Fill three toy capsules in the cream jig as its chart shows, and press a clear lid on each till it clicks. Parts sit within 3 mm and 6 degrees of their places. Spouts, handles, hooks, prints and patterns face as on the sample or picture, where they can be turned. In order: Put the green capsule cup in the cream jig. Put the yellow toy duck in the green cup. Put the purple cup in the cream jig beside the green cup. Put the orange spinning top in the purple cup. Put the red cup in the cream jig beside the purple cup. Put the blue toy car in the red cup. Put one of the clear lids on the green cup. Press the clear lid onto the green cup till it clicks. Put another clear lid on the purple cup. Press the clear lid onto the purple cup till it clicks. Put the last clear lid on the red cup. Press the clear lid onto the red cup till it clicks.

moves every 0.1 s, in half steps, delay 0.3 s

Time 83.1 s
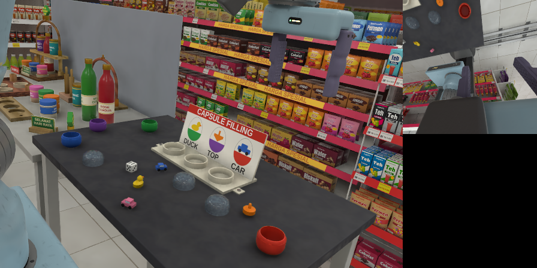C521 R527526367500600500566500425072e448458354

hold
R494506512
R486512531500498500500
R476522555500496500500
R467530578501494498500
R461536590500490500500
R457538595500488500500
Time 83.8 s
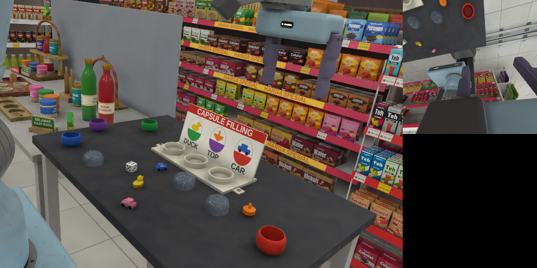C521 R524529373500600500567500426072e447457355

R458538596500486500500
R458538596500484500500
R459538594500484500500
R459538594500484500500
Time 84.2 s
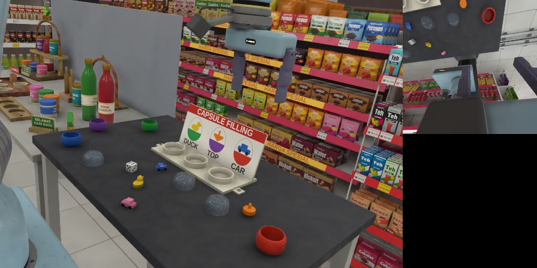C521 R514537394500600500574500432072e446458359

R458538596500484500500
R458538596502484501500
R458536596502484501500
R459536594500484500500
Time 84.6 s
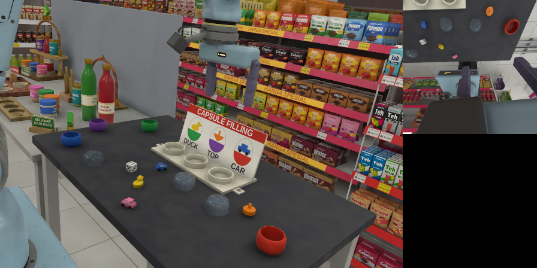C521 R505546414500600499581500442072e450459366

R458538596500484500500
R458538596501484498500
R458538593501484498500
R458538593502484501500
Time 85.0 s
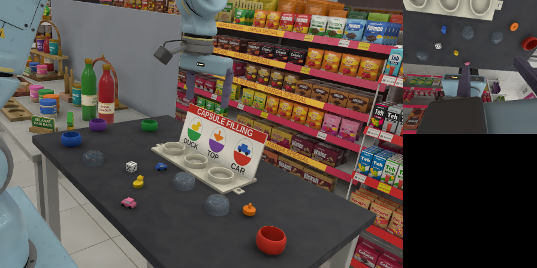C521 R496554436500600500588500452072e455463377

R459538594502484501500
R459538594500484500500
R459538594500484500500
R458538596500484500500
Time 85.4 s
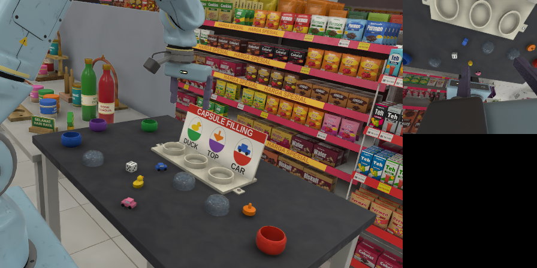C521 R486563456500600500593500464072e459470391

R458536593500484500500
R458538593501484498500
R459538594503484499500
R458538596502484501500
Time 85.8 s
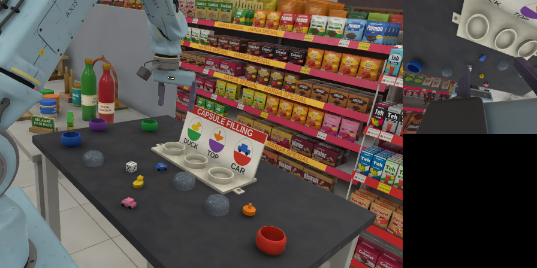C521 R477571477500600499597500476072e460480408

R459538594500486500500
R457538595500488500500
R458538593500490500500
R461536590502492501500
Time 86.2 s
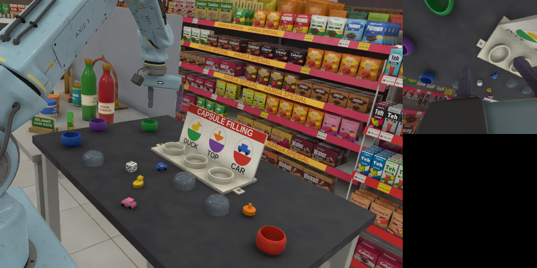C521 R468579498500600500599500487072e457495424

R467530575
R476522553501498498500
R486512531
R495504515
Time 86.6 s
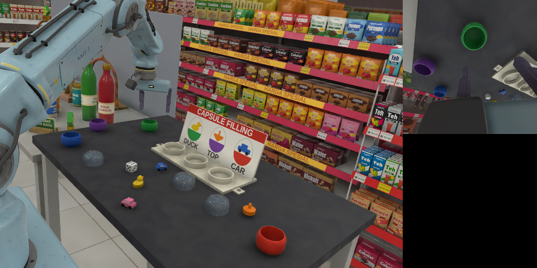C521 R459587517499600500600500493072e451514439

hold
hold
hold
R502518501
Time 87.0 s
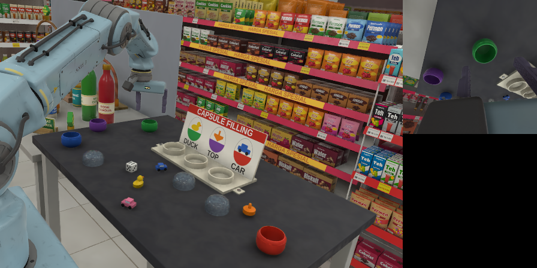C521 R457589521500600500600500494072e449520442

R502536501
R503548499
R503548499
R504540502
R504528502502500501477
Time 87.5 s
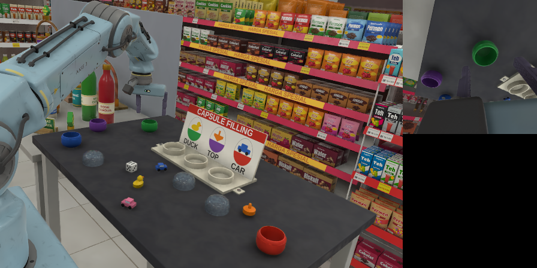C521 R458594521500600500600500494072e450522443

R504512500
R505502498500500500500
hold
hold
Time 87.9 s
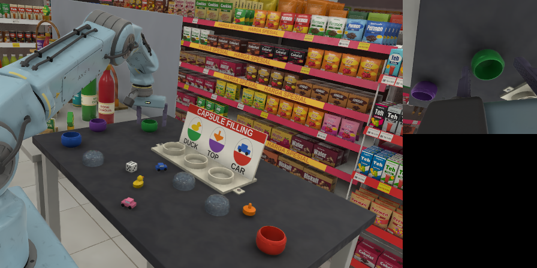C521 R458601521500600500600500494068e451525444

hold
R500500500500500500496
hold
hold
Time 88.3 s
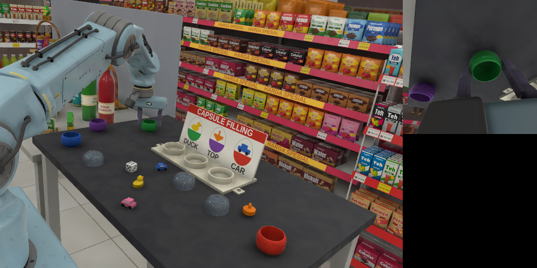C521 R459601521500600500600500494052e451525444

R500482500
R501460498
R505438491500502500500
R512430477500506500500
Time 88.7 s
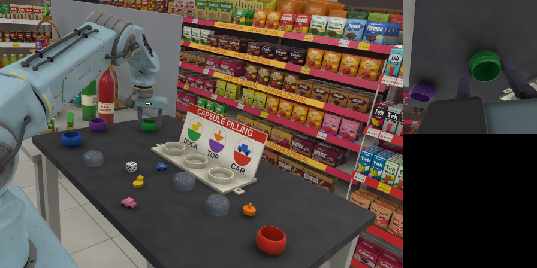C521 R459601521500600500600500494052e451525443

R528444454500510500500
R541468433499512502500e537424449
R546488422499514502500e541430445
R546498418500516500500e535436444
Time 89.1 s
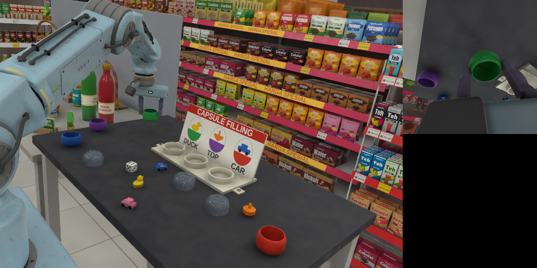C521 R461588517500600501600500490051e452512438

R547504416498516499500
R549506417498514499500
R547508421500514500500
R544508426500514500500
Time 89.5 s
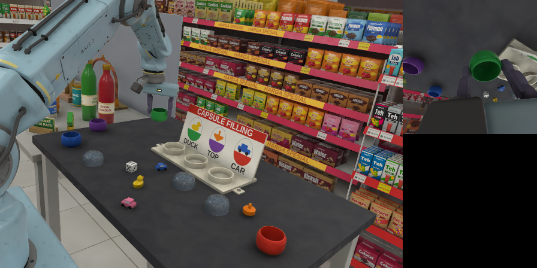C521 R471586500500600501598500479051e460498425

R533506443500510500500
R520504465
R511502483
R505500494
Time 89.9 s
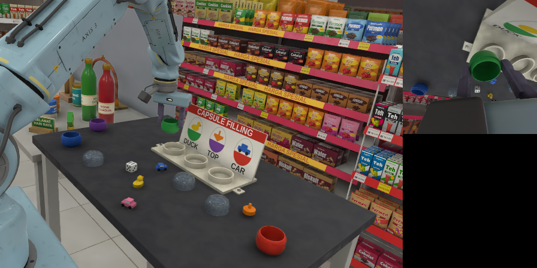C521 R481587484500600500595500469051e465491416

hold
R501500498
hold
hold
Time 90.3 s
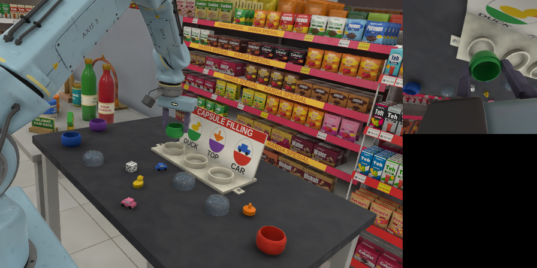C521 R483588480500600500595500469051e466490415

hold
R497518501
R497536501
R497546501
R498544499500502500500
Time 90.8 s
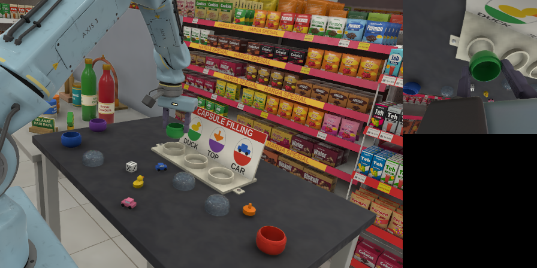C521 R483588480500600501595500469051e466490415

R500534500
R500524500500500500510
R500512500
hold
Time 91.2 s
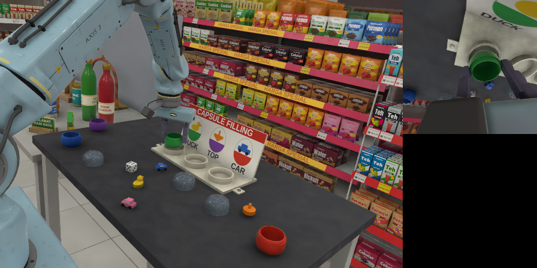C521 R482597480500600500595500468051e468495419

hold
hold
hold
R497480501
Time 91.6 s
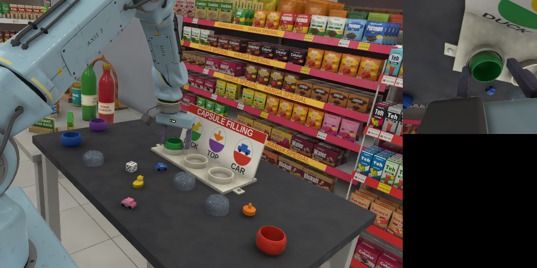C521 R482600480500600500595500468061e468495419

R494460499500500500470
R490444479500504500500
R489442456500508500500
R484458429500510500500
R480482411500512500500
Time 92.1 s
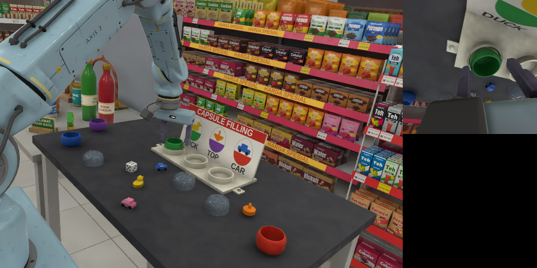C521 R482594479500600500595500468057e466490416

R477496403499514502500
R477502403499514502500
R477506403498514499500
R476506401498514499500
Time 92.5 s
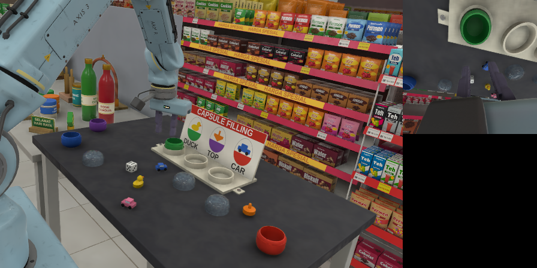C521 R478587463500600501591500460031e461478404

R478506406500512500500
R478508415500512500500
R482506435500508500500
R489504456499504502500
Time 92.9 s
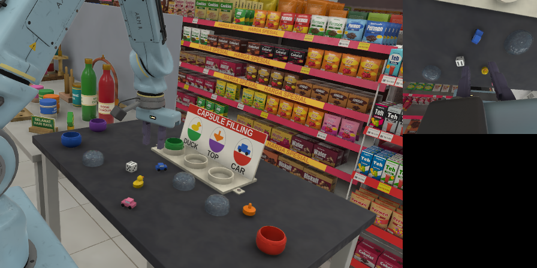C521 R473588441500600500587500450031e457470393

R497504479
R498502490
hold
hold
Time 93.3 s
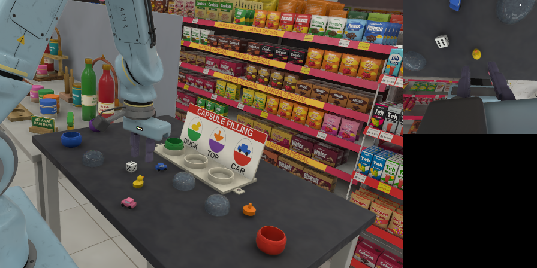C521 R470589429500600500584501445031e455468389

hold
R500516500
R500534500
R501546498
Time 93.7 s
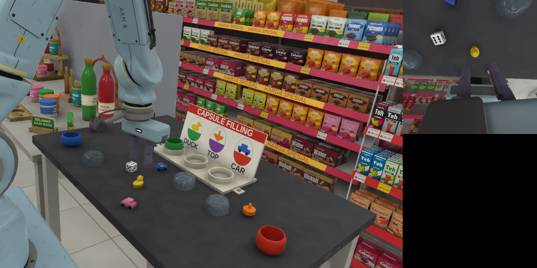C521 R469589428499600500584500446031e455468389

R500550496
R502540496
R503526499499500497479
R504514497
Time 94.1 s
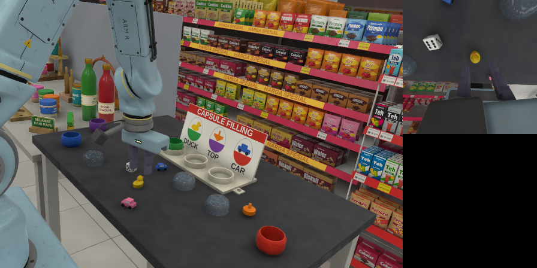C521 R469598427499600500584501446031e459472396

R504504497
hold
hold
R499500502500500500497
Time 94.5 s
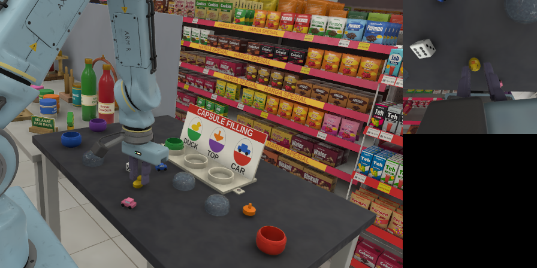C521 R470602427500600500584499446013e459474399

R500500500500500500497
R500500500500500500497
hold
hold
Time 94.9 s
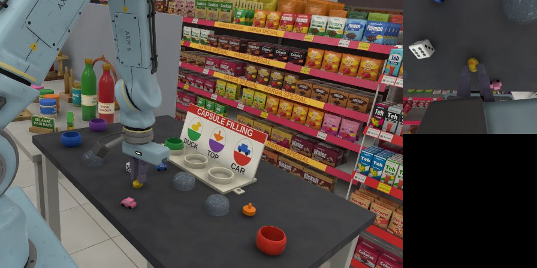C521 R470602427500600500584499446012e460474399

R500480500
R500460500
R500446504502508501500
R504442513502518501500
R511446528500534500500
R515456541499552502500e488494494
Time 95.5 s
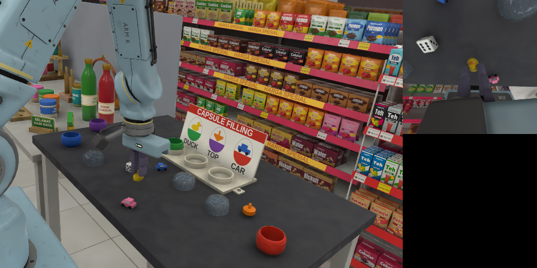C521 R470594427500600500582500443012e457470393

R520472553499562502500
R525486557500566500500
R524496564500570500500
R524502564500570500500
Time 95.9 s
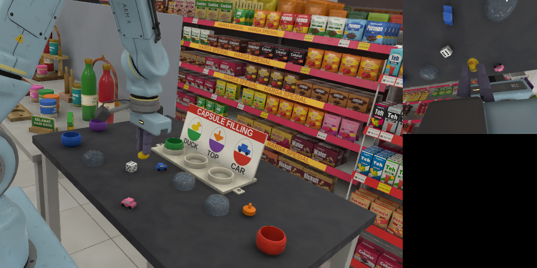C521 R474585436500600500558500418012e454468391

R525502562501568498500
R523502561501568498500
R525504562502568501500
R525506562502568501500
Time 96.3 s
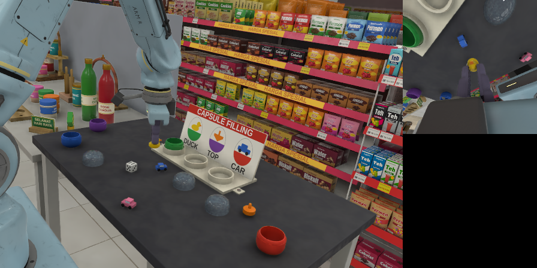C521 R479584449500600500508499400012e452473401

R525504562500570500500
R523504561500568500500
R523506561501560498500
R522506558501548498500
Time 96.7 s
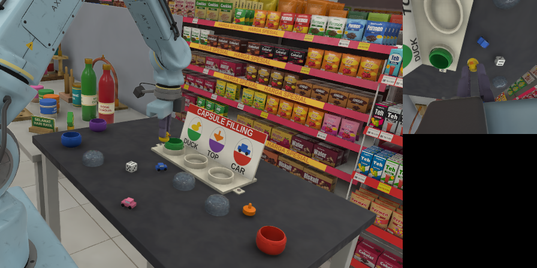C521 R484585463500600499456499410012e451480412

R518504549502532501500
R514504534502516501500
R509502518
R504500511
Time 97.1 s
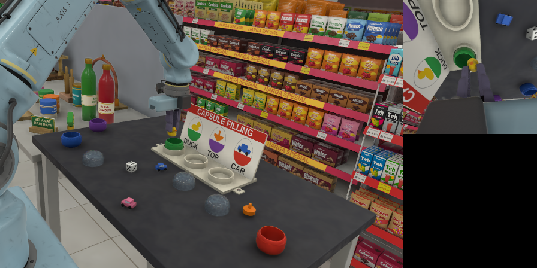C521 R489586476500600500426500432012e450488421

hold
R502500501
hold
hold
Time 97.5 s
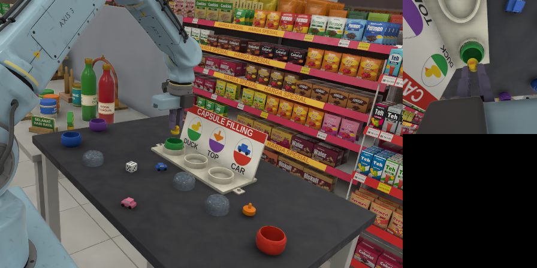C521 R490586479500600500425500434012e451490423

hold
R499520502500502500500
R501540503
R501550503500502500500
R502548501
R500538500
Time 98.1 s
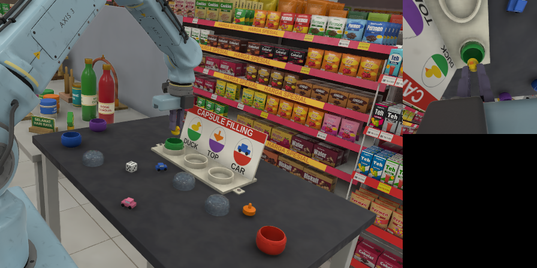C521 R490589479500600500424500435012e452493424

R500526500500500500503
R500512500
hold
hold
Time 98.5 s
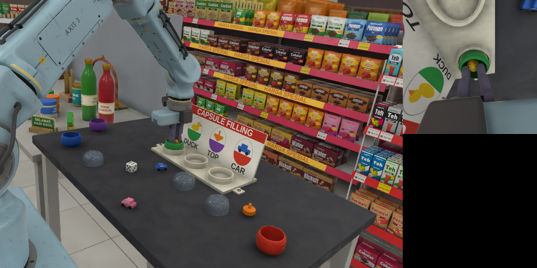C521 R490599479500600500424500435013e453497427

R500498500
R500486500
R499470502
R493452505500498500500
R481446511500492500540
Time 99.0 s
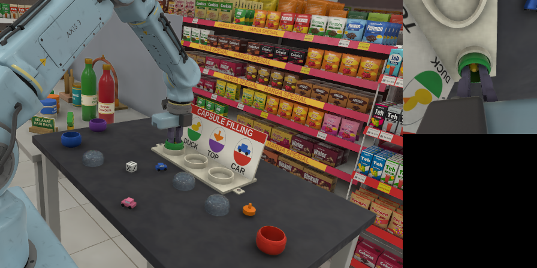C521 R490599479500600500424500435015e453496427

R454454528500482500540
R426472543498470499540
R410488553498460499540
R407496556500454500531
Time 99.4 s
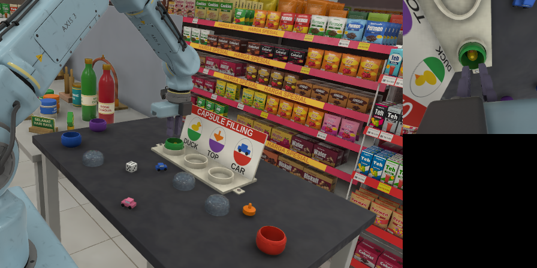C521 R487589481500600500427500432022e449492425

R407502556500454500500
R404504557500452500500
R409504555500452500500
R409504555500454500500
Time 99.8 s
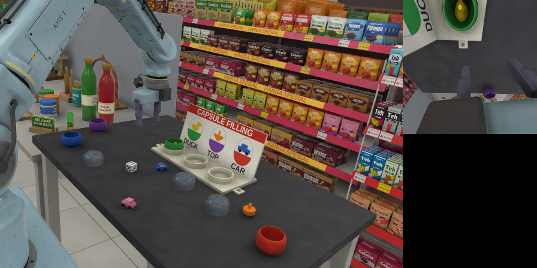C521 R468587493500600500451500413072e440494429

R406506558500454500500
R408506554500454500500
R410506553500456500500
R414506551502462501500
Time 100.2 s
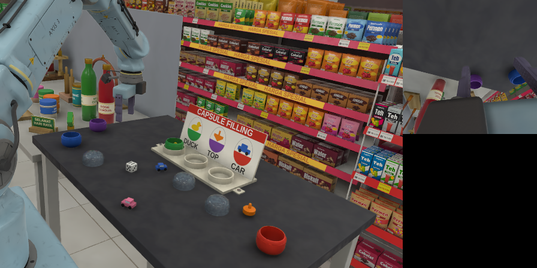C521 R447587505500600500485500401072e432500434

R433506540502474501500
R458504526500488500500
R479502514500496500500
hold
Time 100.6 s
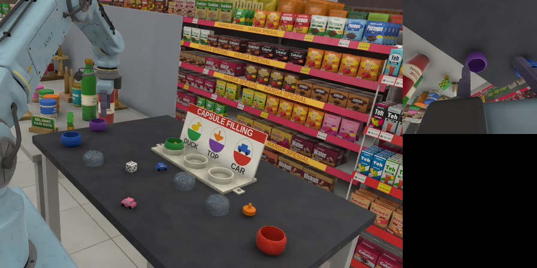C521 R428589516500600500516500401072e425509440

R499500502
hold
R500500500
hold
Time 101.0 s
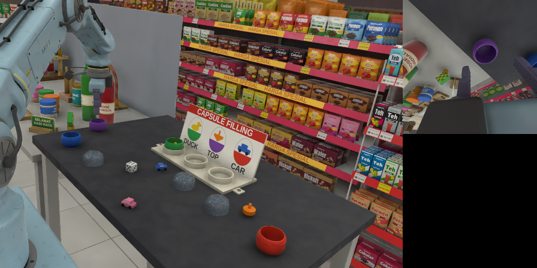C521 R424589519500600500519500402072e424512441

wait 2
R499516497
R499534497
R499546497
R502548496
R502538496e511512505
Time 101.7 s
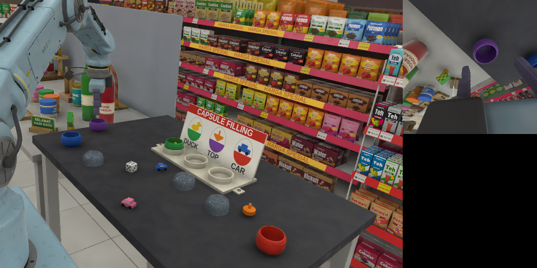C521 R424591518500600500519500402072e424513442

R502526496500500500477e509508505
R503512495
R501504494
hold
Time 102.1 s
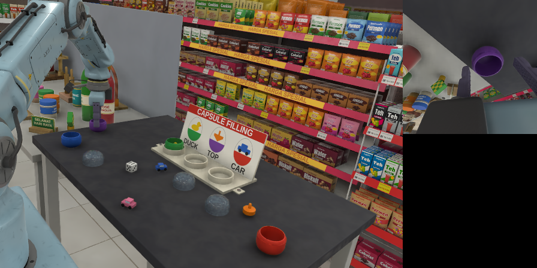C521 R424600518500600500519500402072e425516443

hold
hold
R500478500500500500496
R504452497
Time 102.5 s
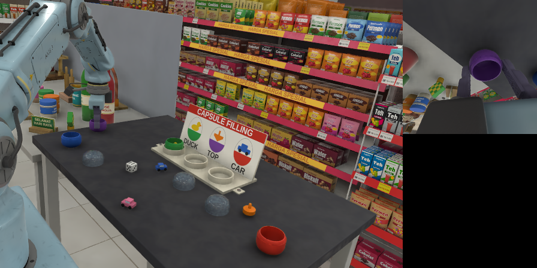C521 R424601517500600500519500402052e425515443

R518434487
R539430475
R565446459
R581472447
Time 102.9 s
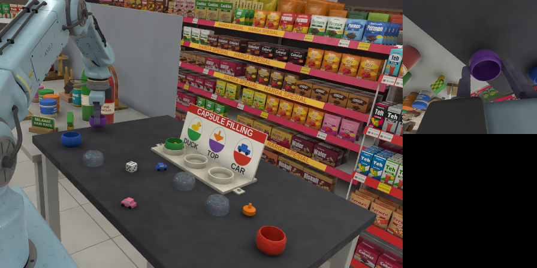C521 R425595516500600500519500402051e426510440

R590490442
R590498442
R592500441
R593502440
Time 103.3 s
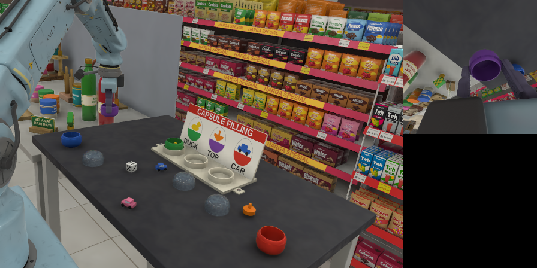C521 R440585507500600500520500402051e434497432

R591502441
R590504442
R592504443
R592504443
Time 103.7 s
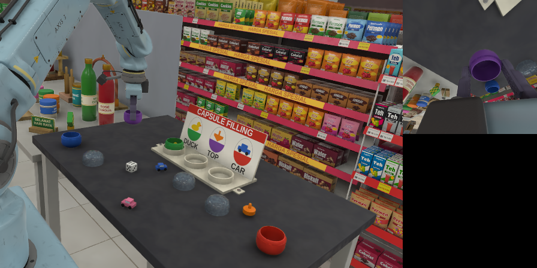C521 R460585494500600500520500402051e445491425

R591502441
R591504441
R589506444
R583506448
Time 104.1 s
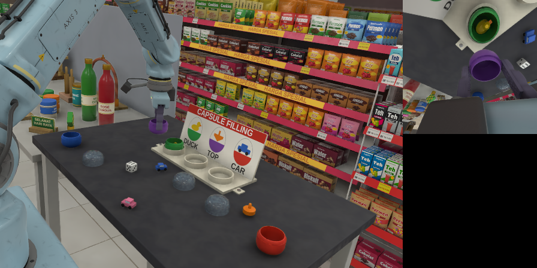C521 R480586481500600500520500402051e456488418

R564502458
R541502472
R520502488
R509500496
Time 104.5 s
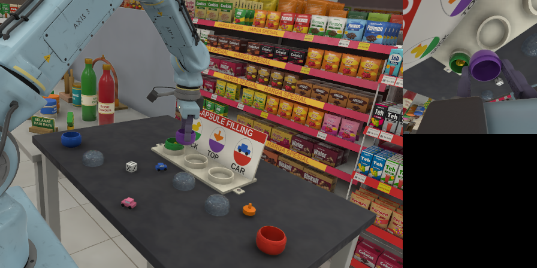C521 R499587469500600500519500402051e465487413

hold
hold
R500500500
hold
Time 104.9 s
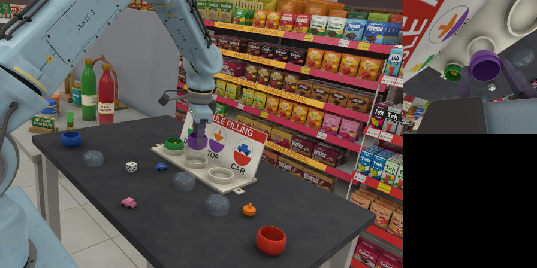C521 R503587466500600500520500402051e467487412

hold
R497518501
R497538501
R497546501
R497544501
R500534500
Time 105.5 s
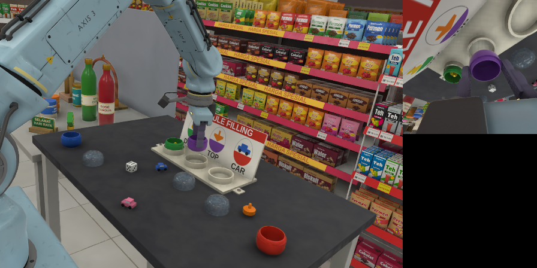C521 R503591466500600500519500402051e468489413

R500524500500500500510
R500512500
hold
hold
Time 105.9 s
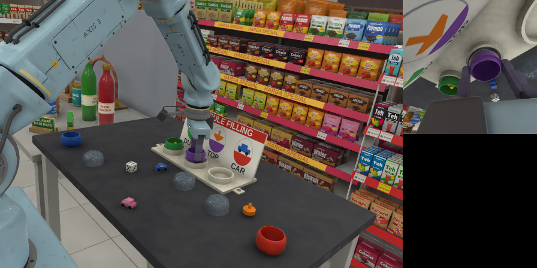C521 R503599466500600500520500402051e469493416

R500500500
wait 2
R501480503
R502460501500498500464
R509446482e498468468
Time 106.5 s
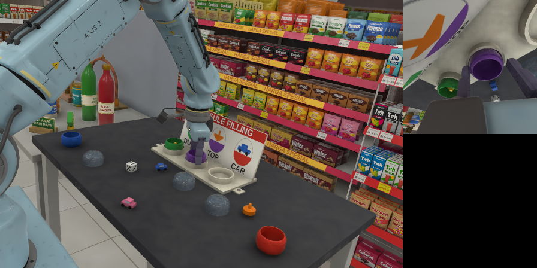C521 R503600466500600500520500402061e470493416

R522444457500496500500e506462454
R534460432500490500500e512464445
R542480416498488499500e521470446
R545494411500488500500
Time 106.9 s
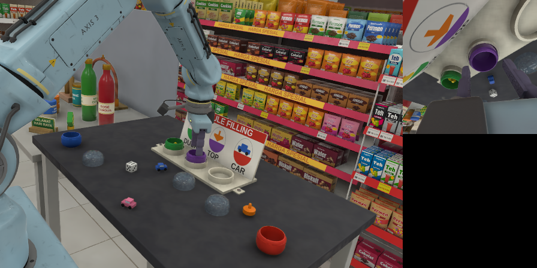C521 R504591464500600500521500402042e469487410

R545500411500488500500
R545502411499488502500
R546504409499488502500
R546506409500488500500
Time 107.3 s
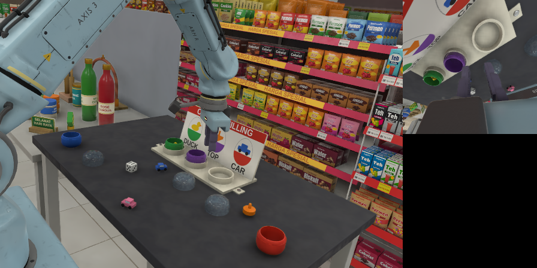C521 R514586446500600500529500404025e474481397

R546506409498488499500
R546506413498488499500
R543506419500490500500
R532506438500494500500
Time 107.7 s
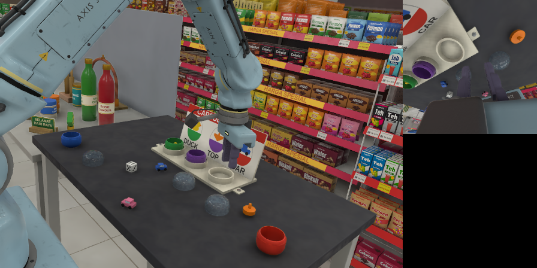C521 R524587426500600500538500408025e480479386

R520504461
R510502480500498500500
R505500491
hold
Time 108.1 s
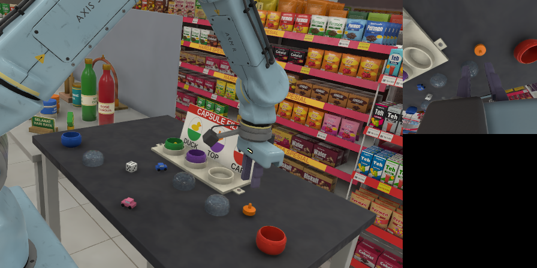C521 R532589411500600500544500410025e485479379

hold
hold
R500516500
R500534500
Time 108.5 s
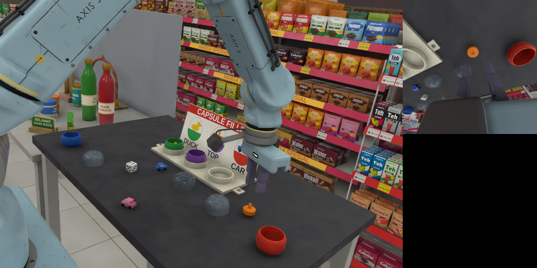C521 R533589409500600500545500411025e485479378

R500546500
R500546500
R501538498
R502526496498500499481
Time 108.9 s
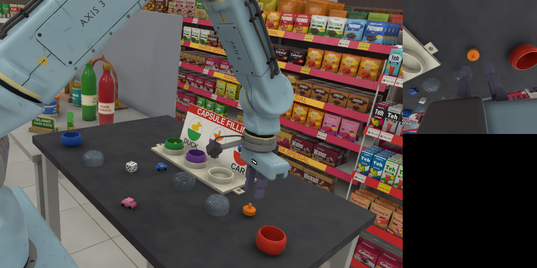C521 R533595409500600500545500411025e488482379

R502514496
R502504496
hold
hold
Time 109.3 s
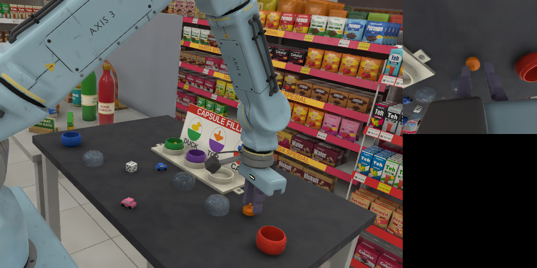C521 R533601408500600499545499411016e491485381

hold
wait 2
R500480500
R499458502
R495438511
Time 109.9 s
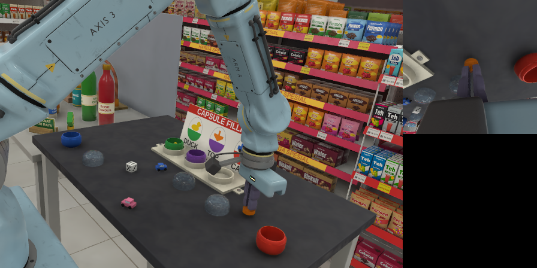C521 R533601408500600499545499411006e491485381

R485428526
R472438551
R462460570
R456484583
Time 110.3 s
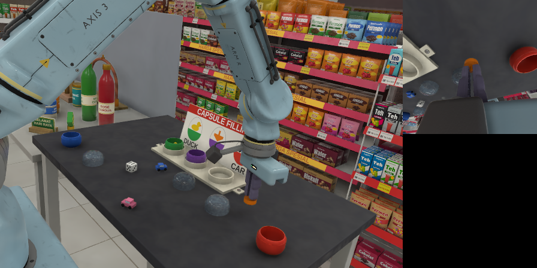C521 R533591409500600499545499410006e484479379

R452498586
R453504588
R454506587502500501500
R452506586
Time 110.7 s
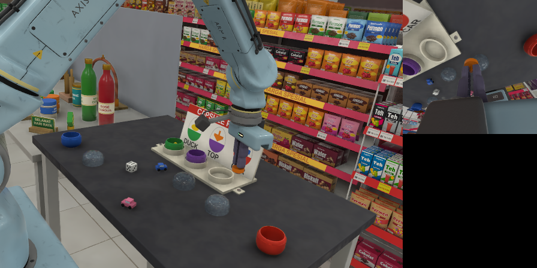C521 R524583425500600499545499411006e477477387

R454506587
R455508585
R458506578
R468504558
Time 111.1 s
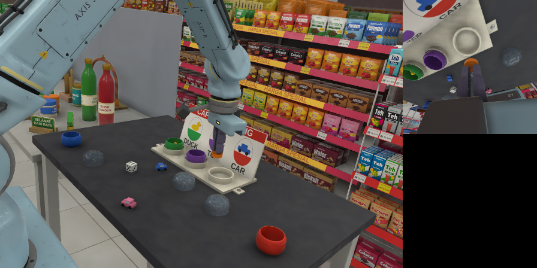C521 R513585444500600500545500411006e473481398

R479504537
R491502518
R495502509
hold
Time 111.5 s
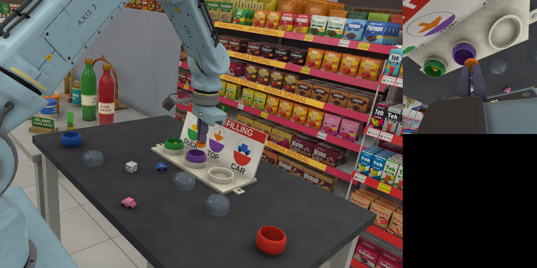C521 R505586459500600500545500411006e470484406

hold
hold
hold
hold
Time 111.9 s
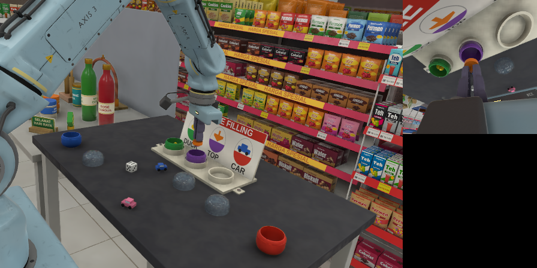C521 R504586461500600500545500411006e470485407

R500518500
R498538499
R497548501
R500546500
R500534500e513518509
R500524500500500500507e511512505
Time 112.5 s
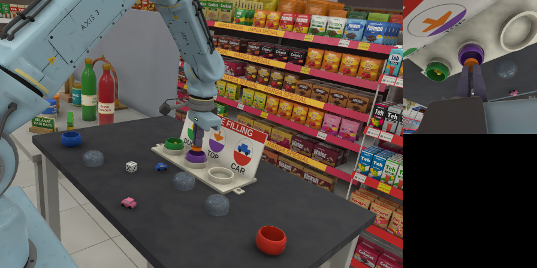C521 R504593461500600500545500410006e471488409

R500512500e505506503
hold
hold
hold
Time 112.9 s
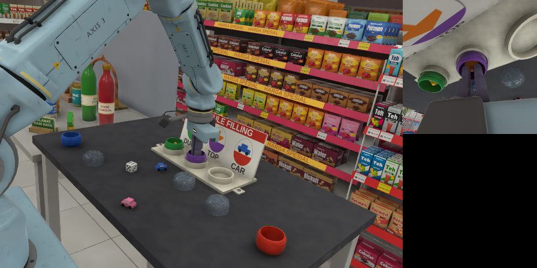C521 R504599461500600500545500411013e473490411

hold
R499486502
R499472502
R501460498
R505452489500500500540
R517458462500502500540
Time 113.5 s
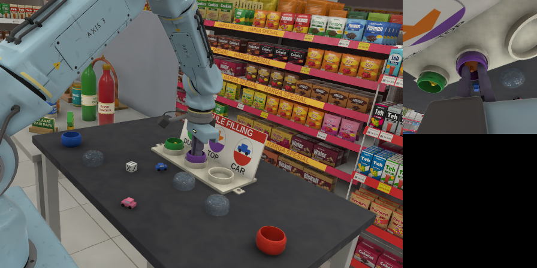C521 R504597461500600500545500411013e472489410

R530470432500500500540
R536484415500500500540
R539494410500500500531
R540500408
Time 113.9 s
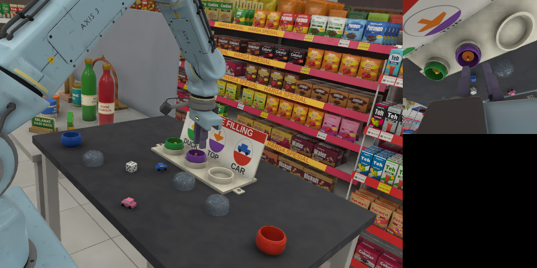C521 R506588455500600500544500410034e472483402

R541502406
R540502408
R540502408
R540504408
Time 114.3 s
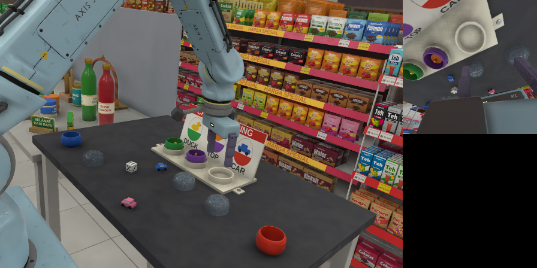C521 R515586435500600500544500410072e476478391

R540504408
R540504408
R540504408
R538506412
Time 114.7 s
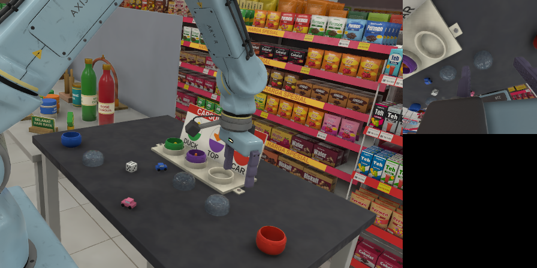C521 R524587415500600500545500410072e480476380

R535506417
R527504438
R518502460498500499500
R508500479
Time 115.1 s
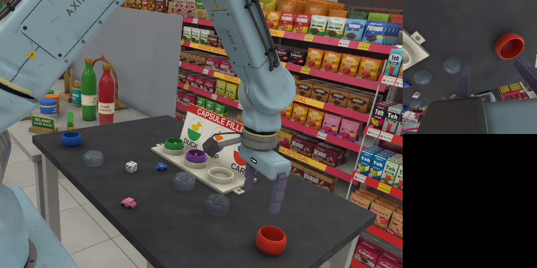C521 R533588395500600500545500410072e484476369

R504500493
R501500498
hold
hold
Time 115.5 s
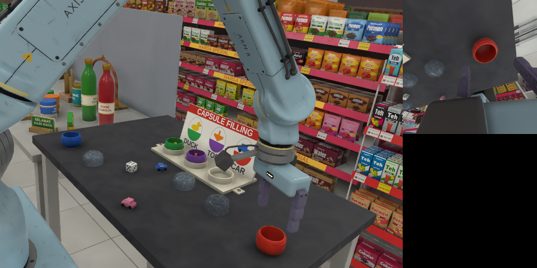C521 R536589388500600500545500410072e486476367

hold
R500516500
R500534500
R503548499
R503548499
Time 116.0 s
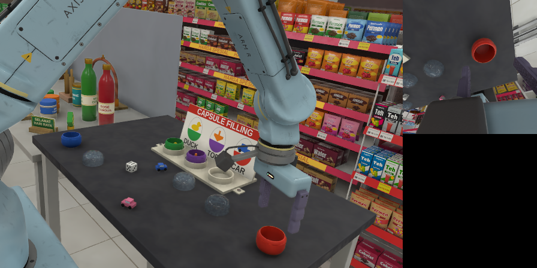C521 R536589387501600500544500410072e486477367

R501538498
R501526498500500500477
R502514496
R503504495
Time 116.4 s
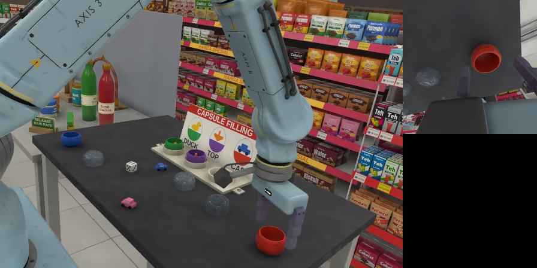C521 R536599387500600500544500410072e492482369

hold
hold
hold
R500500500500500500496
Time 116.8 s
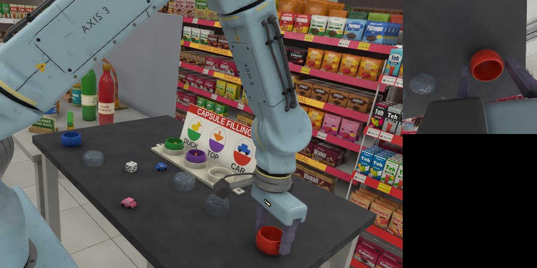C521 R537601386500600500544500410052e493483369

hold
hold
R500478500
R499456502
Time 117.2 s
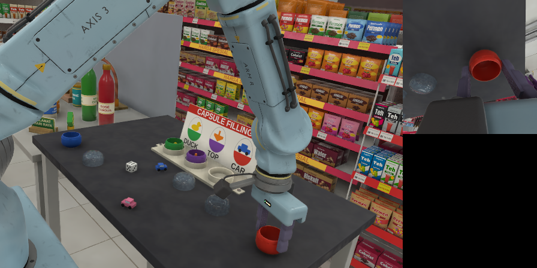C521 R537601386500600500544500410051e493483369

R494438517
R488432537
R482446563e465478516
R475468584
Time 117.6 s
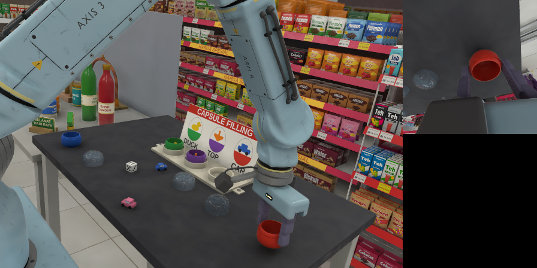C521 R537595387500600500544500410051e488479368

R472488596
R467498600
R468504598
R471504597
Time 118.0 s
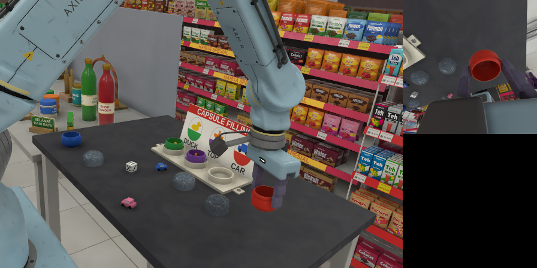C521 R532585402500600500544499410051e482476374

R470506599
R470508599
R472506596
R472506587
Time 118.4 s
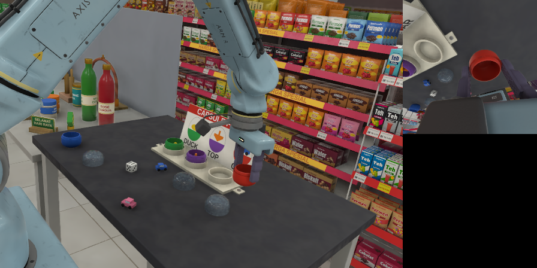C521 R525585423500600499544499410051e479479387

R480506566
R487504543
R494500521
R496500507
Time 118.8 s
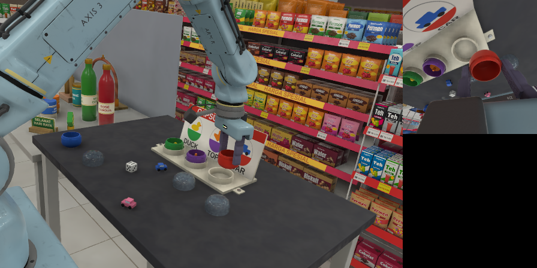C521 R519587443500600499545499410051e477483398

hold
hold
hold
R499518502
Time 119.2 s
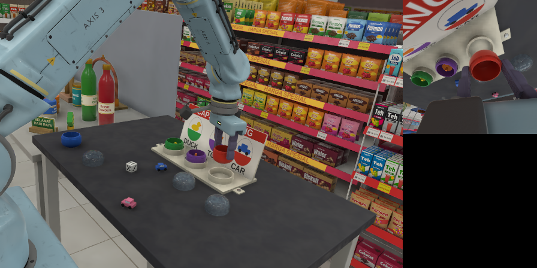C521 R517587448500600499544499410051e477484399

R498538504
R498546504
R500544500
R500534500
R500524500502500501510
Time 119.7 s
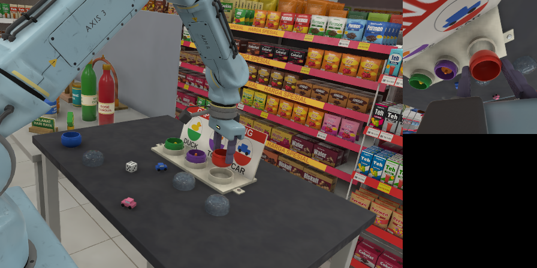C521 R517593448500600499545499410051e479488402

R500512500502500501509
hold
hold
hold
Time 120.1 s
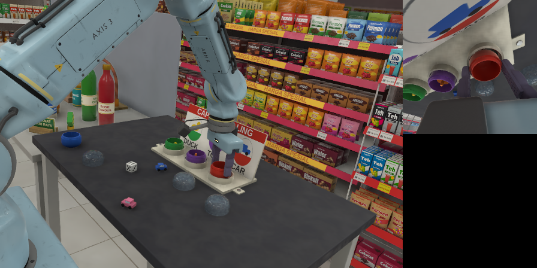C521 R517599448500600500545500410058e481490403

hold
R499482502
R496464504500500500471
R484448505501502498500
R470444505
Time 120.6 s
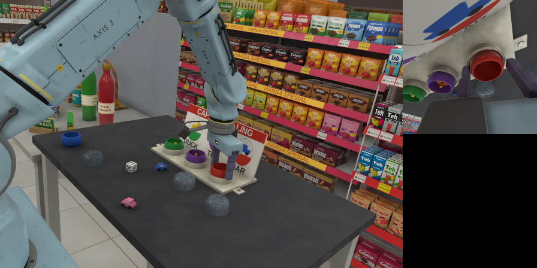C521 R517598448499600500544500410060e481490403

R447456507500502500500
R427478508499504502500
R413496512500504500500
R409504512500504500500
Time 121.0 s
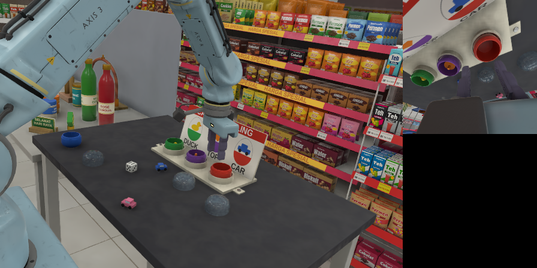C521 R510587450500600501543500410031e473482400

R413508512500504500500
R422510512500504500500
R439508510
R462504505
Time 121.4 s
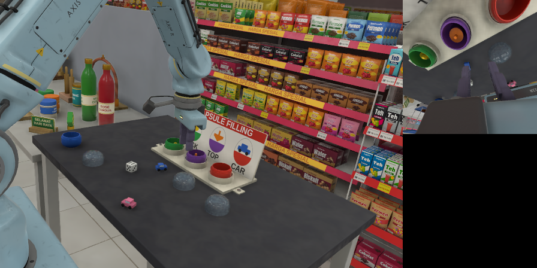C521 R491588452500600500540500408031e463478402

R481502502
hold
R497500501
hold
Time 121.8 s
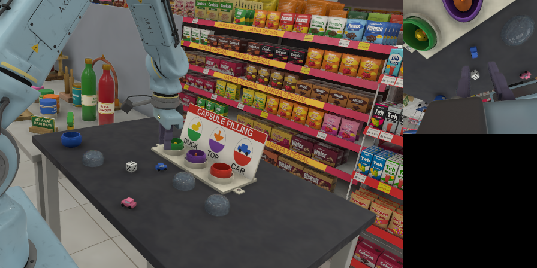C521 R482589453501600500539500408031e458477404

R500500500
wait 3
R500518500500502500500
R500538500
R500552500
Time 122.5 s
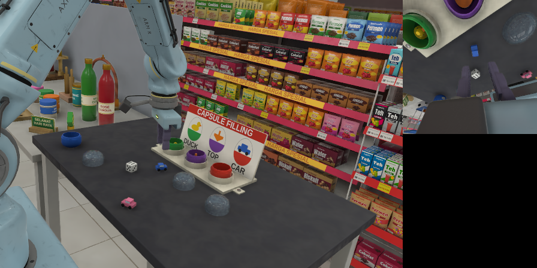C521 R481589453500600500539500408031e458477404

R501552498
R502542496
R502528496500500500479
R503514495
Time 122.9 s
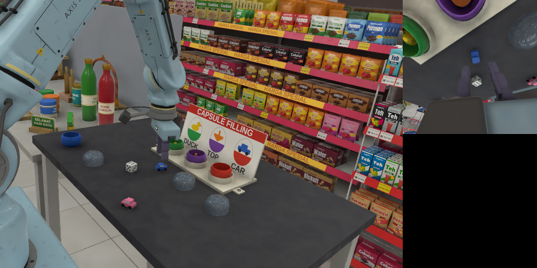C521 R481599453500600500539500408031e460482409

R503504495
hold
hold
hold
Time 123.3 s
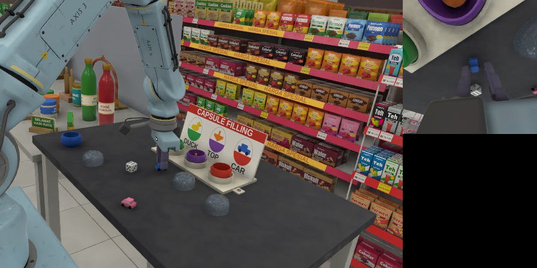C521 R482603452500600500539500408013e462484411

R500500500500500500497
R500500500500500500497
R500500500500500500497
R500500500500500500497
R500500500500500500497
R500490500500500500497
R500470500500500500497
R504448497500508500497
R511432496500520500497
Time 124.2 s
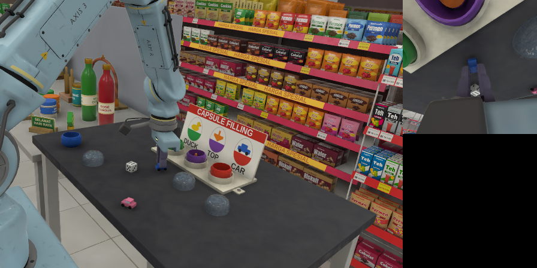C521 R482602452500600500539500408013e462483410

R528434494500538500497
R547450490499556502497
R565472486499568502497e513498487
R575490484500570500497e523508498
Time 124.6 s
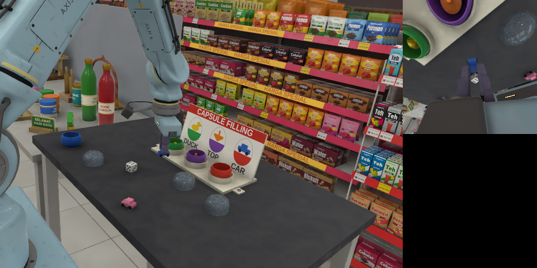C521 R485589451500600500524500403013e458477404

R579502482500570500497
R577506481500570500505
R577508481500568500500
R578508483501566498500
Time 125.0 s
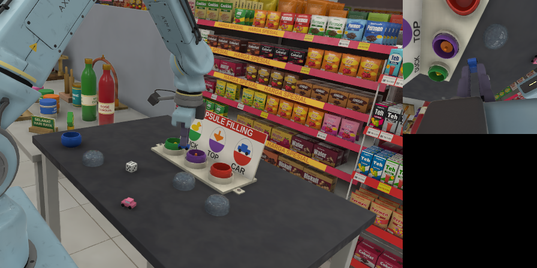C521 R500585448500600500471500404013e462478403

R568508485501554498500
R548506489500532500500
R530502493500516500500
R515502496
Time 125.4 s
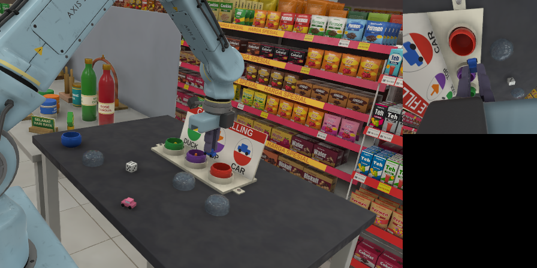C521 R517587444500600500430500429013e468483406

R505500498
R503500499
hold
hold
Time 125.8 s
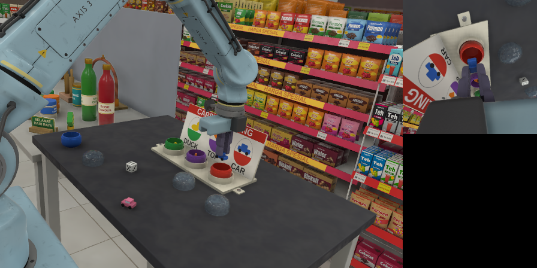C521 R521587443500600500425500434013e470485406

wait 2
R500518500
R502538501
R503550504
R501546503
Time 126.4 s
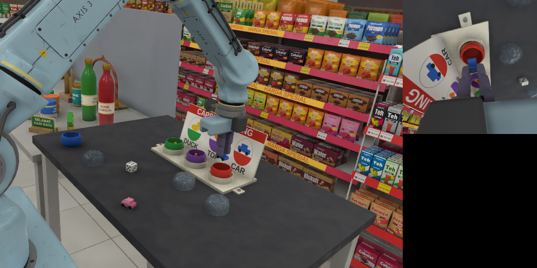C521 R521588443500600500425500434013e470485407

R500536500
R500524500500500500510
R500512500500500500503
hold
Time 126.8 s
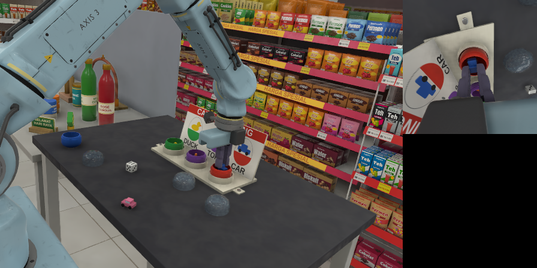C521 R522598444500600500425500434013e474490410

hold
hold
hold
hold
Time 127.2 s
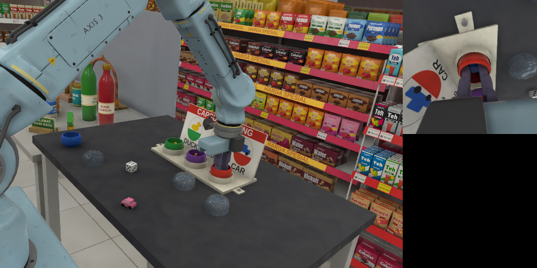C521 R522600444500600500425500434016e474491411

R500488500
R500474500
R500460500500498500500
R496452500500492500540
R479454498500474500540
R460466495500454500540
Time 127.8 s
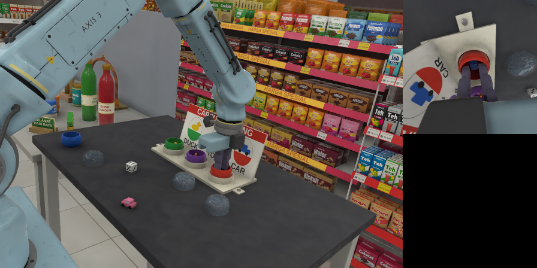C521 R522596443500600500425500434016e472488409

R445484493500444500540
R438498493500438500537
R437504493500438500500
R439506492500442500500
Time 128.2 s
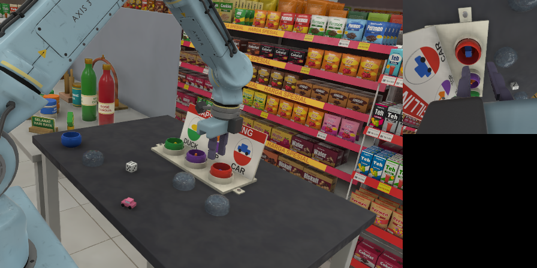C521 R516588443500600500444500417042e468481403

R451506495500458500500
R465504498500474500500
R480502499
R492500498
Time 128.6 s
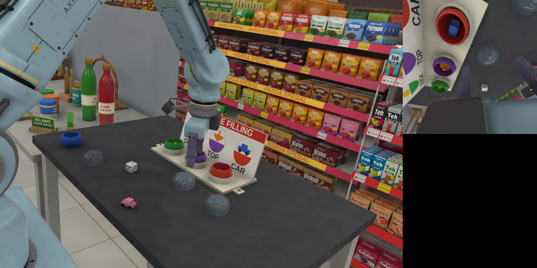C521 R502588441500600501486501401072e464477400

hold
R500500500
hold
hold
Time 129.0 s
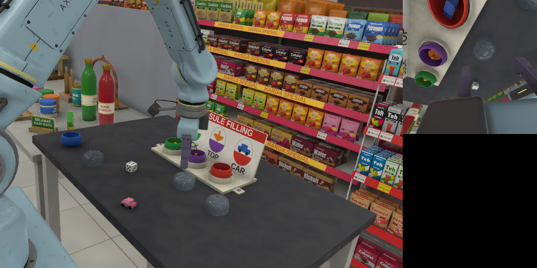C521 R498589441500600501493501400072e463476399

R500522500
R500544500497498501500
R501558498
R499562497500500500500
R499550497
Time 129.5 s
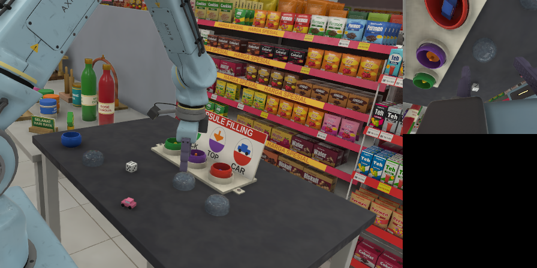C521 R498594441500600500494500400072e465479402

R500534496500500500477
R499516493
R499504493
hold
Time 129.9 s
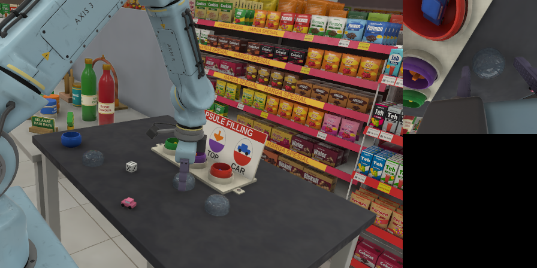C521 R498604440500600500494500400072e469484407

hold
hold
hold
R500500500500500500495
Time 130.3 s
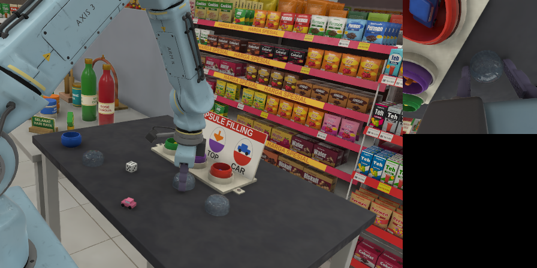C521 R498605439500600500494500400053e470484406

hold
hold
R500480500
R499458502
R496436512500498500500
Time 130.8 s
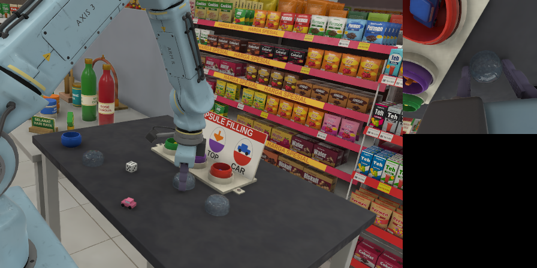C521 R498605439500600500494500400052e470484407

R493428528500494500500
R486442554500488500500
R481468578500484500500e488508519
R478488592500484500500
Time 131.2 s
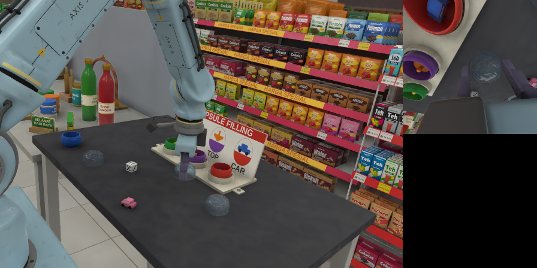C521 R498594441500600500495500400052e464478402

R478496596500484500500
R475502597500484500500
R475504597502484501500
R478508592502486501500
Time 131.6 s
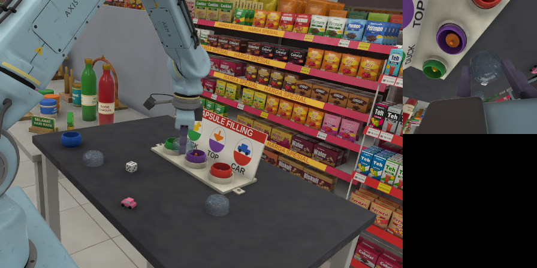C521 R493588458500600499507499400052e461482409

R481516582501488498500
R486522554
R493522523
R500516504
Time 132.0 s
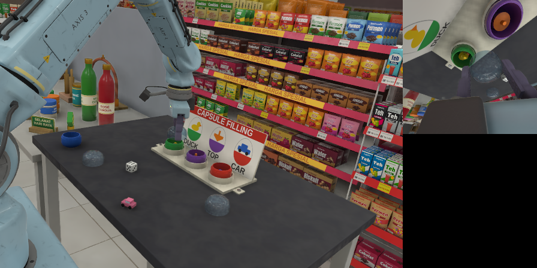C521 R489589479500600499518500402052e460492420

R501512503
R499506502
R500504500
hold
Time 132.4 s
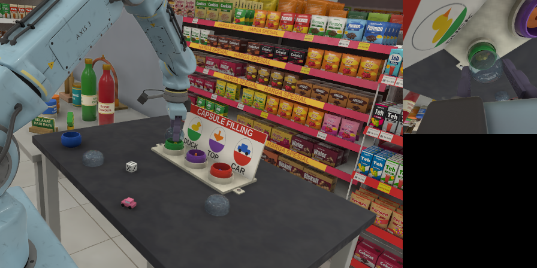C521 R487593484500600500519500402054e460495423

hold
hold
R500504500499500502504
R502508501
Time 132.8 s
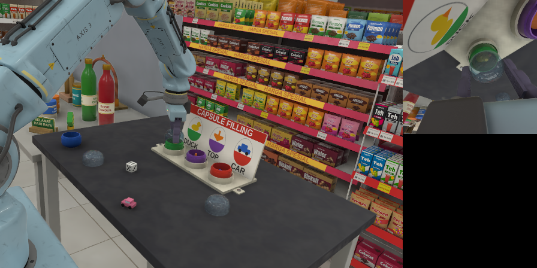C521 R487594484500600500519500402054e460495423

R501508503500498500500
R499506502
R500504500
R501504498
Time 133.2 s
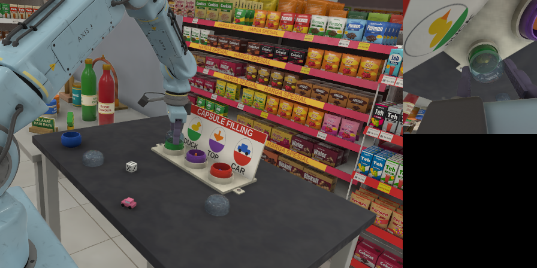C521 R487595484500600500520500402055e461496424

R500504500
R500504500500500500510
R500502500500500500508
R500502500
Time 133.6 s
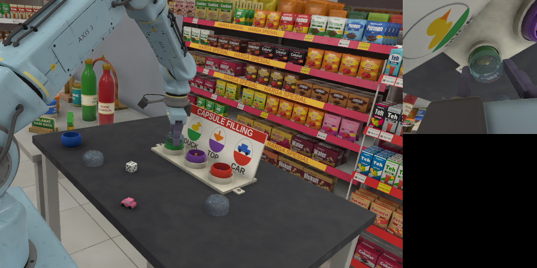C521 R487596484500600500520500402055e461497424

hold
hold
hold
R500494504
R498484508
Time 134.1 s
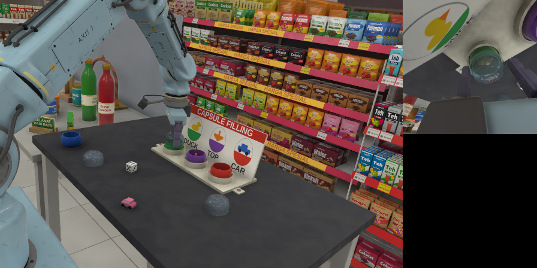C521 R487597484500600500520500402063e461497424

R499468502
R502454492
R508464466
R511484447
R509502460
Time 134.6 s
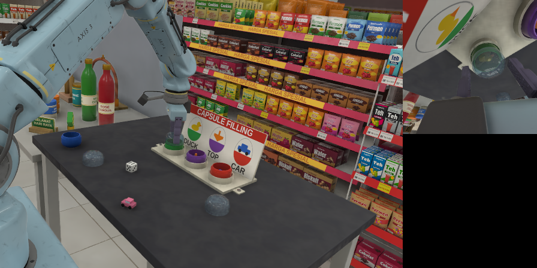C521 R487591485500600500520500402063e460494422

R504510484
R500512496
R499510497
R500506500
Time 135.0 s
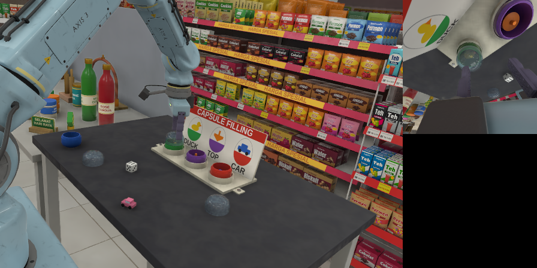C521 R489589477500600500520500402063e460489418

hold
hold
R500514500
R500524500
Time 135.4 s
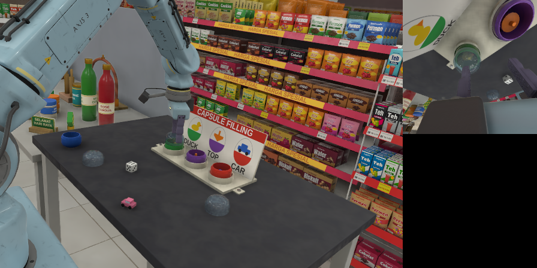C521 R489590476500600500520500402063e461489418

R500532500
R500540500
R500540500
R500538500
R500520500
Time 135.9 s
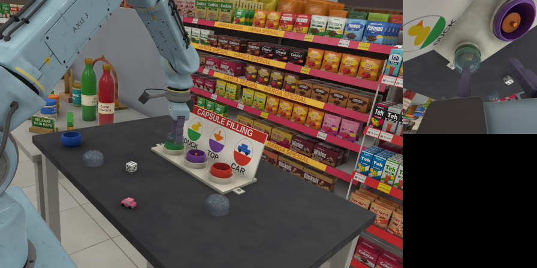C521 R489590477500600501520501402063e461490418

R500502500
R500492500
R499484506
R494488530
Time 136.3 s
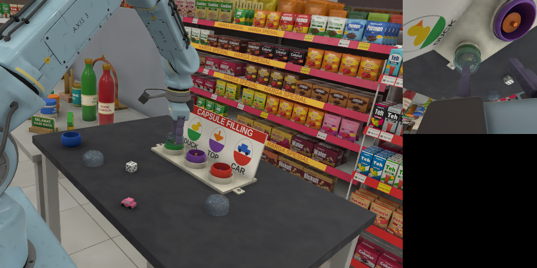C521 R489590477500600500520500402063e461490418

R489500553
R491522545
R496536521
R500536504
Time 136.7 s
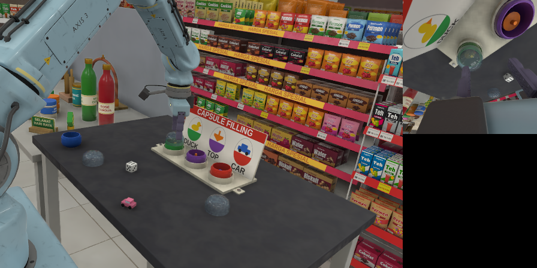C521 R488588481500600500520500402063e459492421

R500530500
R500518496
R501506494
hold
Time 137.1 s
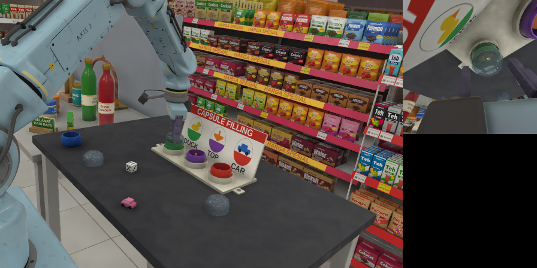C521 R487595485500600500520500402063e460497425

hold
R500500500500500500486
hold
hold
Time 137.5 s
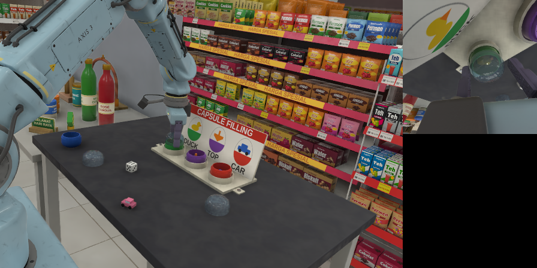C521 R487596484500600500520500402063e460497424

hold
hold
R500500500500500500492
hold
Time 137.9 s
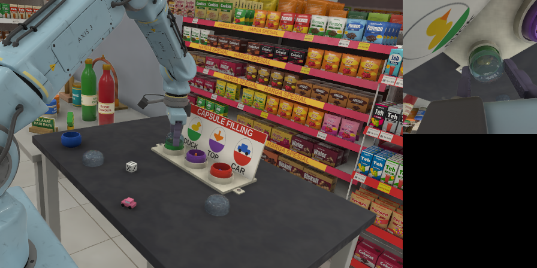C521 R487596484500600500520500402055e460497424

R500498500
R500494500
hold
hold
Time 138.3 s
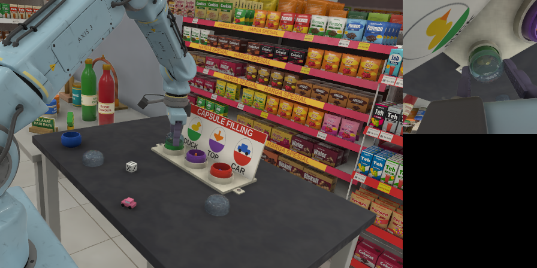C521 R487596484500600500520500402055e460497424

hold
hold
hold
R499502502
R499506502
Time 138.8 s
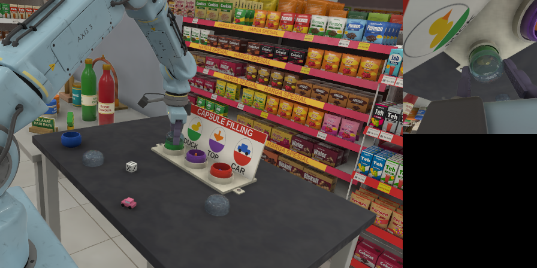C521 R487595484500600500520500402055e460496424

R499506502
R499506502500500500510
R499504502502500501508
hold
hold
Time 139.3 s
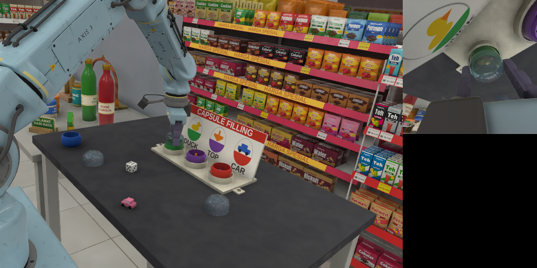C521 R487596485500600499520499402055e460497425

hold
hold
R499478502
R496452503500500500509
R484430496
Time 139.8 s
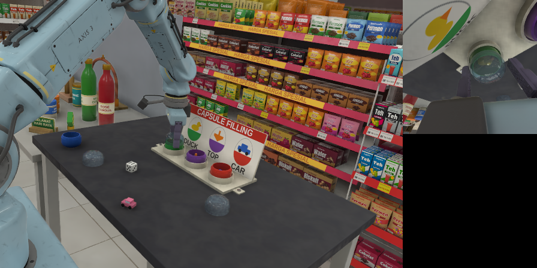C521 R487597485499600500520500402063e461497425

R465422485
R438438468
R416468458
R405496454
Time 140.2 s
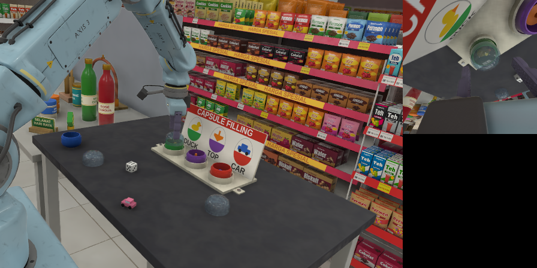C521 R485585484500600500520500402072e456489419

R402510450
R402520450
R403526453
R407530458
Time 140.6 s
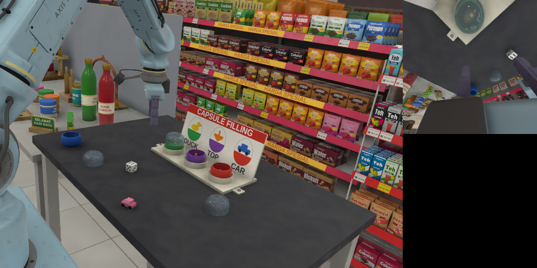C521 R466580475500600500520500402072e445478412

R413530460
R433524468
R457516478e486496497
R479508489
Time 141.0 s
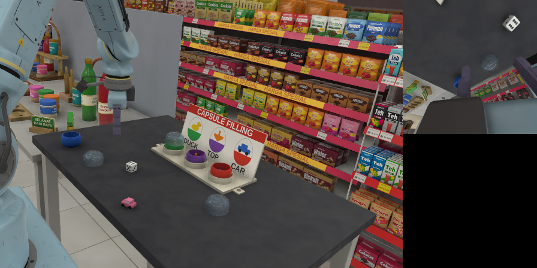C521 R445586465500600500520500402072e435475409

R491502495
hold
R500500500
hold
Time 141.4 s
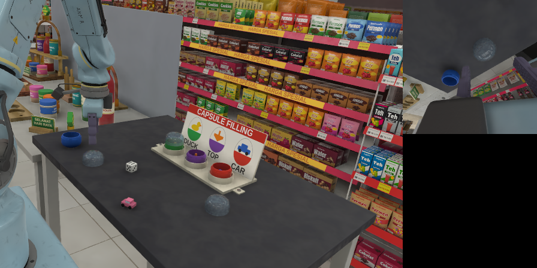C521 R437589460500600500520500402072e433474409

hold
R500522500
R499544497
R499560497
R500562496
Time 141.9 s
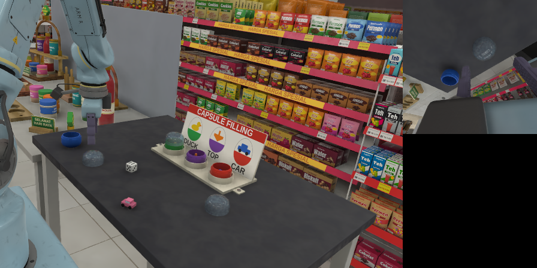C521 R437589460500600500520500402072e433475410

R501550498
R501534498500500500478
R501516494
R501504494
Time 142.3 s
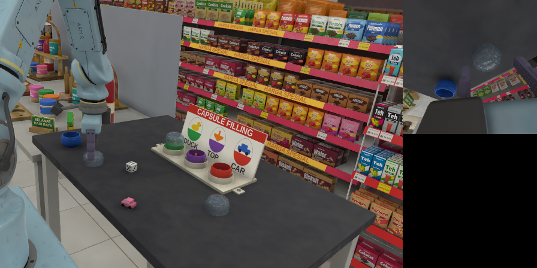C521 R437602460500600500520500402072e434481418

hold
R501500498
hold
hold
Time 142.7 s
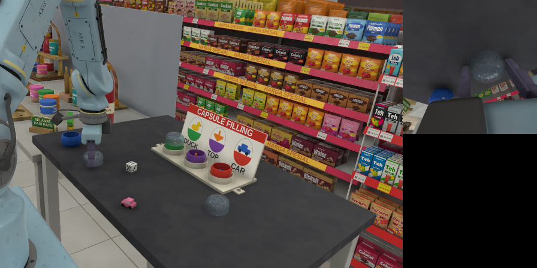C521 R437605459500600500520500402055e434482419

R499500502500500500495
hold
R500500500
hold
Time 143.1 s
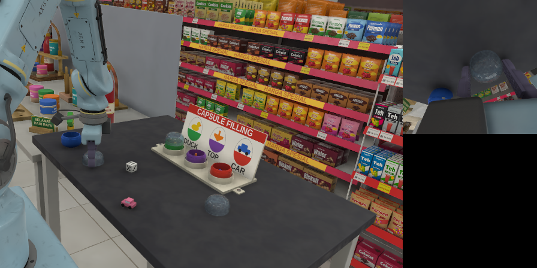C521 R437605459500600500520500402053e434482419

hold
R500476500
R504452500
R521434502
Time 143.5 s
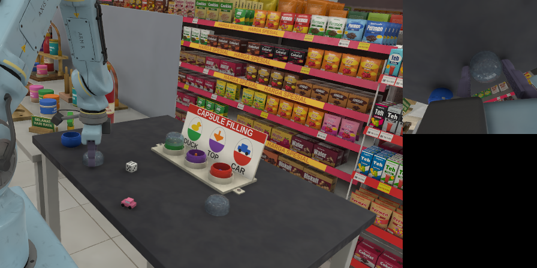C521 R437605459500600500520500402052e434482419

R545430505
R572446507
R594470509
R605490513
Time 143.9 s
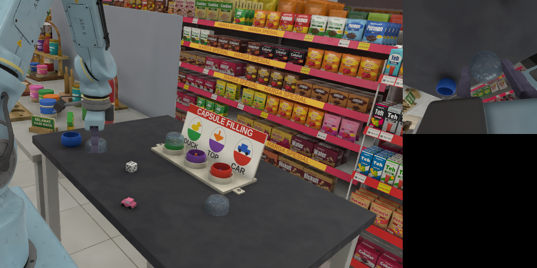C521 R442592459500600500520500402052e436475410

R608498512
R608502512
R606500511
R606500511
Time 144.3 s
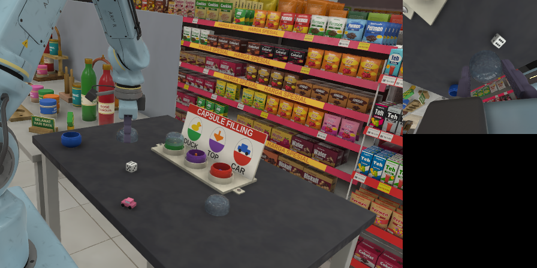C521 R464588462499600500520500402052e447477409

R606502511
R605508510
R597514509
R563520507
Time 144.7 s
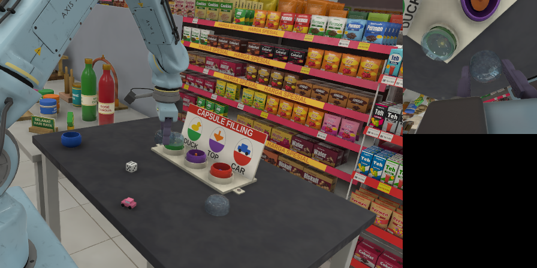C521 R488588465499600500520500402052e460482410

R531522505
R510518503
R503514499
R500508500
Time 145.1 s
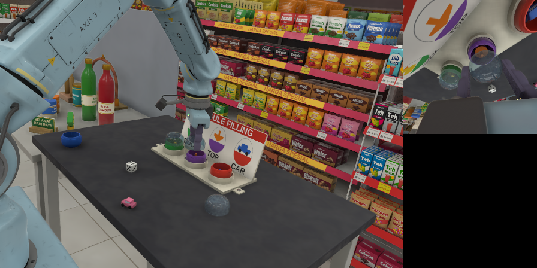C521 R502592466499600500520500402053e469489413

hold
hold
hold
hold
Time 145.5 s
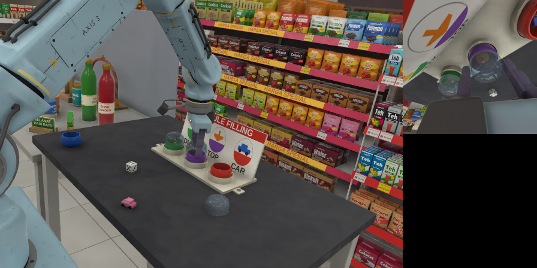C521 R503594466499600500520500402054e469490413

R500504500
R501508503
R501510503
hold
R500504500
R500504500
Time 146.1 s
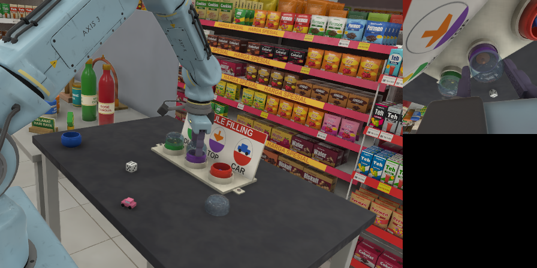C521 R503595467499600500520500402054e470491414

R500504500
R500502500501500498510
R500502500501500498508
hold
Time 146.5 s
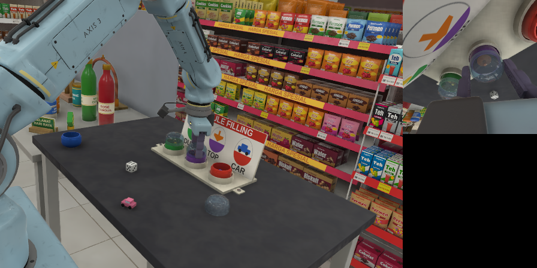C521 R503596467499600500520500402054e470492414

hold
hold
hold
R498494504
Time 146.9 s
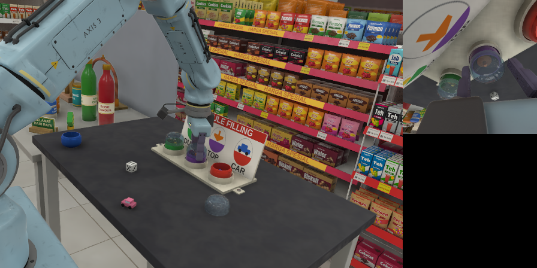C521 R503596467500600500520500402063e470492414

R499484506
R501468503e497486487
R502456492e497478479
R507464468
R510484449
R510500458
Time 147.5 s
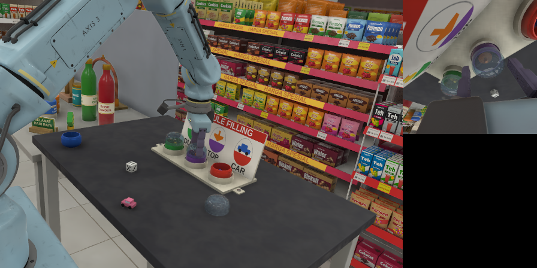C521 R503591467500600501520500402063e469488412

R503510481
R500512496
R501512498
hold
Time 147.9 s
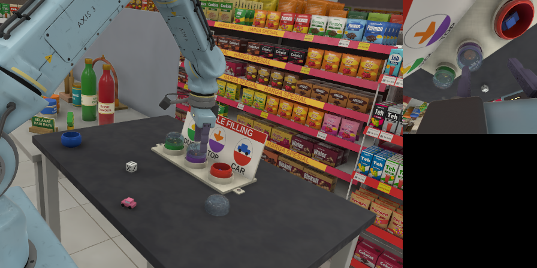C521 R505588459500600501520501402063e469485407

hold
R500514500
R500522500
R500532500497500501500
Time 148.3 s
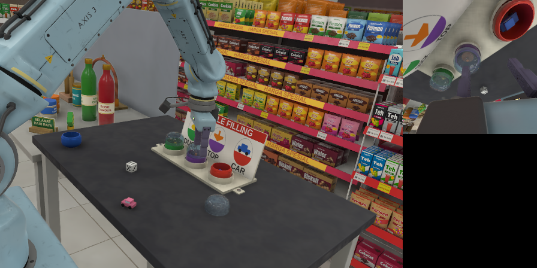C521 R505590459500600501520501402063e470485407

R500538500
R500540500
R500538500
R500520500
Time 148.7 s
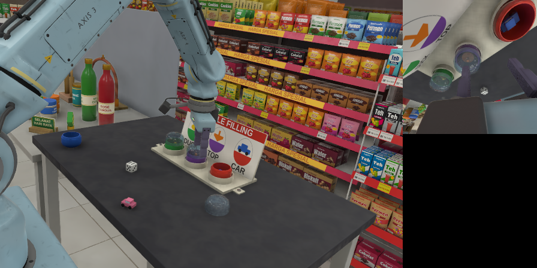C521 R505590459501600501520501402063e470486408

R500502500
R500490500
R499484506
R494488530
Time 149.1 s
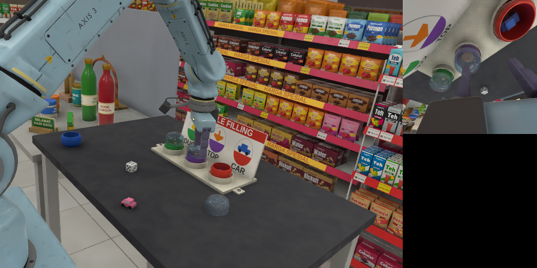C521 R505590459500600500520500402063e470486408

R489500553
R491520545
R495536520
R500538504
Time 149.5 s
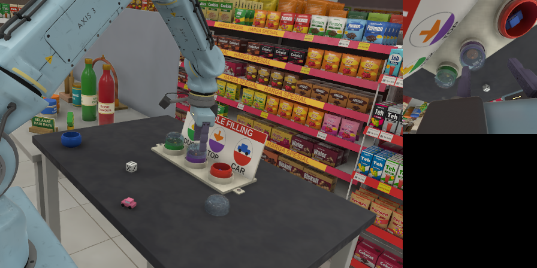C521 R503588465500600500520500402063e468487410

R500528500
R500516496
R501506494
hold
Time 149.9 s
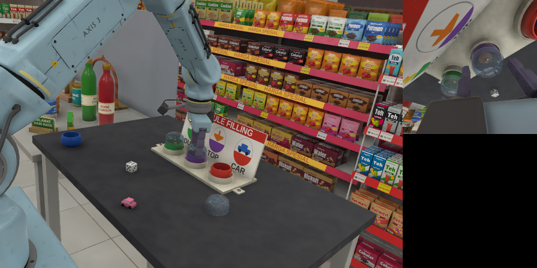C521 R503595467500600500520500402063e470492414

R501500498
R500500500500500500487
hold
hold
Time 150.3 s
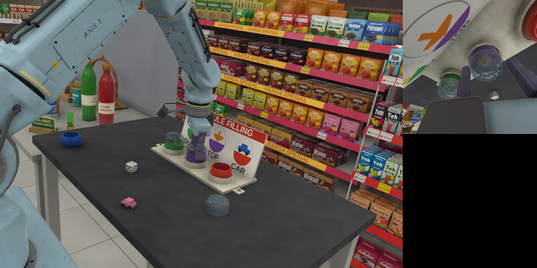C521 R503596467500600500520500402063e470492414

hold
hold
R500500500500500500493
hold
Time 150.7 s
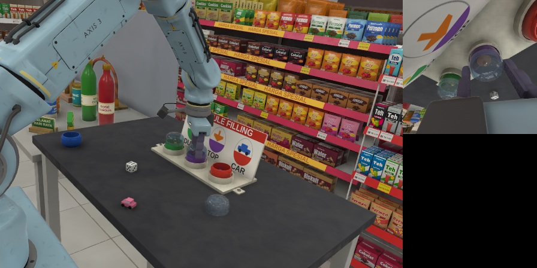C521 R503596467500600500520500402055e470492414

R500498500
R500496500500500500504
R500496500
hold
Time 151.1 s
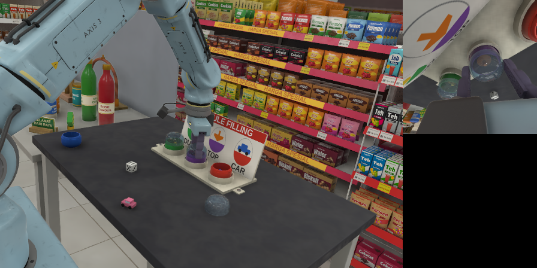C521 R503596467500600500520500402054e470492414

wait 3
R500502500
R500504500
R500506500
R500506500500500500510
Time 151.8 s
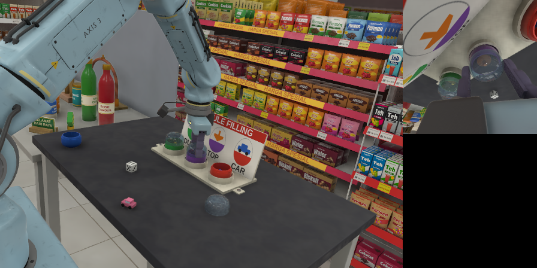C521 R503596467500600500520500402055e470491414

R500506500500500500508
hold
hold
hold
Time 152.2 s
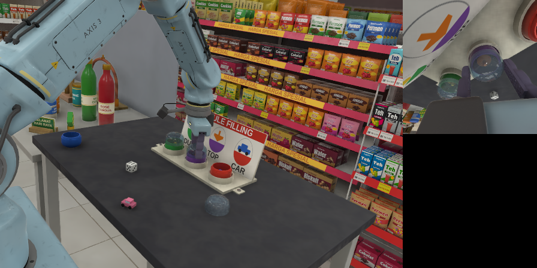C521 R503597467500600500520500402062e470492415

hold
R500480504
R500460504
R502454487500498500500
R506462467500496500509
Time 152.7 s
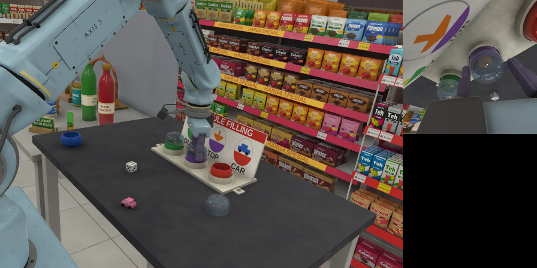C521 R503597467500600500520500402063e470491414

R513474439500492500500
R518486415500486500500
R520496403500484500500
R519502400500484500500
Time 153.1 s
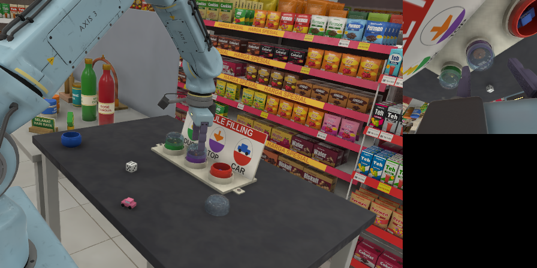C521 R504587462500600500522500403070e468485407

R519506400500486500500
R519508400500486500500
R517508405499486502500
R516506412499486502500
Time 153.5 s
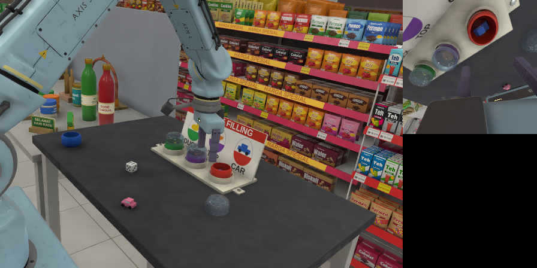C521 R508587441500600500534500406072e471478394

R514506433498490499500
R509504455498494499500
R506502479
R502500492
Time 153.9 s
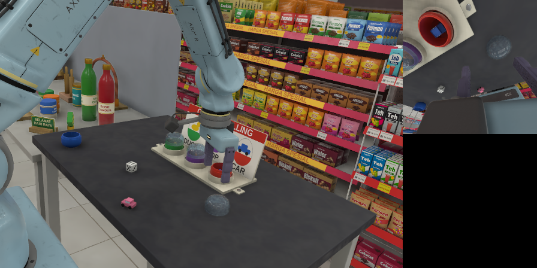C521 R512588421500600500543500410072e474474384

hold
R500500500
hold
hold
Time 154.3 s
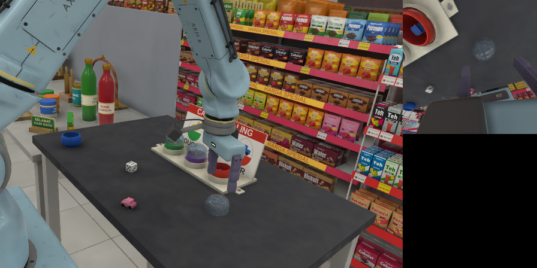C521 R513589417500600500545500411072e474474383

R501522498
R501544498
R503558499
R503560499
R502552496
R501534498500500500478
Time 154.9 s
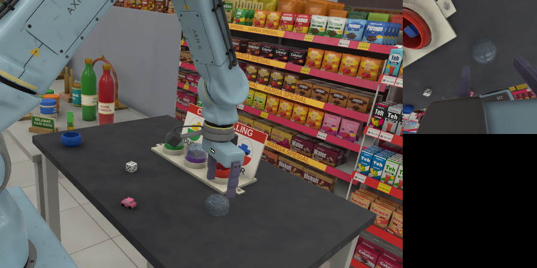C521 R513595417500600500545500411072e479478386

R502514496
R503504495
hold
hold
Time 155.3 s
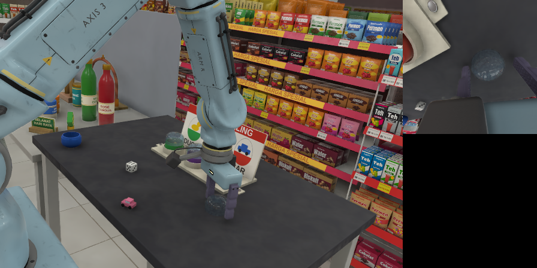C521 R513605416500600500545500411064e483483389

hold
R500480500
R499458502500500500496
R500436509e472466472
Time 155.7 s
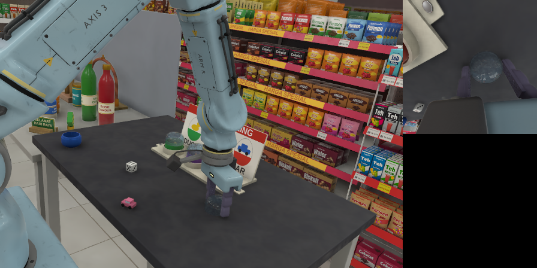C521 R514605415500600500545500411053e483483389

R503426521
R506440546
R508468573
R510490590500500500500
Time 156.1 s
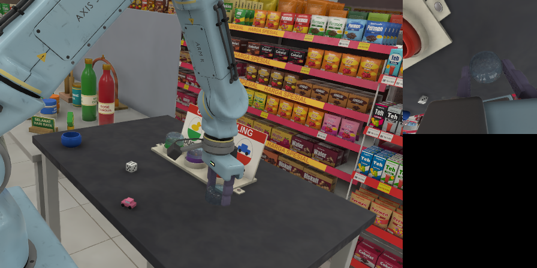C521 R514594417500600500545500410052e477476384

R510498595
R510508590
R511516580
R506520550
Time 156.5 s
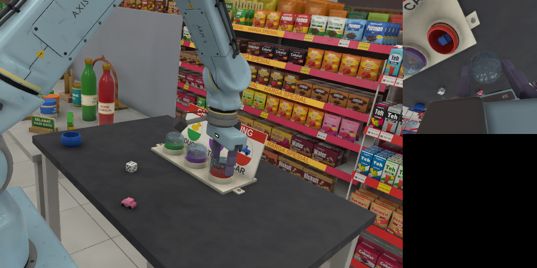C521 R516588433500600499545499411052e477480392

R503522521
R502518505
R499514502
hold
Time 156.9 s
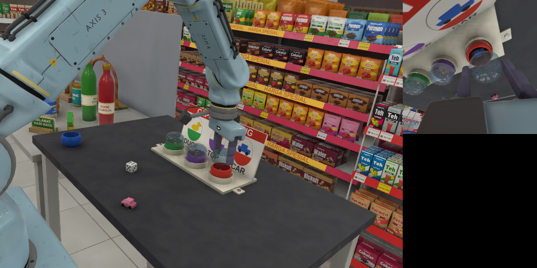C521 R517591447500600499545499411052e479486400

R500502500500500500504
hold
hold
hold
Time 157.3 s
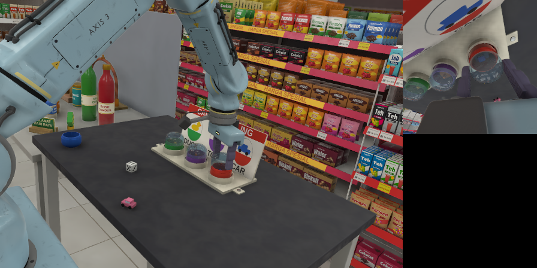C521 R517594448500600500545500410054e479487401

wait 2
R500504500
R499510502
R499510502
R500506500
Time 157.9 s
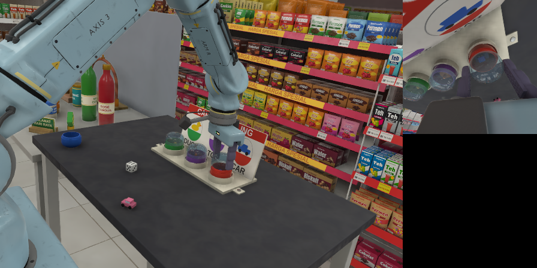C521 R517594448500600500545500410054e480487401

R500504500
R500504500
R500504500
R500504500500500500510
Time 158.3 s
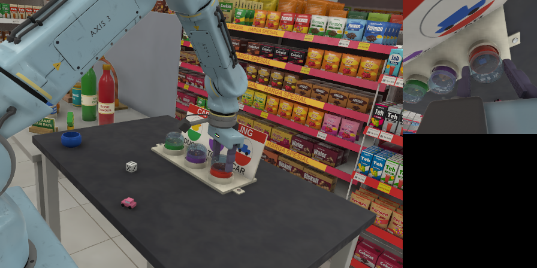C521 R517596448500600500545500410054e480488402

R500502500500500500508
hold
hold
hold
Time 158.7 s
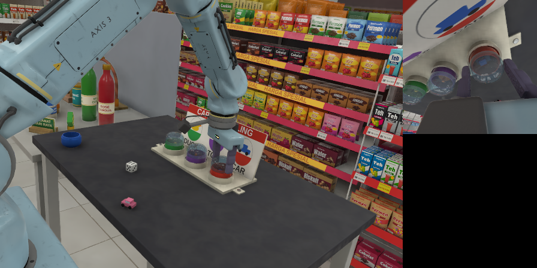C521 R517596448500600500545500410062e480489402

hold
R498494504
R497486505
R498468504
R504454493
R514462469
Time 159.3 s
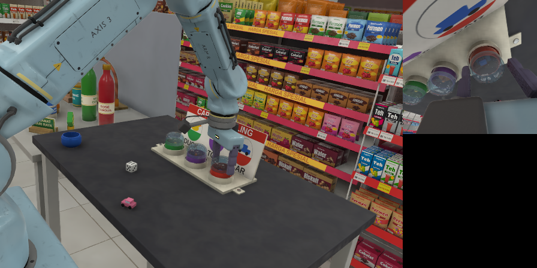C521 R517595449500600500544500410062e480488402

R523484451
R519502463
R508510484
R502514496500500500500
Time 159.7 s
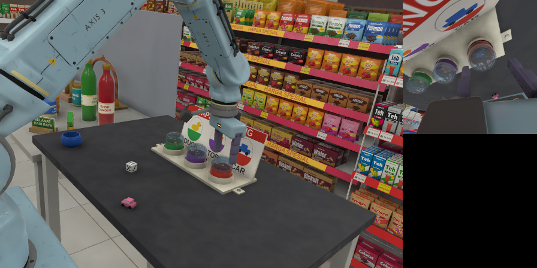C521 R519588444500600500545500410062e479483396

R501512498
hold
hold
R500514500
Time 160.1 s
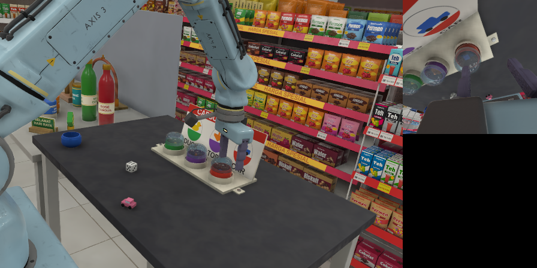C521 R521590441500600500544500410062e480484396

R500524500
R500532500
R500538500
R500540500
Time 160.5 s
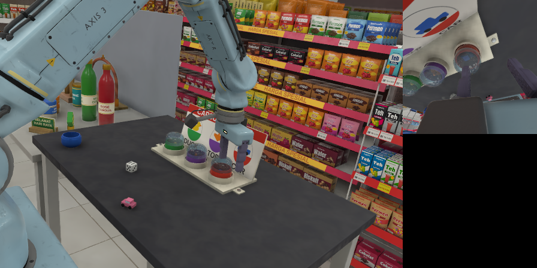C521 R521590441501600501544500410062e480484396

R500538500
R500520500
R500502500
R500492500
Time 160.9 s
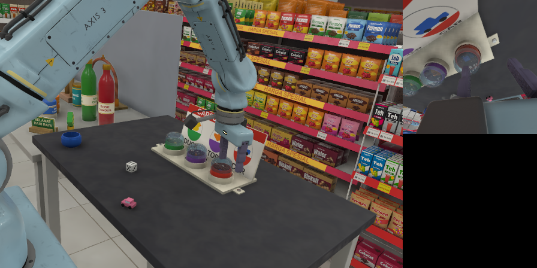C521 R521590441501600501544501410062e480484396

R497484505
R486486529
R476500548
R481522542
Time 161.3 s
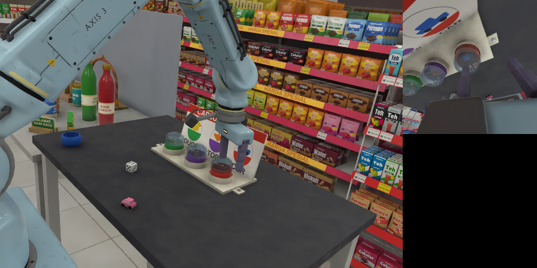C521 R521588441500600500544500410062e479484396

R493536519
R500536504
R501528498
R503516495
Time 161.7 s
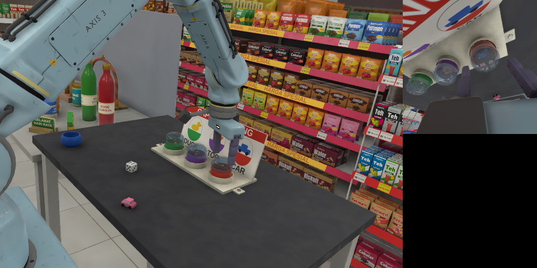C521 R517592449500600500544500410062e478487401

R503508495
R502502496
hold
hold
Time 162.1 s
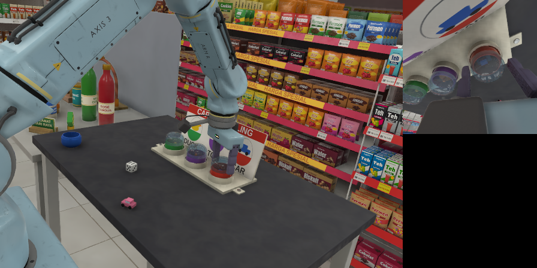C521 R517596448500600500544500410062e480489402

R500500500500500500487
hold
hold
hold
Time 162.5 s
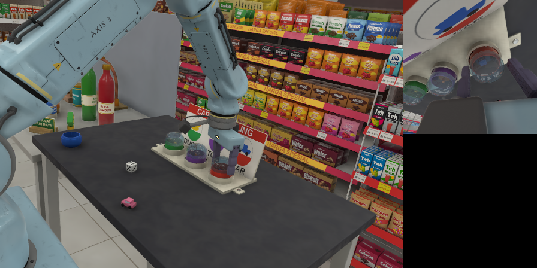C521 R518596448500600500544500410061e480489402

hold
R500500500500500500493
R500500500500500500504
R500498500
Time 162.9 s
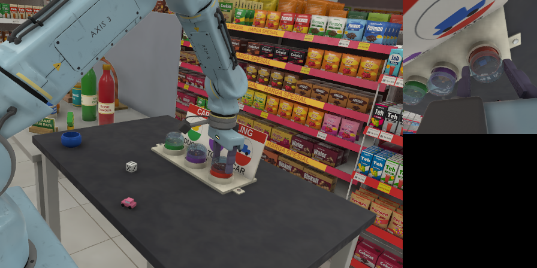C521 R518596448500600500544500410054e480489402

R500494500
hold
hold
hold
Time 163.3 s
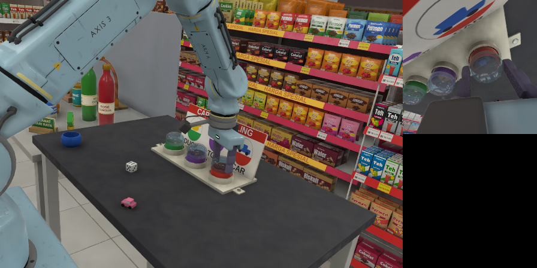C521 R518596448500600500544500410054e480488402

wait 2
R499502502
R499506502
R499506502
R500506500500500500510
R500504500500500500508
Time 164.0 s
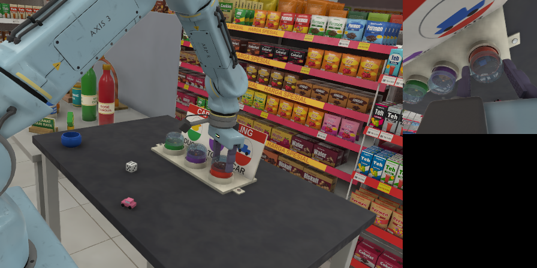C521 R517596448500600500544500410054e480489402

hold
hold
hold
hold
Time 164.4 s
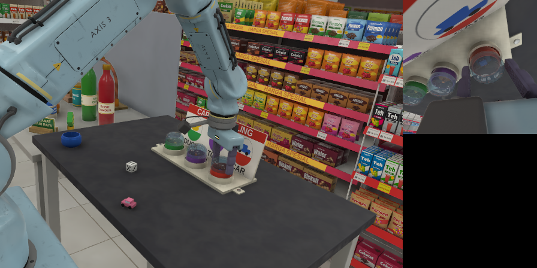C521 R517597448500600500544500410062e480489403

R499484502
R498462504500500500510
R496438503
R495424497
R481418484
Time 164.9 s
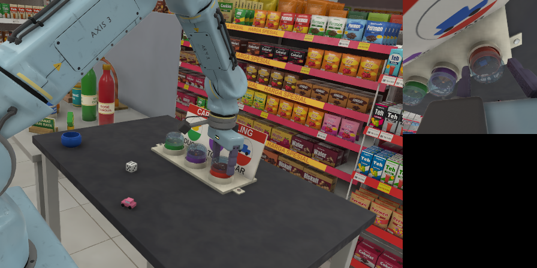C521 R517594449500600500544500410062e479487401

R467424468
R456440458
R451454455
R460470464
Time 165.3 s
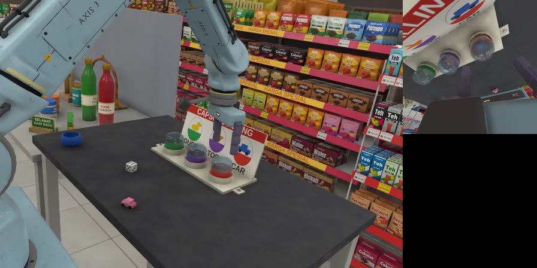C521 R514578446500600500544500410072e471477394

R474480476
R488492487
R496498496
hold
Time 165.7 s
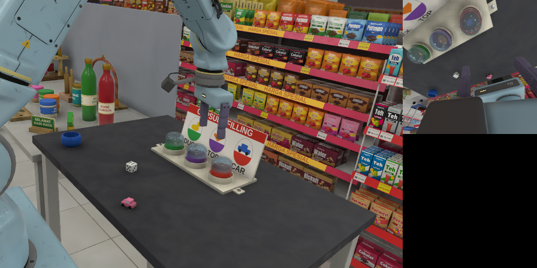C521 R505569438501600500544500410072e463469386

hold
hold
R500500500
hold
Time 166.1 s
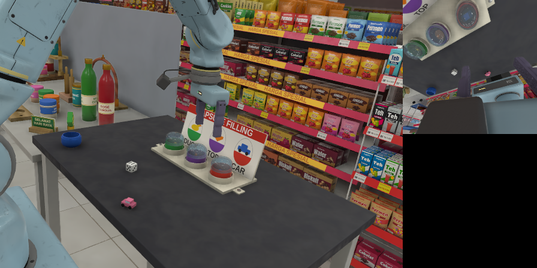C521 R504568437500600500544500410072e462469386

hold
hold
hold
hold
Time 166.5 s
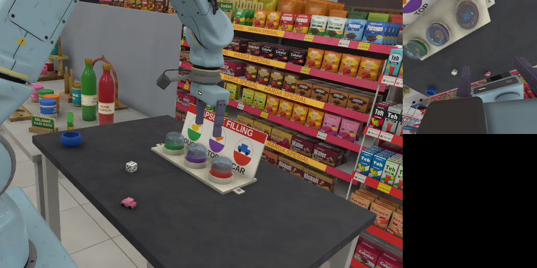C521 R504568437500600500545500410072e462469386

hold
hold
hold
hold
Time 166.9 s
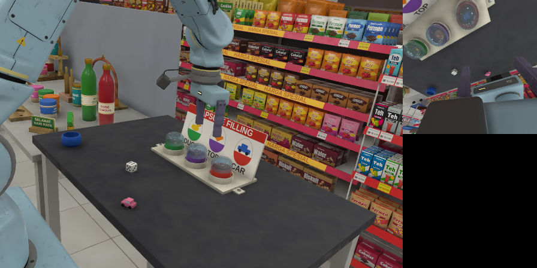C521 R504568437500600500545500410072e462469386

done
